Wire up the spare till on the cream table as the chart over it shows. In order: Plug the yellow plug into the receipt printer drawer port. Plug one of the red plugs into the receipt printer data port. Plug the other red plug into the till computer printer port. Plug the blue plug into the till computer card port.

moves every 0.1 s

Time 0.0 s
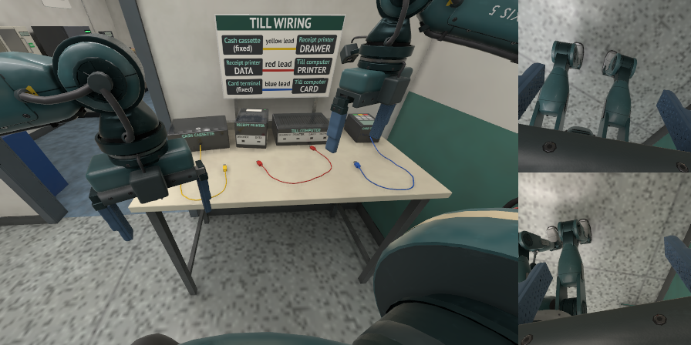C538 R547546329500600500589500546110e610511293 L464564296499600500589501545110e399519260 E473537

hold
B501499498
B503496494
B507491489
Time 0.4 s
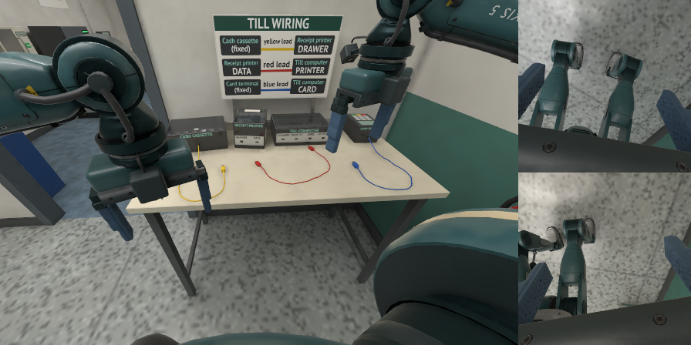C538 R547546330500600500589500546110e610511293 L464564296499600500589500545110e400519260 E473537

B511486483
B514482478
B516478473
B519474468
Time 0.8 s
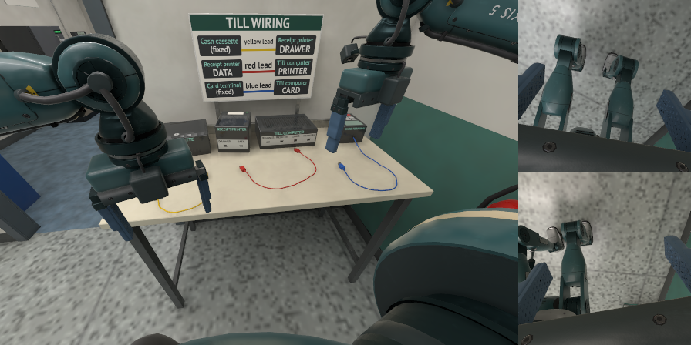C538 R547546330500600500589499546110e608511293 L464564296499600500589500545110e398519258 E473537

B521470464
B523467460
B525465457
B526464455
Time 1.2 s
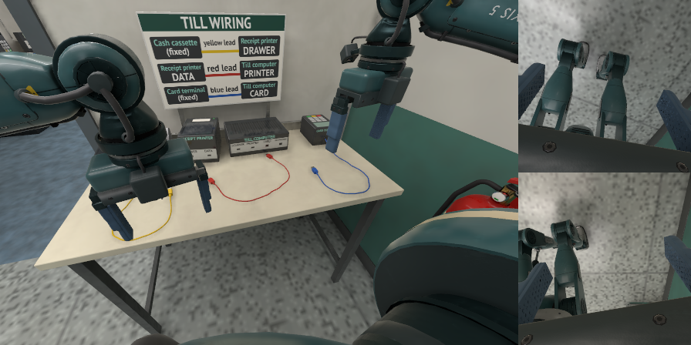C538 R547546330500600500589500546110e610511293 L464564296499600500589501545110e400519260 E473537

B527463454
B527461452
B528460452
B528461452
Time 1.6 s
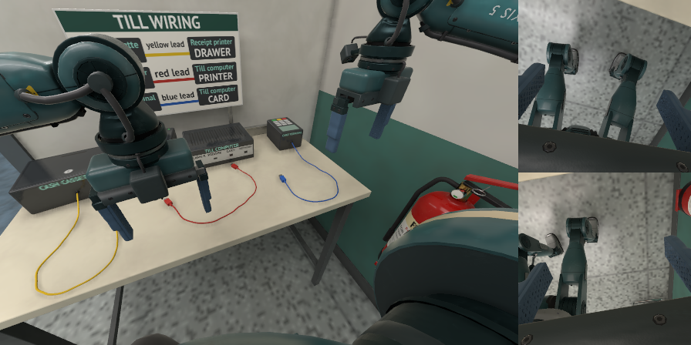C538 R547546329500600500589500546110e607511292 L464564296499600500589501545110e398519256 E473537

B527462453
B526464455
B524466458
B523468460
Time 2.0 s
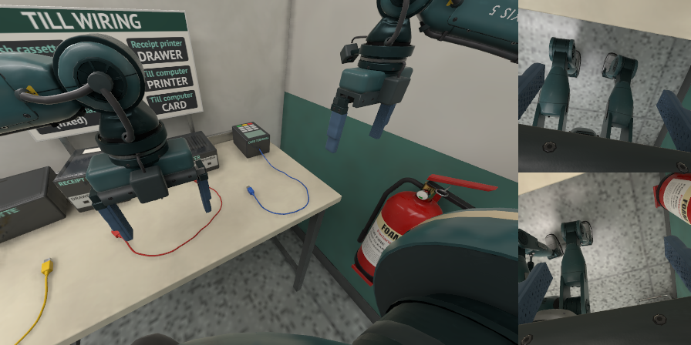C538 R547546329500600500589500546110e608511292 L464564296499600500589501545110e398519257 E473537

B521470464
B519474468
B516478473
B513482477
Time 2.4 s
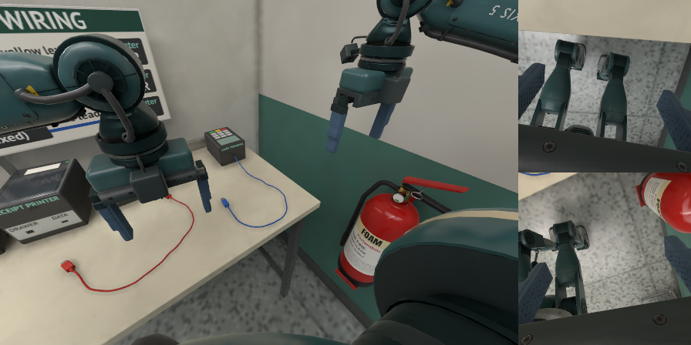C538 R547546329500600500589500546110e608511293 L464564296499600500589501545110e399519258 E473537

B510486482
B507491488
B504496495
hold
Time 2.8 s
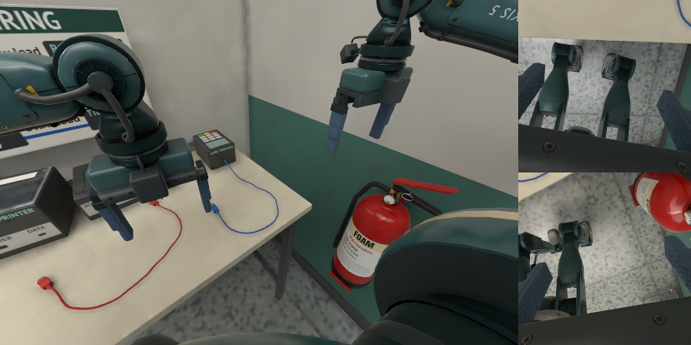C538 R547546329500600500589500546110e609511293 L463564296499600500589501545110e399519260 E473537

hold
hold
hold
hold
E509500
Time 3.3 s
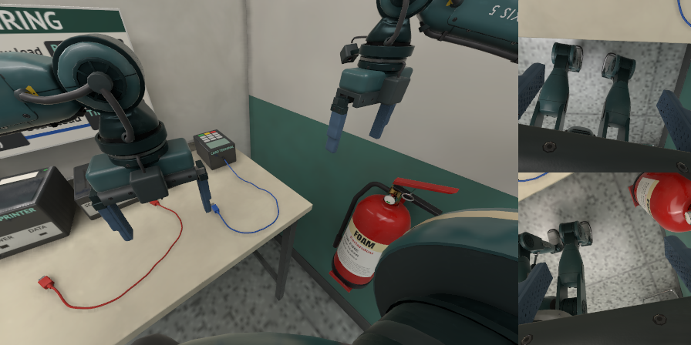C538 R547546329500600500589500546110e610511293 L464564296499600500589501545110e399519260 E473537

E529500
E548499
E552499
E537499
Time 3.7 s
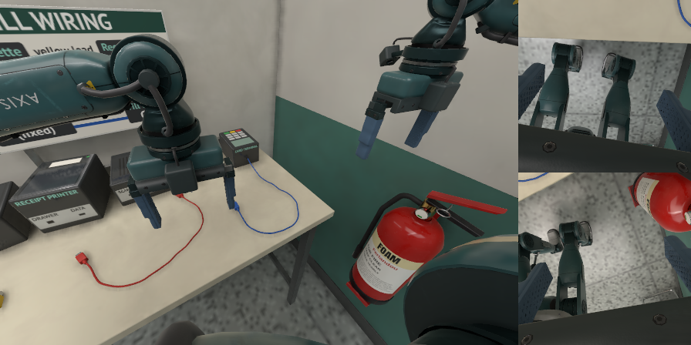C538 R560546323500600500594500535110e617511279 L473564300499600500594501534110e405519273 E480537

hold
hold
hold
hold
hold
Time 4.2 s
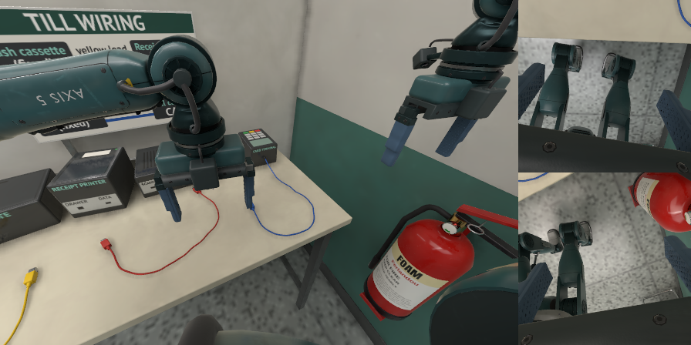C538 R569546317500600500597500526110e622511267 L480564303499600500597501524110e410519282 E486537

hold
L484505499502499501460
L467511497504497502460
L455515497505496502460
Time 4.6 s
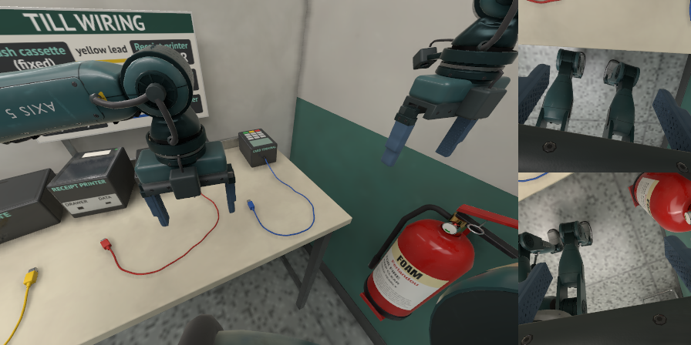C538 R569546317500600500597500525110e622511267 L471567302497600504596501527097e404521279 E486537

L452516497506496502460
L451517496506496503460
L451517496506495503460
L450517496506495503460e465510463
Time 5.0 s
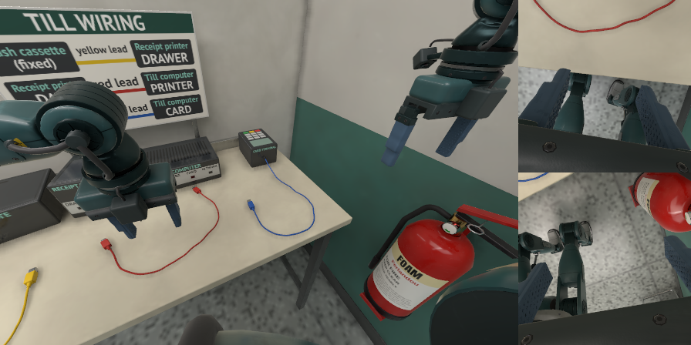C538 R569546317500600500597500525110e622511267 L450575300494599513594502533061e387526266 E486537

L450516496506496503465
L450516496506496503500
L450517496506496503500
L450516496506495503500
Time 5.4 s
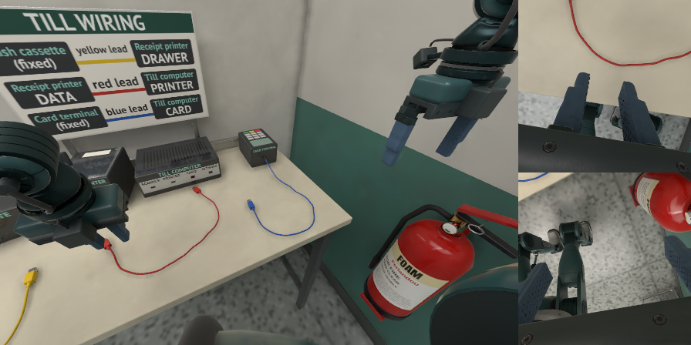C538 R569546317500600500597500525110e622511267 L431581299489597521592502538030e374532248 E486537

L450516496506495503500
L450516496506496503500
L450517496506496503500
L451516495506495503500
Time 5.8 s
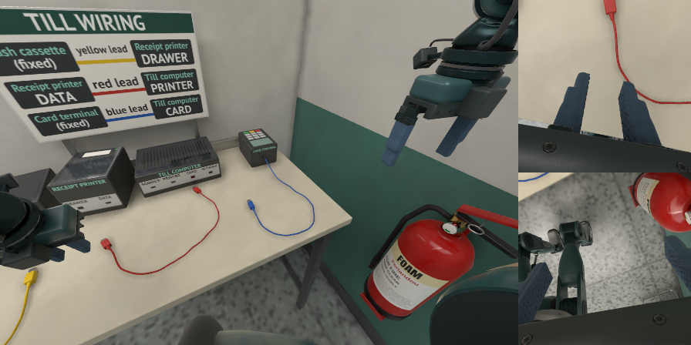C538 R569546317500600500597500525110e622511267 L410588297484595528590502544030e367538227 E486537

L450516495506495503500
L450516496506496503500
L450516496506496503500
L450516495506496503500
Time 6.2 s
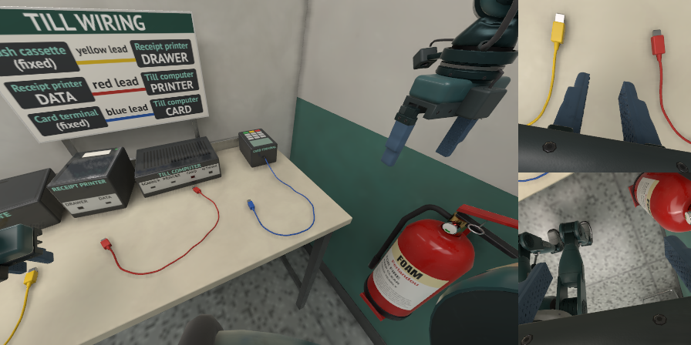C538 R569546317500600500597500525110e622511267 L386596295478591536586501551030e366541209 E486537

L451515495506495503500
L458513496506496503500
L468510497504497502500
L482505498502498501500
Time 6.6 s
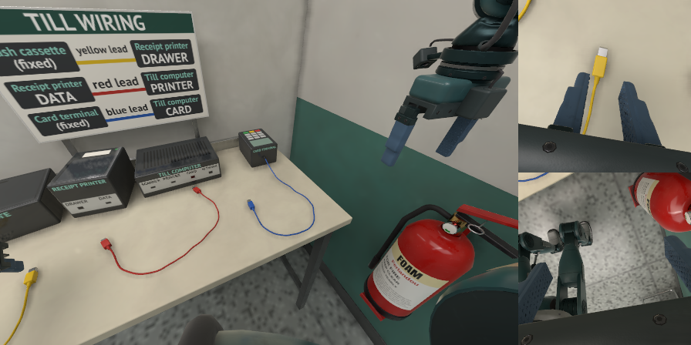C538 R569546317500600500597500525110e622511267 L369601293473587541583500555030e368542199 E486537

hold
hold
hold
L499513503
L497526506
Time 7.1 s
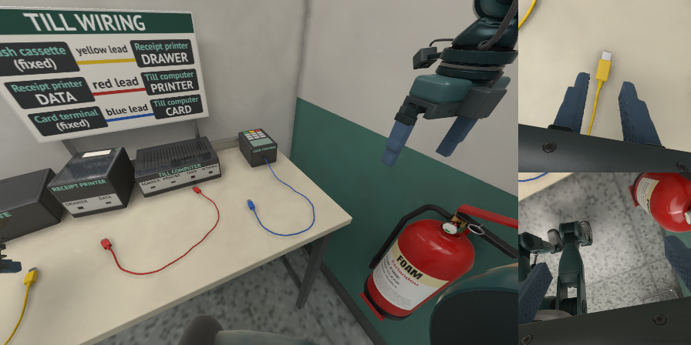C538 R569546317500600500597500525110e622511267 L369601293472587541583500556030e368542199 E486537

L495533508500501500500
L494531509
L495526508
L495518507
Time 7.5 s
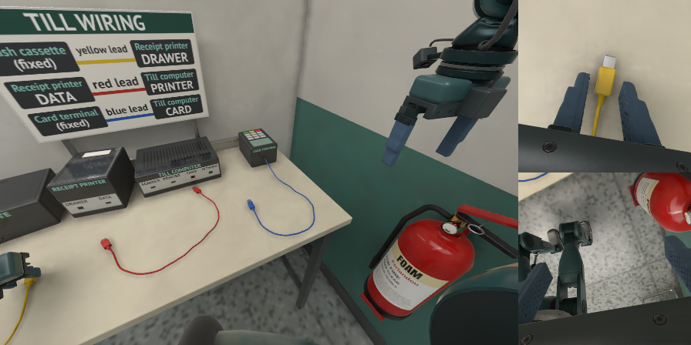C538 R569546317500600500597500525110e622511267 L367616297473587541584500555030e367544205 E486537

L497509504
hold
hold
L500500500500500500470
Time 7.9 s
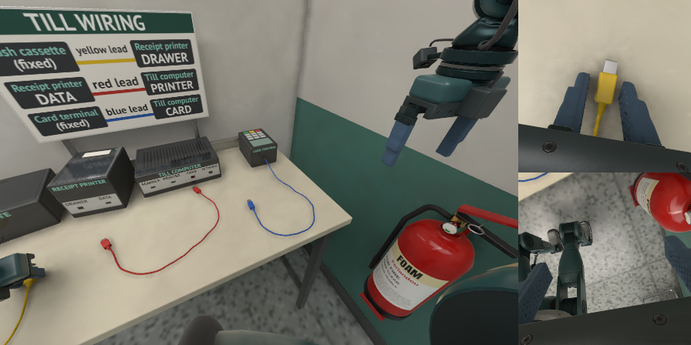C538 R569546317500600500597500525110e622511267 L366618298473587541584500555030e367544207 E486537

hold
hold
hold
hold
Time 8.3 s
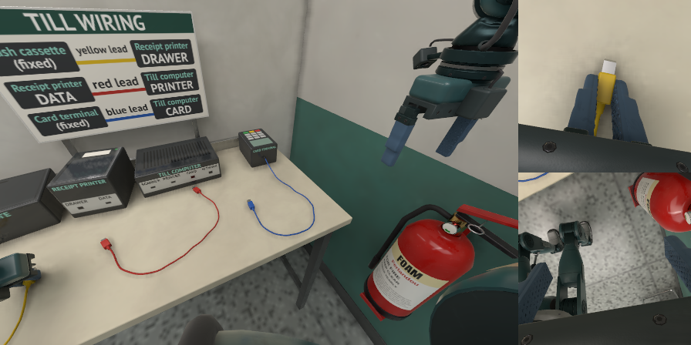C538 R569546317500600500597500525110e622511267 L366618298473587541584500555015e367544207 E486537

hold
L500493502
L501479505
L503473514500503500500
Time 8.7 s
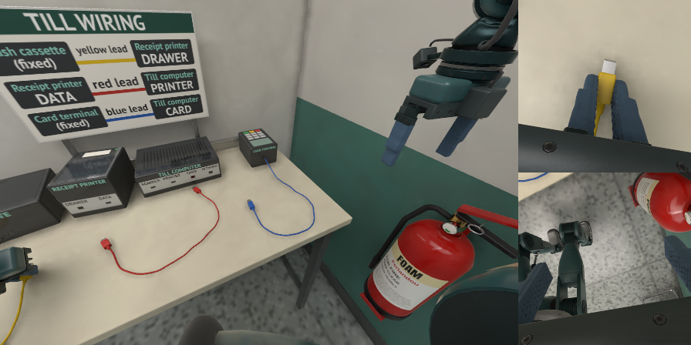C538 R569546317500600500597500525110e622511267 L366614299473587541584500555015e367544206 E486537

L506479528501508500500
L508488540500512500500
L509493546500514500500
L509497547501513500500
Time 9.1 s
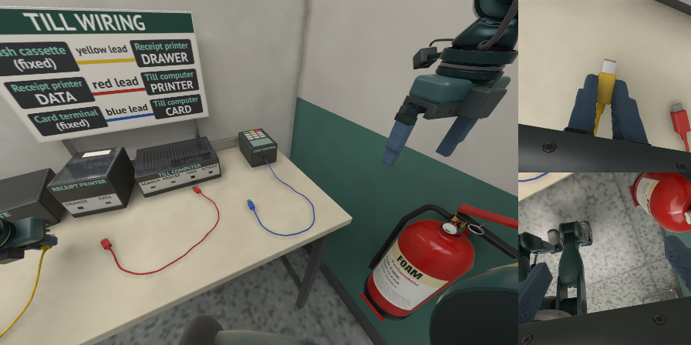C538 R569546317500600500597500525110e622511267 L369608317481587546592500539015e366545218 E486537

L507500545501511500500
L503503539500508500500
L498505532
L496505521e504500519
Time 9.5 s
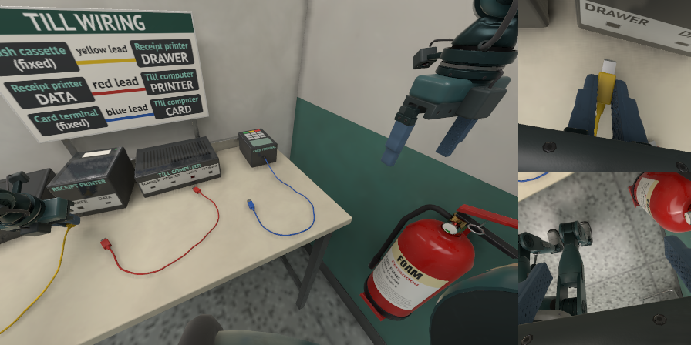C538 R569546317500600500597500525110e622511267 L370609332486587547595500530015e368547233 E486537

L498503509
L499499502
hold
hold
hold
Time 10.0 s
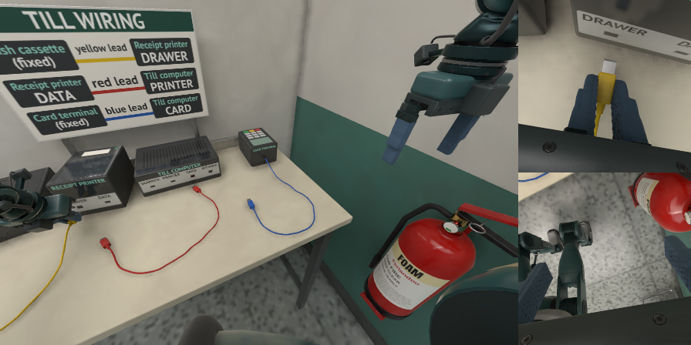C538 R569545317500600500597500526110e622510267 L369609334485587547595500530015e369545235 E486537

hold
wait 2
L497501504500501501500
L494502508
L494502510500501501500
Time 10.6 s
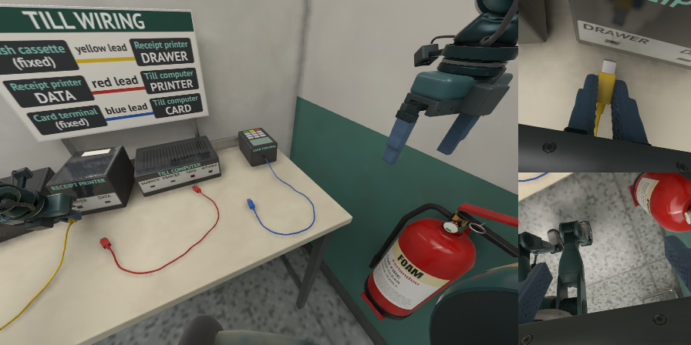C538 R569545317500600500597500525110e622510267 L368609336485587547596501529015e369546236 E486537

L495500510
L497500509
L498500507
L498500507
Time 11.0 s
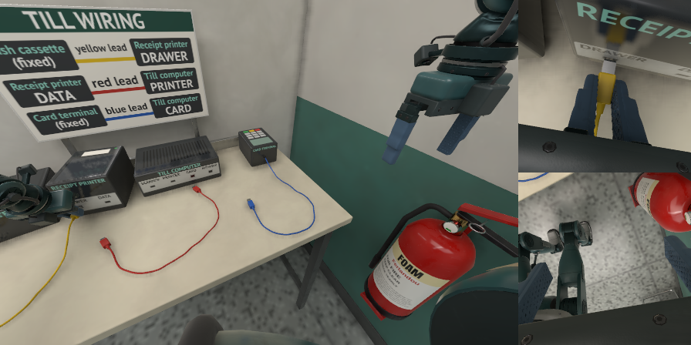C538 R569545317500600500597500525110e622510267 L367609339485587548596501529015e370546240 E486537

L498499507
L499500505
hold
hold
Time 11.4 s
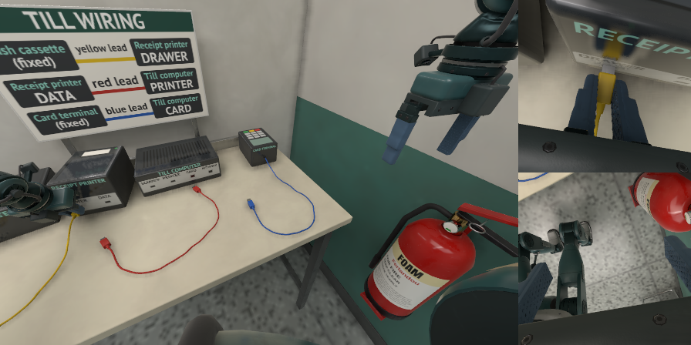C538 R569545317500600500597500525110e622510267 L366609341485587547596501529015e371546242 E486537

hold
L499502504501501500500
L498503507
L497503510
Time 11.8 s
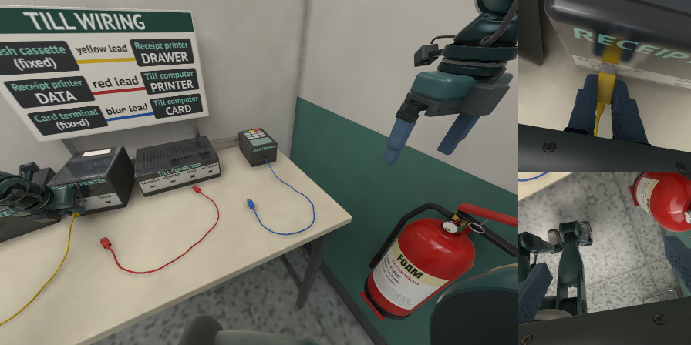C538 R569545317500600500597500525110e622510267 L366609342485587548596501528015e371547243 E486537

L497504511
L497504509
hold
hold
L499502503
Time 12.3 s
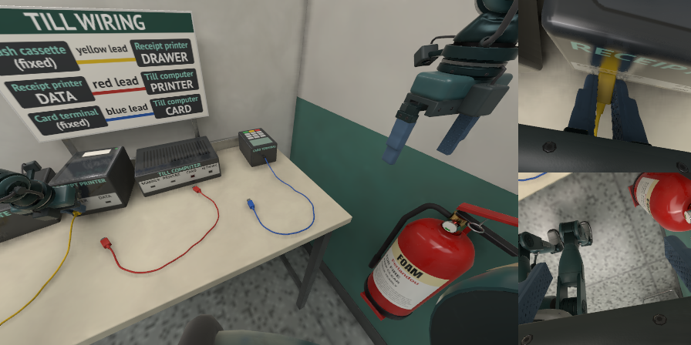C538 R569545317500600501597500525110e622510268 L365609343485587547596501528015e371547244 E486537

L500501499
L501500498
L501500499500500500500
hold
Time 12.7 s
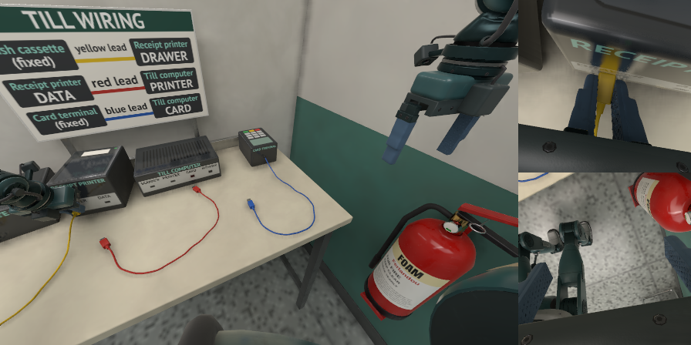C538 R569545317500600500597500525110e622510267 L366609342485586548596501528015e371547243 E486537

hold
L500501499500500500515
hold
hold
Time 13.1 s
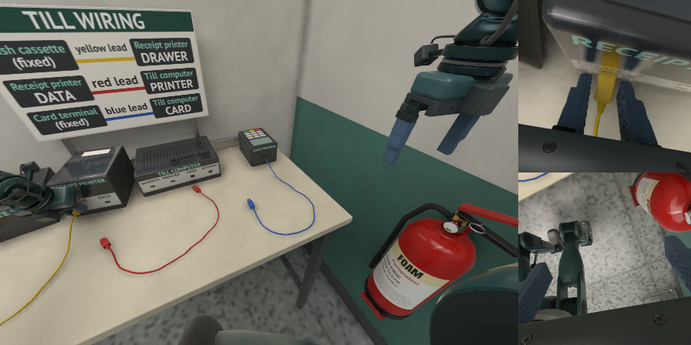C538 R569545317500600500597500525110e622510267 L366610342485586548596501528030e371547243 E486537

L500498499
L502486492
L506473484
L514468478
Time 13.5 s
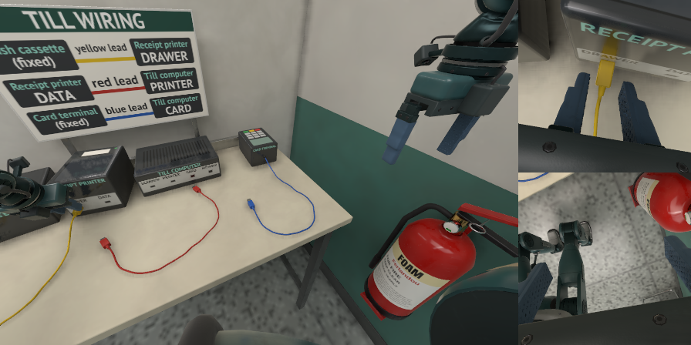C538 R569545317500600500597500525110e622510267 L367602337485586548596501528030e370545238 E486537

L522473475499498500500
L523484478499492500500
L522494483499486499500
L524502485500483499500
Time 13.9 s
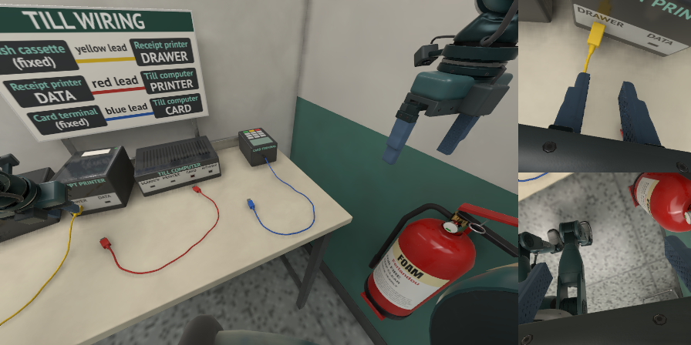C538 R569545317500600500597500525110e622510267 L376596329480587546592501539030e368542232 E486537

L528505484500483500500
L532508482500483500500
L533509482499483499500
L534509482499483499500
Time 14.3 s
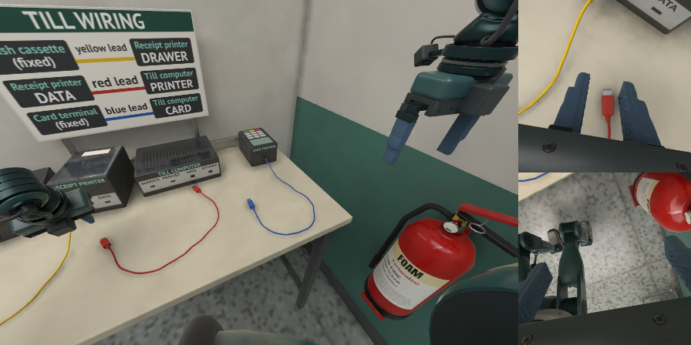C538 R569545317500600500597500525110e622510267 L391599321468587538578500563030e369543236 E486537

L533508482500483500500
L528507485500486500500
L522506488500489499500
L513504493500494499500
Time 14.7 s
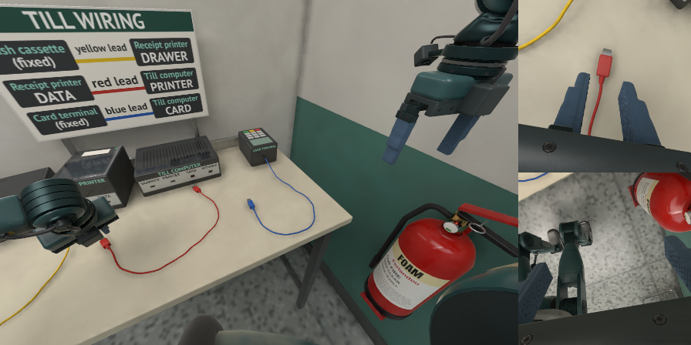C538 R569545317500600500597500525110e622510267 L401601315462586533565500576030e371545243 E486537

hold
hold
hold
L495511504e501501501
L491522508e502504503
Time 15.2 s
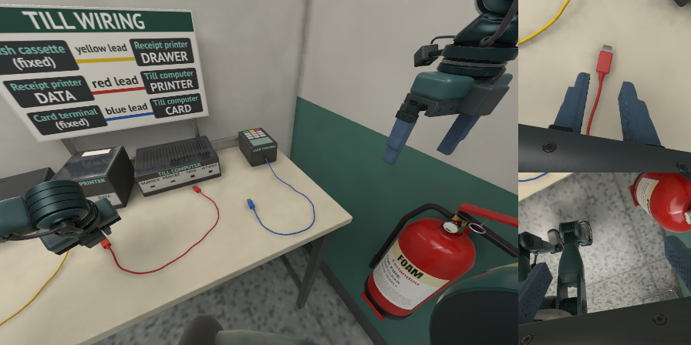C538 R569545317500600500597500526110e622510267 L402602315462587532564500577030e372545244 E486537

L488529509
L488529509
L490523508
L493516506500501500500
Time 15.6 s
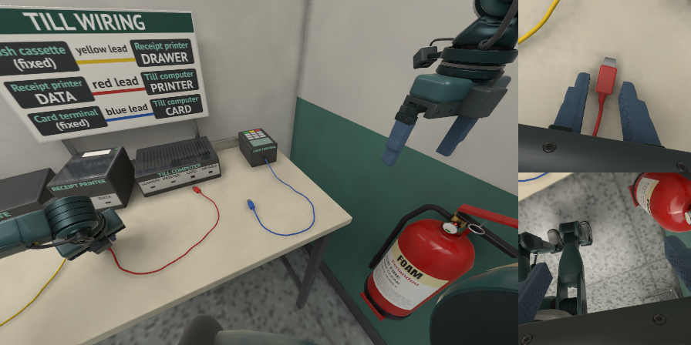C538 R569546317500600500597500525110e622511267 L397616319462587532564500577030e373550245 E486537

L496508504
hold
L500500500
hold
L500500500500500500470
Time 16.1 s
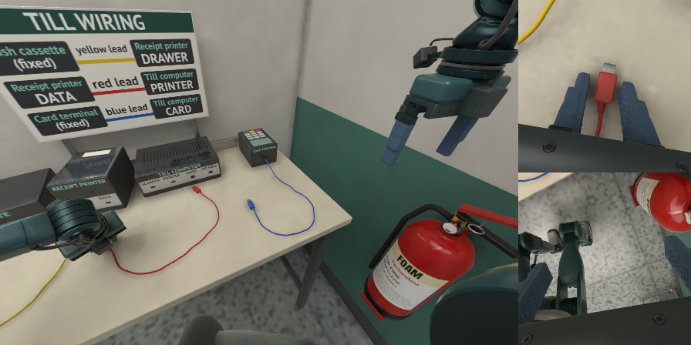C538 R569546317500600500597500525110e622511267 L396618320462587532564500576030e373550245 E486537

hold
hold
hold
hold
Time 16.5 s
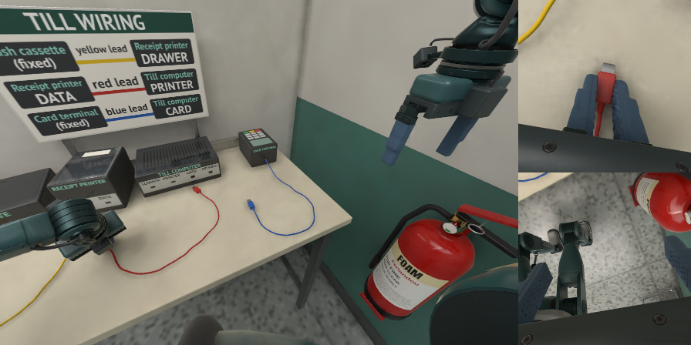C538 R569546317500600500597500525110e622511267 L395618320462587532564500576016e373550245 E486537

hold
L500498500
L499486502
L497474504500501500500
L496476507500506500500
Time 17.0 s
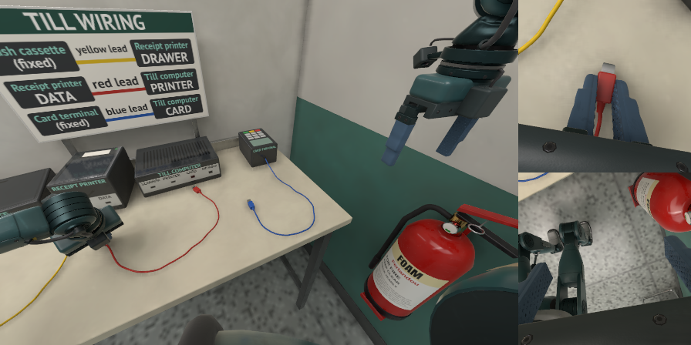C538 R569546317500600500597500525110e622511267 L395612321462587532565500576016e372548245 E486537

L495486509500511500500
L494493511500515500500
L495496511500516500500
L494497511500517500500
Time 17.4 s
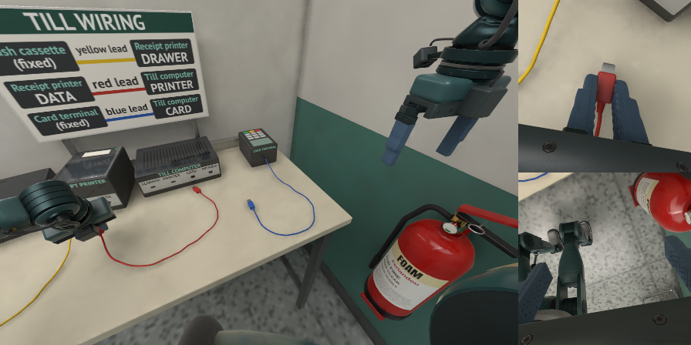C538 R569546317500600500597500525110e622511267 L393608325469587539579500562016e371546242 E486537

L494498512500517500500
L494499512501516500500
L495500512501516500500
L494501514500515500500
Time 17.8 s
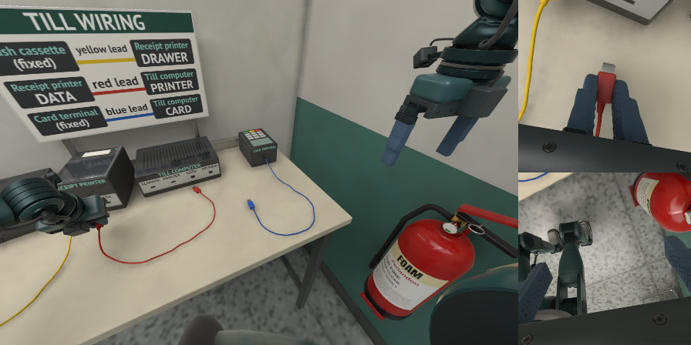C538 R569546317500600500597500525110e622511267 L390608330480587545592500540016e370546239 E486537

L493501517500512500500
L493504521500507500500
L492506522
L495504515
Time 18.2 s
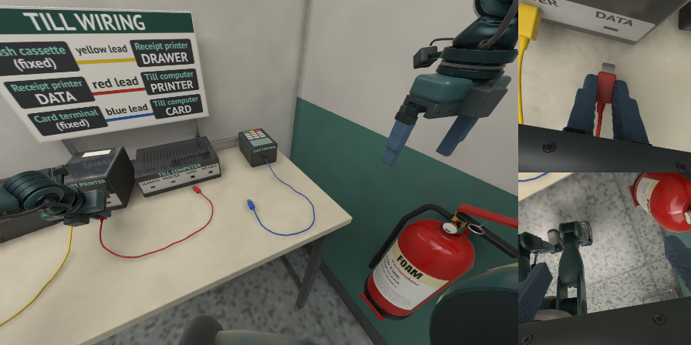C538 R569546317500600500597500525110e622511267 L387609339486587547596500529016e372547244 E486537

hold
hold
hold
L497501504e501496503
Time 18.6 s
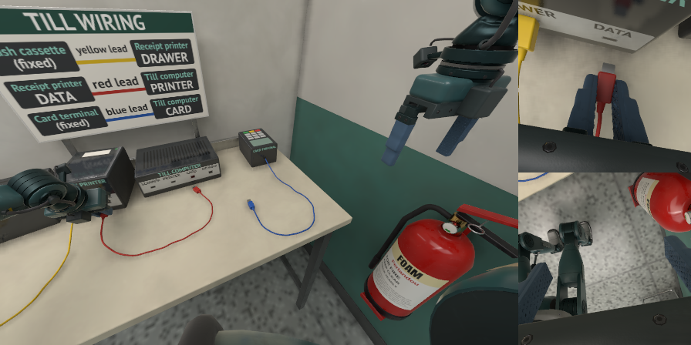C538 R569546317500600500597500525110e622511267 L387610340485587547596500529016e372547245 E486537

L494501507500501501500
L494499509
L496500508
L497500508
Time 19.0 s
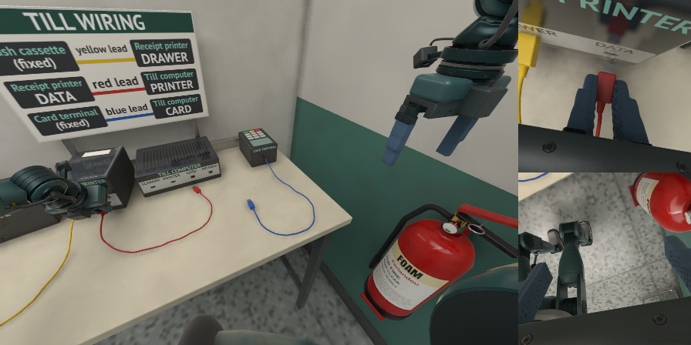C538 R569546317500600500597500525110e622511267 L385610343485587547596501528016e373546247 E486537

L498500507
L498500507
L498500507
L498500505
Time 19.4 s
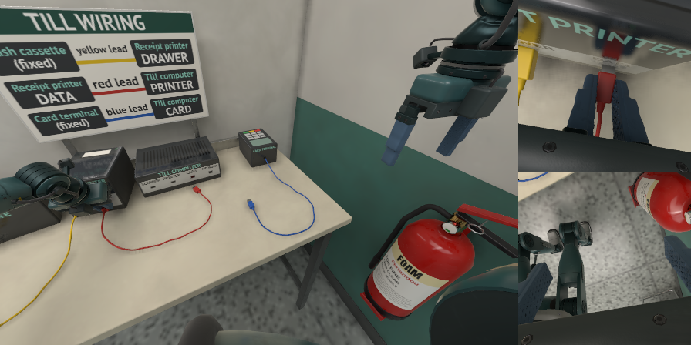C538 R569546317500600500597500525110e622511267 L384610346485587547596501528016e374546250 E486537

hold
hold
L499502506502500501500
L498503508
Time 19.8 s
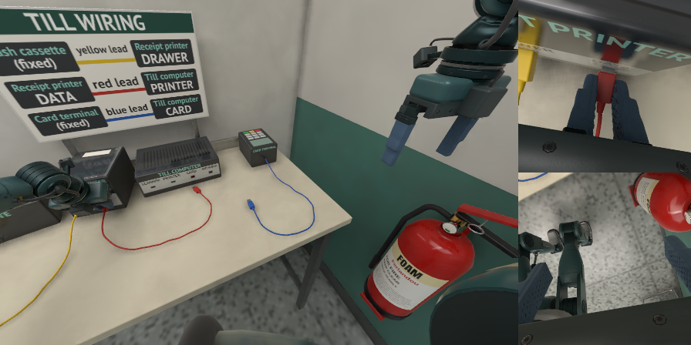C538 R569546317500600500597500525110e622511267 L384610347485587547596501528016e374546250 E486537

L498504510
L497504511
hold
L498504508
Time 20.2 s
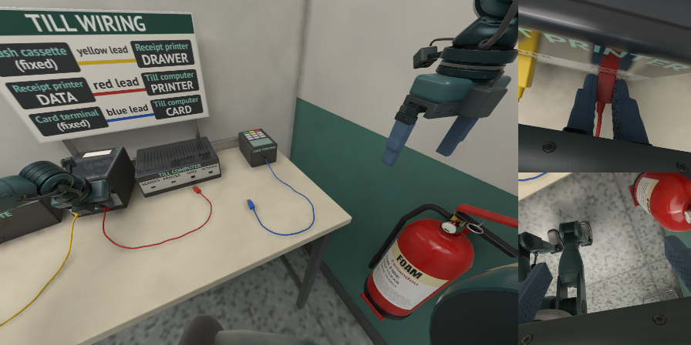C538 R569546317500600501597500525110e622511268 L383610348485587547596502528016e375547252 E486537

hold
hold
L499502503
L500501499501500500500
L501500498
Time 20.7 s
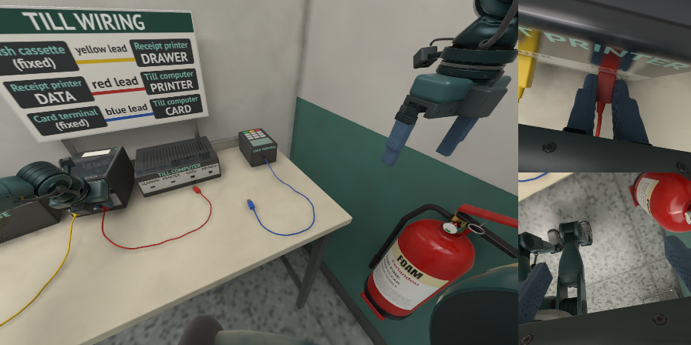C538 R569546317500600500597500525110e622511267 L383610347484586548596502528016e375546250 E486537

hold
hold
L501501499499500499514
L500501499
L500501500500500500500
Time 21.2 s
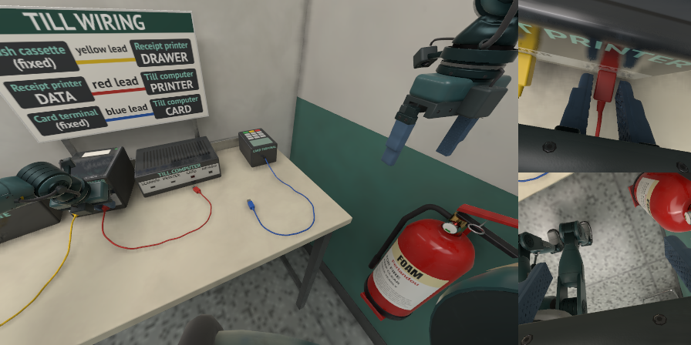C538 R569546317500600500597500525110e622511267 L383610347485587547596501528024e375547250 E486537

L500498499
L503485492
L508470485
L520466486500498500500
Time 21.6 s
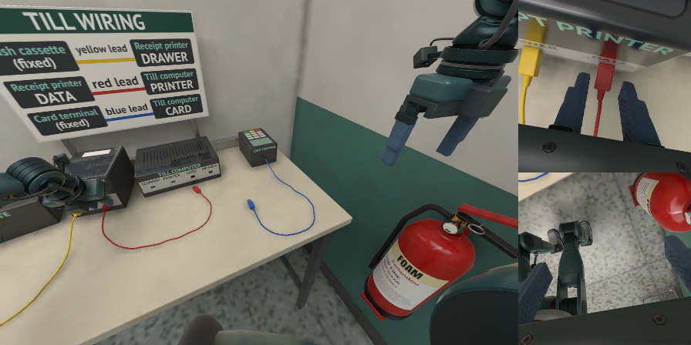C538 R569546317500600500597500525110e622510267 L385604344485586548596501528030e373544247 E486537

L531471494500496500500
L540484506499492500500
L544496514499488499500
L547503520500487499500
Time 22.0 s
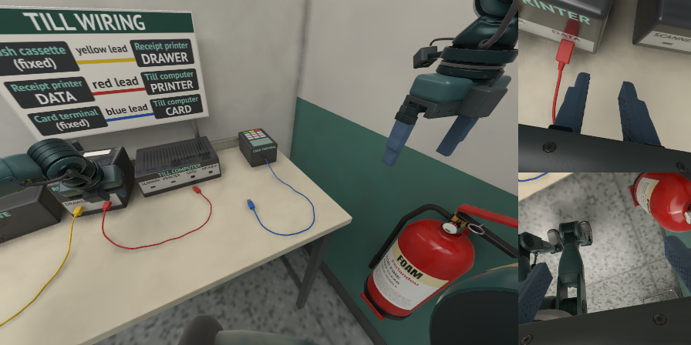C538 R569546317500600500597500525110e622510267 L401596345480587546592501539030e377542255 E486537

L547506521500488500500
L548507522500489500500
L548506522500489500500
L548506521500489500500
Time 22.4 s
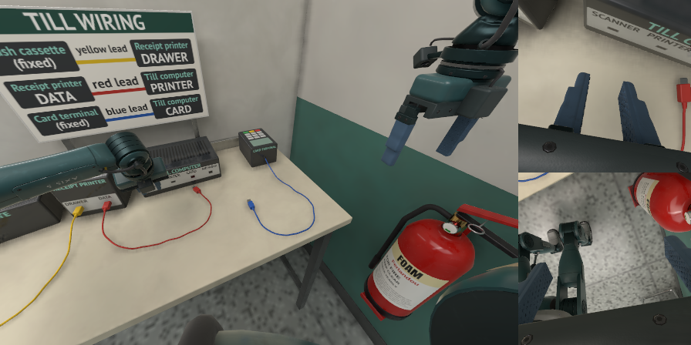C538 R569546317500600500597500525110e622510267 L421598355472587541584501555030e392543273 E486537

L548507521500489499500
L548507521500489499500
L547506521500489500500
L541505518500490500500
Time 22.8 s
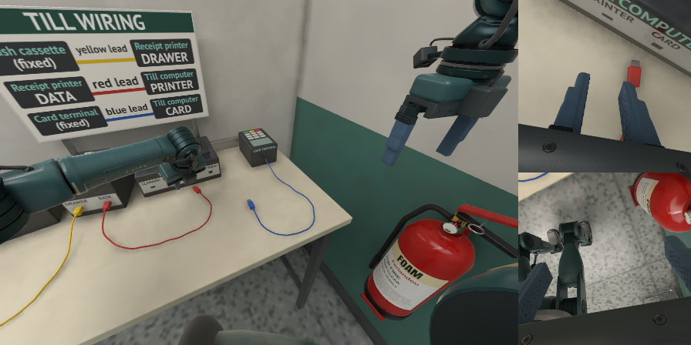C538 R569546317500600500597499525110e622510267 L439601363467587537575500567030e413545287 E486537

L532504514500492500500
L518502508
hold
hold
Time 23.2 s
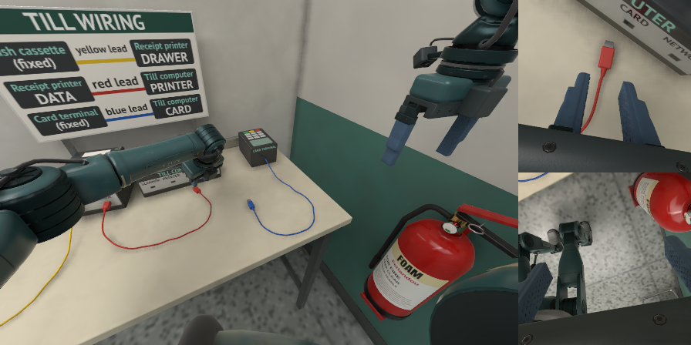C538 R569546317500600500597500526110e622510267 L450602368463587533568501573030e425546291 E486537

hold
L495511505501500500500
L490522510
L487529512
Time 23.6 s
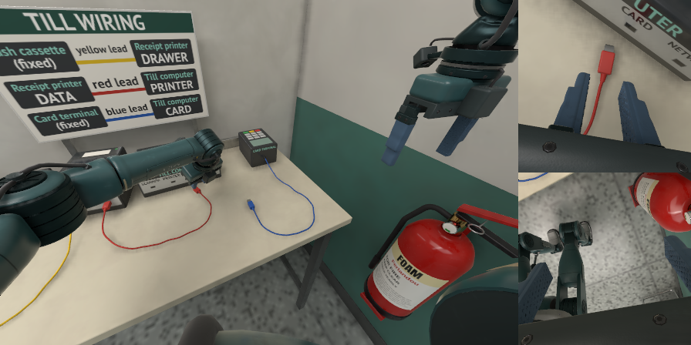C538 R569546317500600500597500525110e622511267 L449606369463587534568500573030e426549291 E486537

L486528512
L489524510
L492517507
L496509504
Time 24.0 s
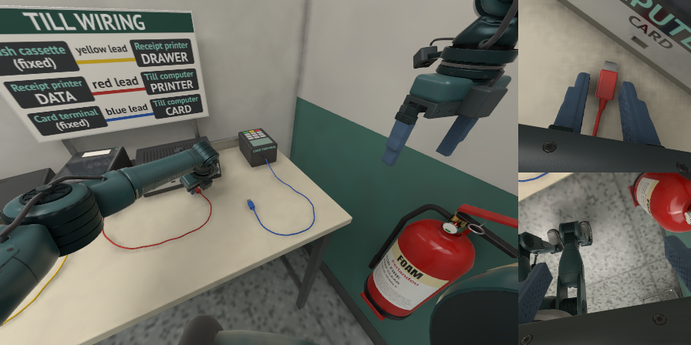C538 R569546317500600500597500525110e622511267 L443617374463587534568500573030e430554290 E486537

hold
hold
L500500500
L500500500500500499470
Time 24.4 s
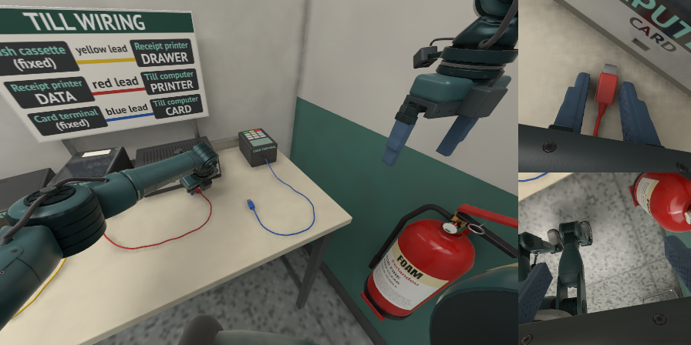C538 R569546317500600500597500525110e622511267 L443618375463587534568500573030e430555291 E486537

hold
hold
hold
hold
hold
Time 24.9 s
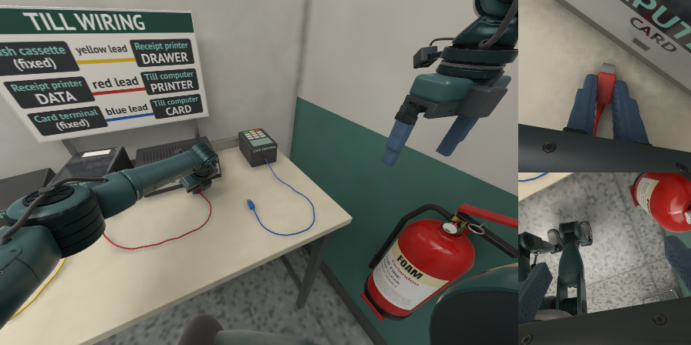C538 R569546317500600500597500525110e622511267 L443618375464587534568499573016e430555290 E486537

L500497500
L498485497
L496473493500501500500
L493475489500506500500
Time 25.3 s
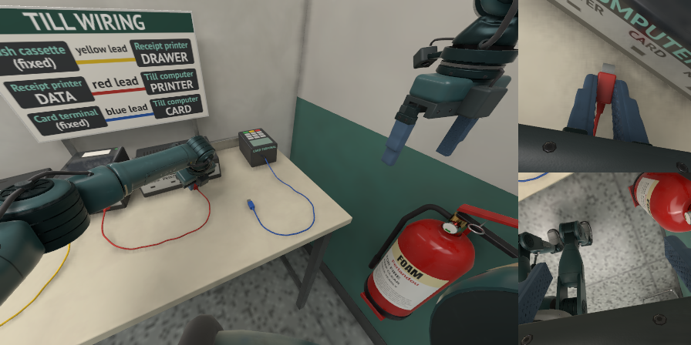C538 R569546317500600500597500525110e622511267 L442612373464587534569499573016e426551290 E486537

L491484485500512500500
L488492482500516500500
L487495480500517500500
L488498483500517500500
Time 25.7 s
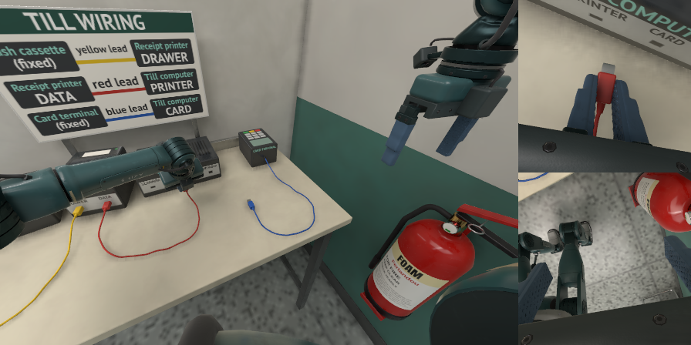C538 R569546317500600500597500526110e622511267 L437607365474587543584499554016e408547284 E486537

L489500488500516500500
L486503499499510500500
L484506509
L489505509500500500500
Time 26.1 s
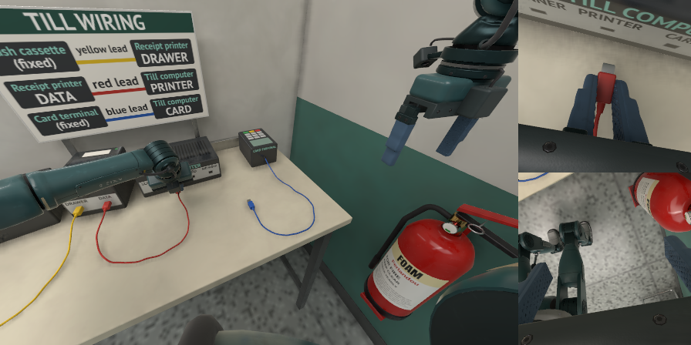C538 R569546317500600500597500525110e622511267 L431609365479587544590500543016e401548280 E486537

hold
hold
hold
L495502504499501501500
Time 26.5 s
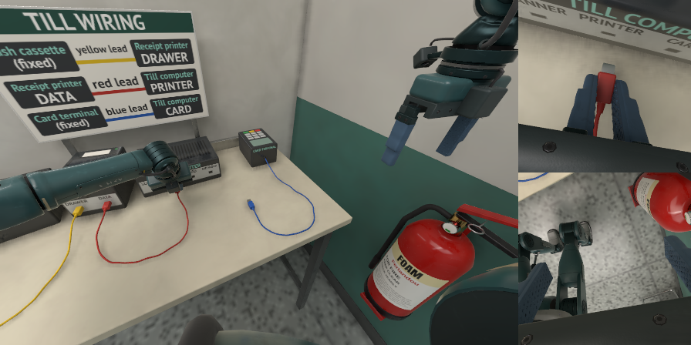C538 R569546317500600500597500525110e622511267 L431609365479587545590499543016e401548280 E486537

L490503509
L490503511
L493501510
L496500508
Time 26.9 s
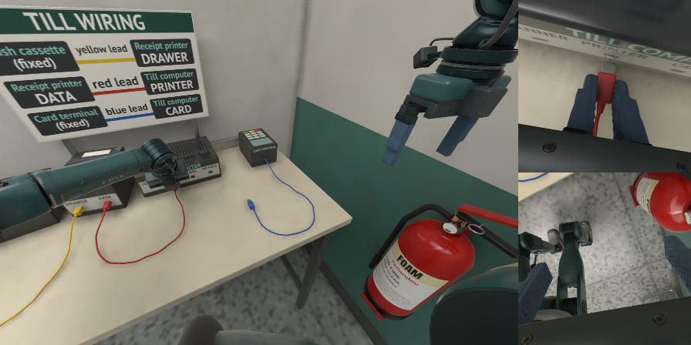C538 R569546317500600500597500525110e622511267 L427610369479587544591501542016e403549281 E486537

L496500507
L496500507
L497500507
L498500505
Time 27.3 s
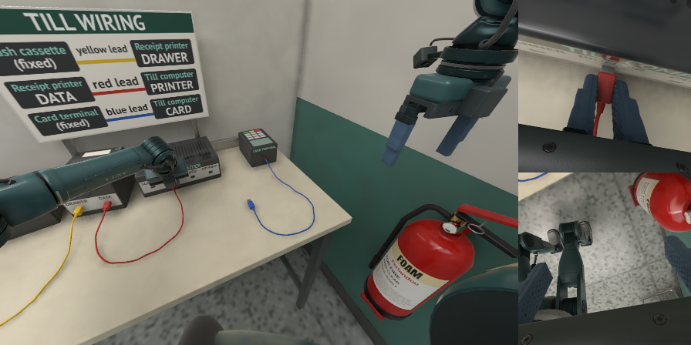C538 R569546317500600500597500525110e622511267 L426610372479587544591501542016e405549282 E486537

hold
hold
L497500505501501501500
L496501507
L495501509502500501500
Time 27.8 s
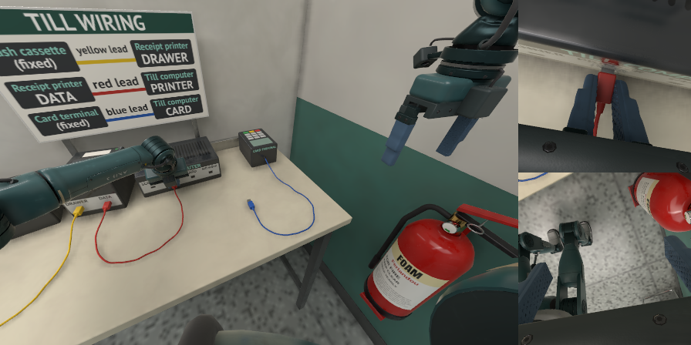C538 R569546317500600500597500525110e622511267 L426610373479587544591501542016e405549283 E486537

L494501510
hold
hold
hold
L498500503501500500500
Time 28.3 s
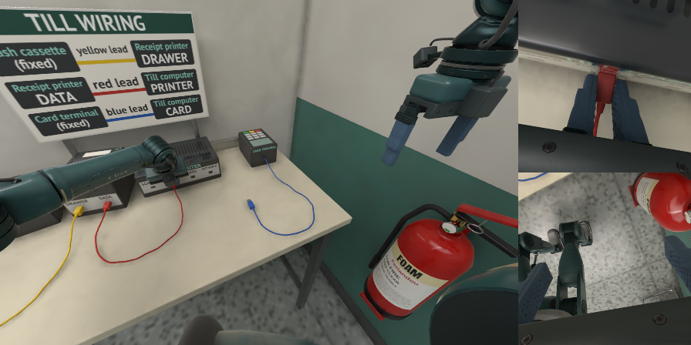C538 R569546317500600500597500525110e622511268 L425610374479587544591501542016e406549283 E486537

L500500499
hold
L500500499
hold
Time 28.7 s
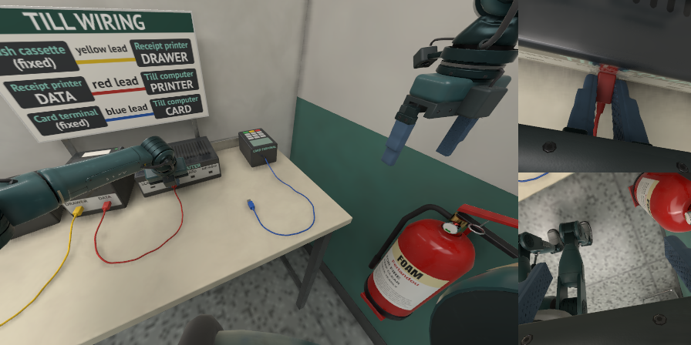C538 R569546317500600500597500525110e622511267 L425610373479587545591501542016e405549282 E486537

hold
L500500499500499500514
L500501499
hold
L500498499
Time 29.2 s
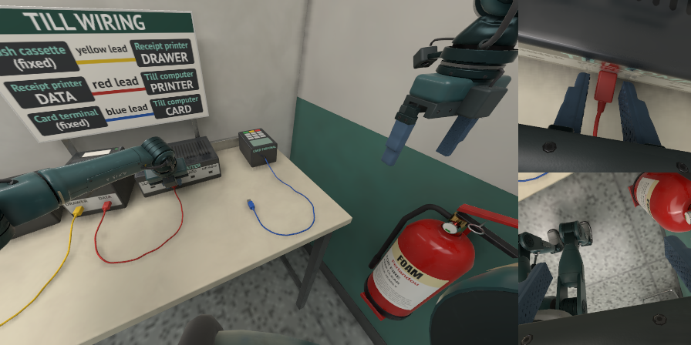C538 R569546317500600500597500525110e622511267 L425610373478587545591501542030e405549282 E486537

L504485492
L510472485
L521467480
L531471478499500500500
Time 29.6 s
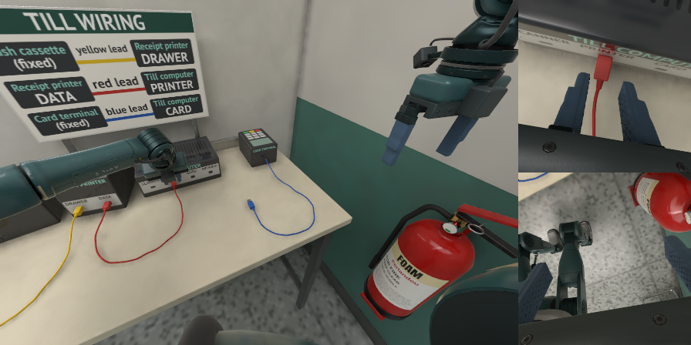C538 R569546317500600500597500525110e622511267 L430600368478587545591501542030e402544280 E486537

L541483480499501500500
L548495483
L551503486
L551506487
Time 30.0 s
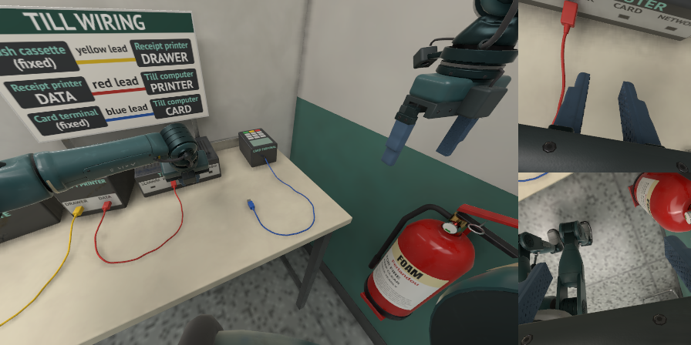C538 R569546317500600500597500525110e622510267 L449596360479587545591501542030e407541284 E486537

L552507487500501499500
L551507487
L551507487500501500500
L551507488
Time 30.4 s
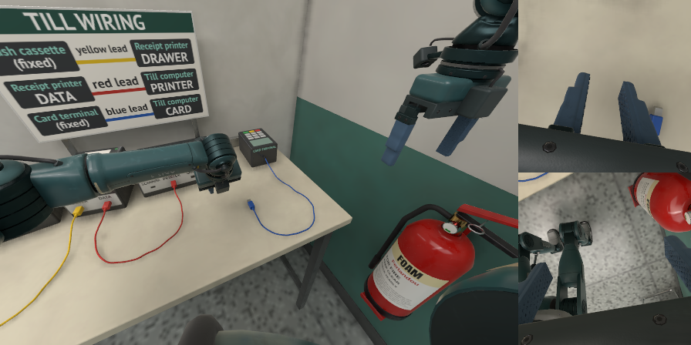C538 R569546317500600500597500525110e622510267 L468599355480587545591500541030e420543289 E486537

L551507488
L549506487500501499500
L543505489
L534504492
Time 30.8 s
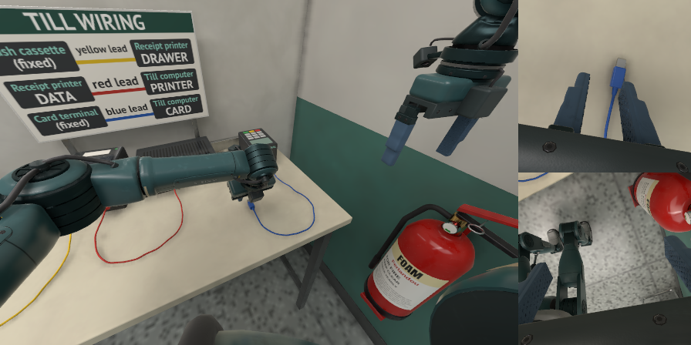C538 R569546317500600500597500525110e622510267 L492602349481587546592500540030e436544292 E486537

L519503495
L506501498
hold
hold
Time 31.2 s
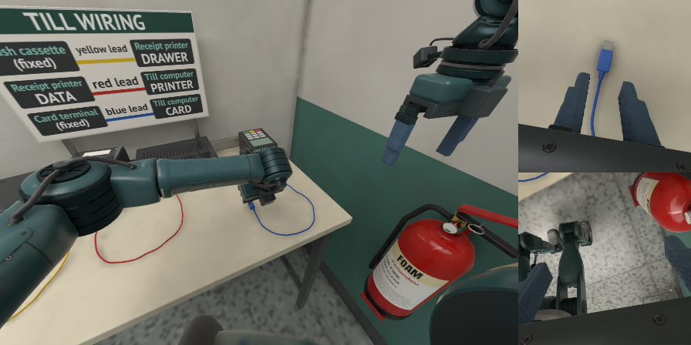C538 R569546317500600500597500525110e622510267 L497602348481587546592500540030e440545293 E486537

hold
hold
L497511506500501500500
L495522511
L493529514
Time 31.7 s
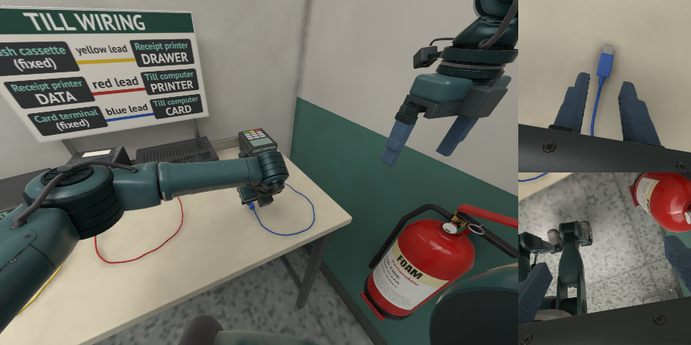C538 R569546317500600500597500525110e622511267 L496606350481587546592500539030e440547293 E486537

L494528514500501500500
L494524512
L496517509
L498509505
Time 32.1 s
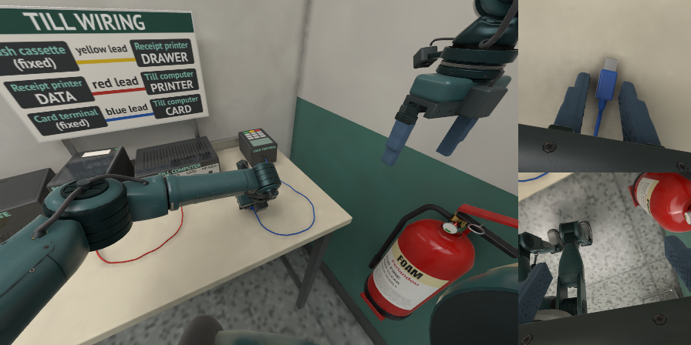C538 R569546317500600500597500525110e622511267 L493617356481587546592500538030e442553292 E486537

hold
L500500500
hold
L500500500500500500470
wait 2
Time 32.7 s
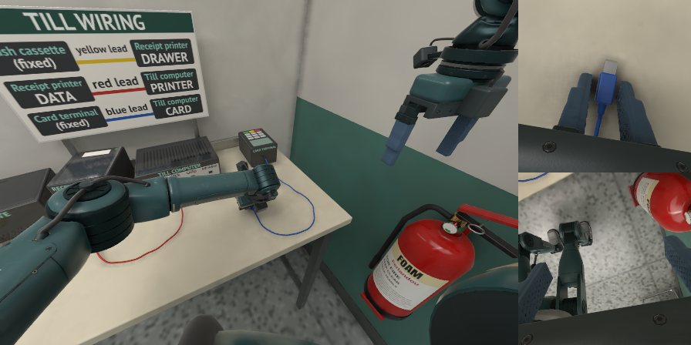C538 R569546317500600500597500525110e622511267 L493618356481587546592500538021e442553292 E486537

hold
hold
hold
L500498500
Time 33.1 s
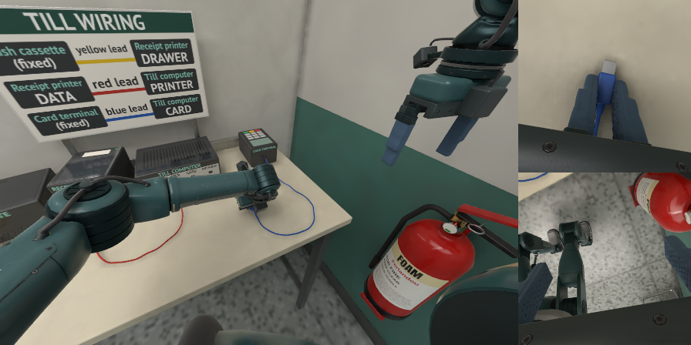C538 R569546317500600500597500525110e622511267 L493618356481587546592500538015e442553292 E486537

L496486501
L490474502
L475475505500499500500e478490500
L460484508500498500500e468494497
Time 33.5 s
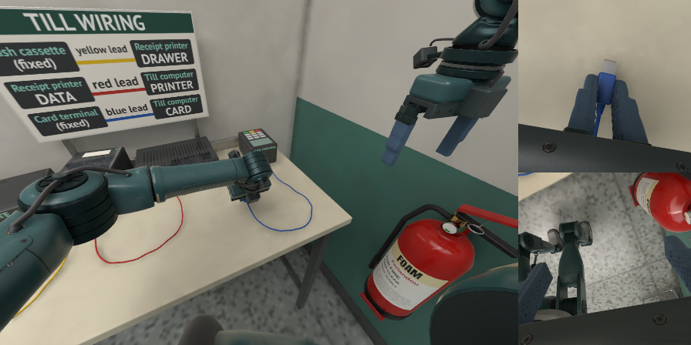C538 R569546317500600500597500526110e622511267 L488610357481587546592500538015e436549292 E486537

L452492511500498500500
L451495511
L451497511500498500500
L451498511
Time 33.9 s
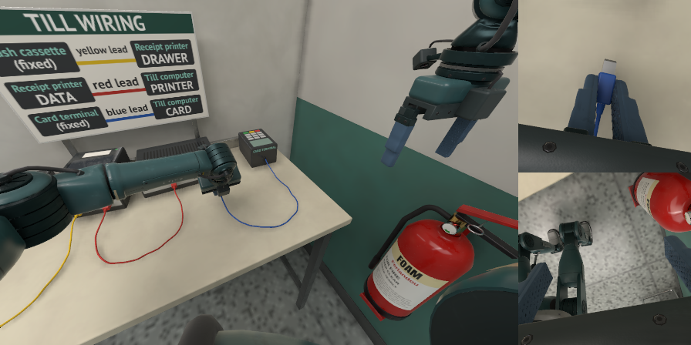C538 R569546317500600500597500525110e622511267 L465608362480587545591500541015e422548289 E486537

L452500514500498500500
L455501517500498501500
L466504520
L480506520
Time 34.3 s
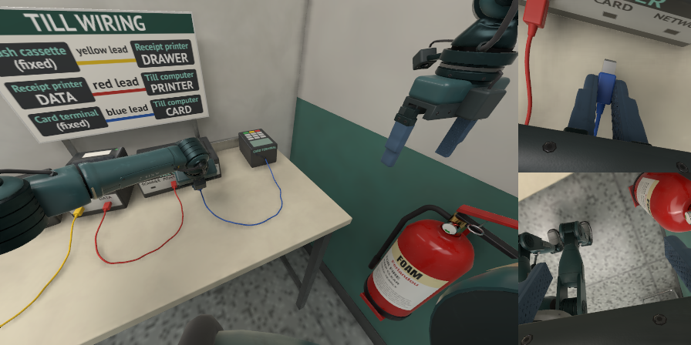C538 R569546317500600500597500525110e622511267 L448609370478587544590500543015e415548287 E486537

L491504512
L497501504
hold
hold
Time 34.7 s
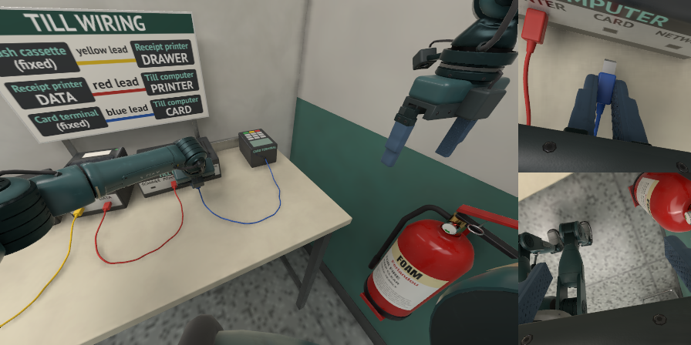C538 R569546317500600500597500525110e622511267 L446609372478587545590500543015e416548287 E486537

L496502505
L491503509500501500500
L491503511
L493501510
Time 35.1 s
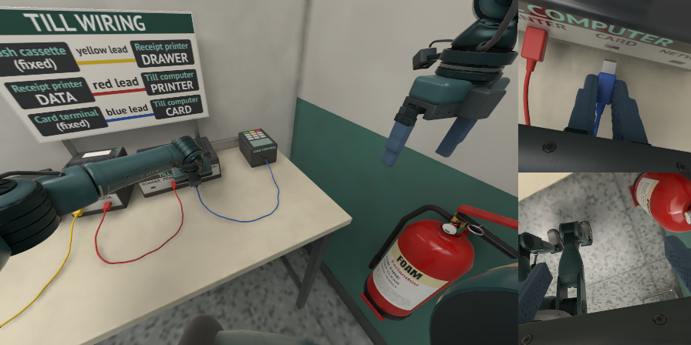C538 R569546317500600500597500525110e622511267 L443610375479587545591501542015e417549288 E486537

L495500509
L496500507
L497500507
L497499507
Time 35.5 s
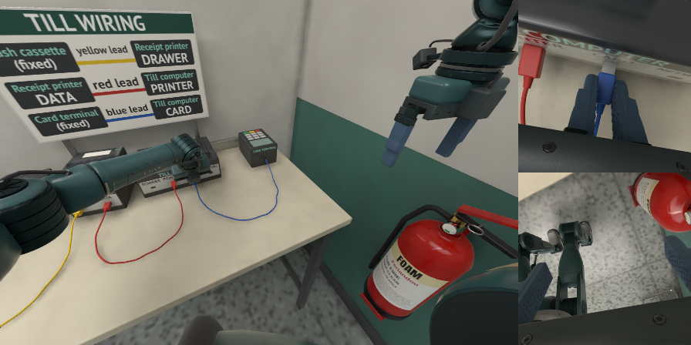C538 R569546317500600500597500525110e622511267 L442610379479587545591501542015e419550289 E486537

hold
hold
hold
L497500506
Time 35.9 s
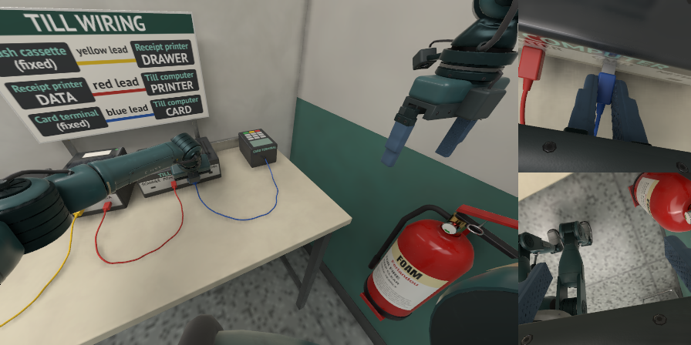C538 R569546317500600500597500525110e622511267 L441610379479587544591501542015e420550289 E486537

L495500509
L495501509
L494501511502500501500
hold
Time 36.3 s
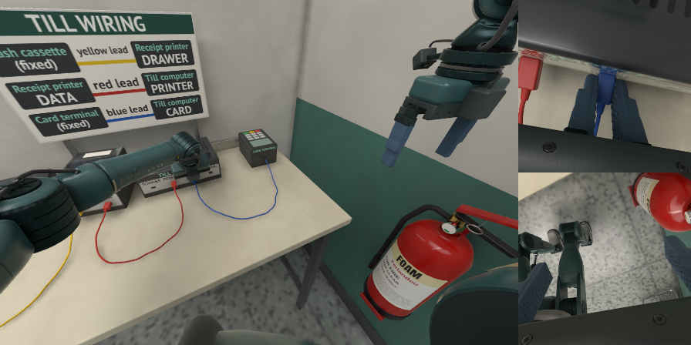C538 R569546317500600500597500525110e622511268 L440611382479587544591501542015e423550290 E486537

hold
hold
L498500503
L500500499501500500500
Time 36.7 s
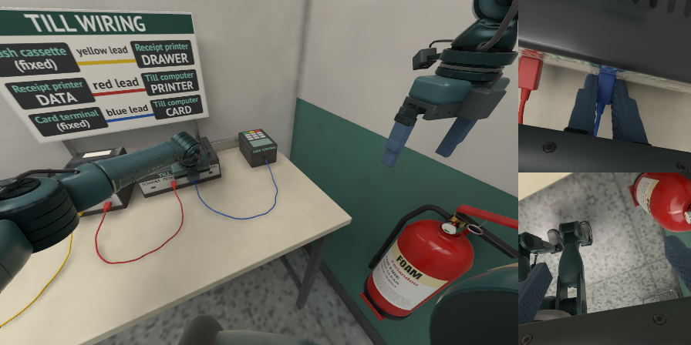C538 R569546317500600500597500526110e622511267 L440610381478587544591501542015e422550289 E486537

L501500498
hold
hold
L501500499499500500525
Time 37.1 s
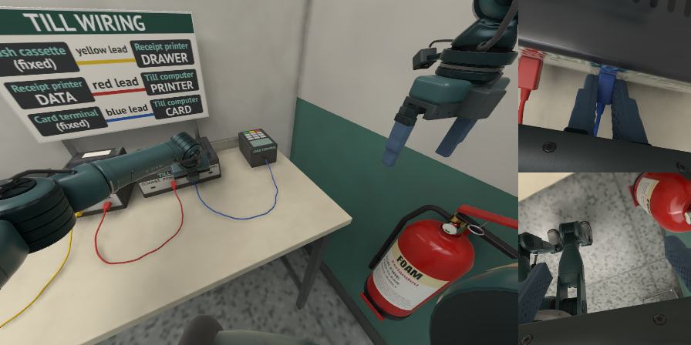C538 R569546317500600500597500525110e622511267 L440610381479587545591501542015e422550289 E486537

L500501499
hold
L500498499
L504486493
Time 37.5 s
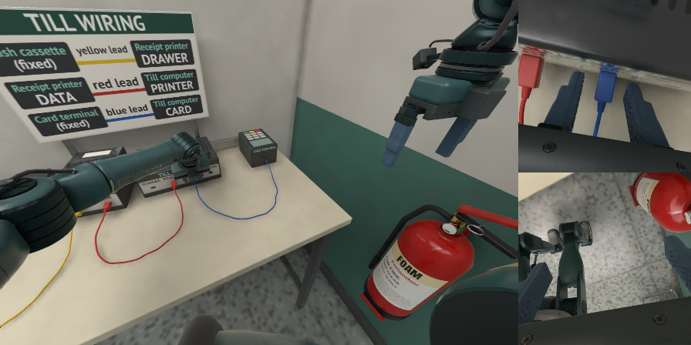C538 R569546317500600500597500525110e622511267 L441610380478587544591501542040e422550289 E486537

L508471485
L510461478
L512459475
L513460472
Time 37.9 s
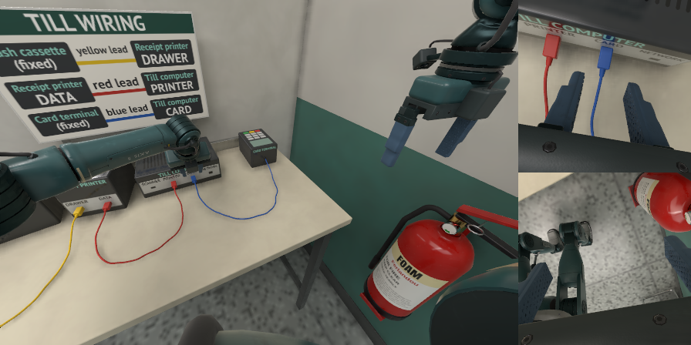C538 R569546317500600500597500525110e622511267 L445594371478587545591501542040e414541287 E486537

L514462470
L512467472
L510475478
L506487487
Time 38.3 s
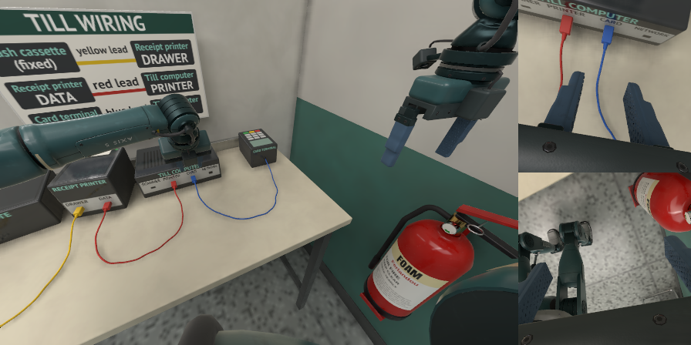C538 R569546317500600500597500525110e622511267 L450582361478587545591501542040e408533284 E486537

hold
hold
hold
hold
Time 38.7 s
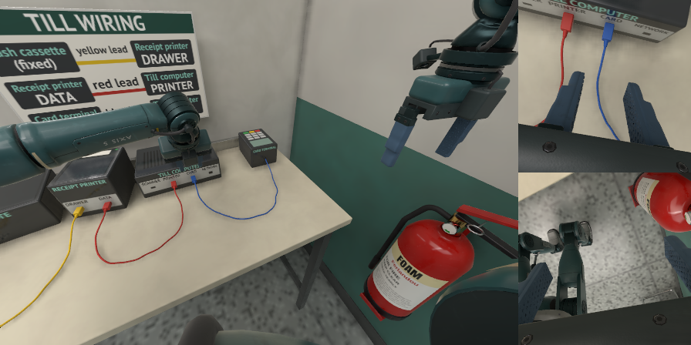C538 R569546317500600500597500525110e622511267 L450581360478587544591501542040e408533284 E486537

hold
hold
hold
hold
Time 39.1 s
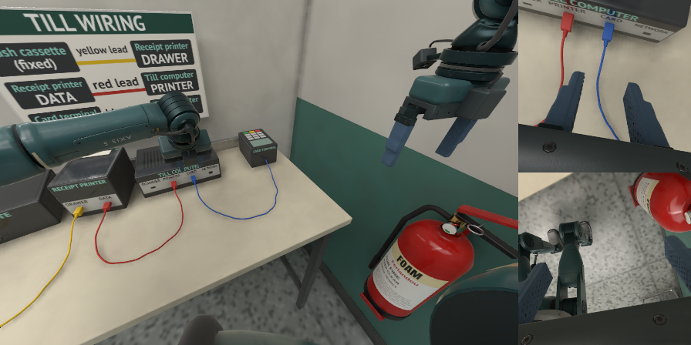C538 R569546317500600500597500525110e622511267 L450581360478587544591501542040e408533284 E486537

hold
hold
hold
hold
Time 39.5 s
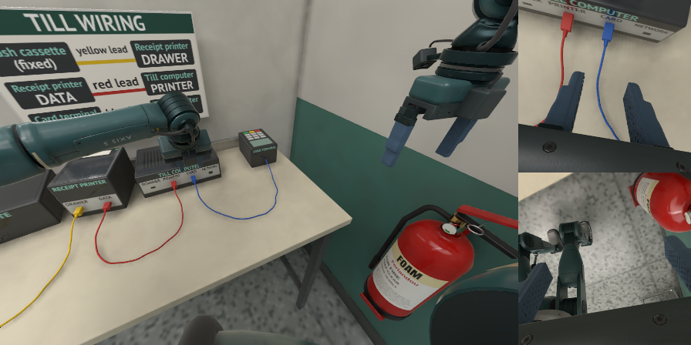C538 R569546317500600500597500525110e622511267 L450581360478587544591501542040e408533284 E486537

done
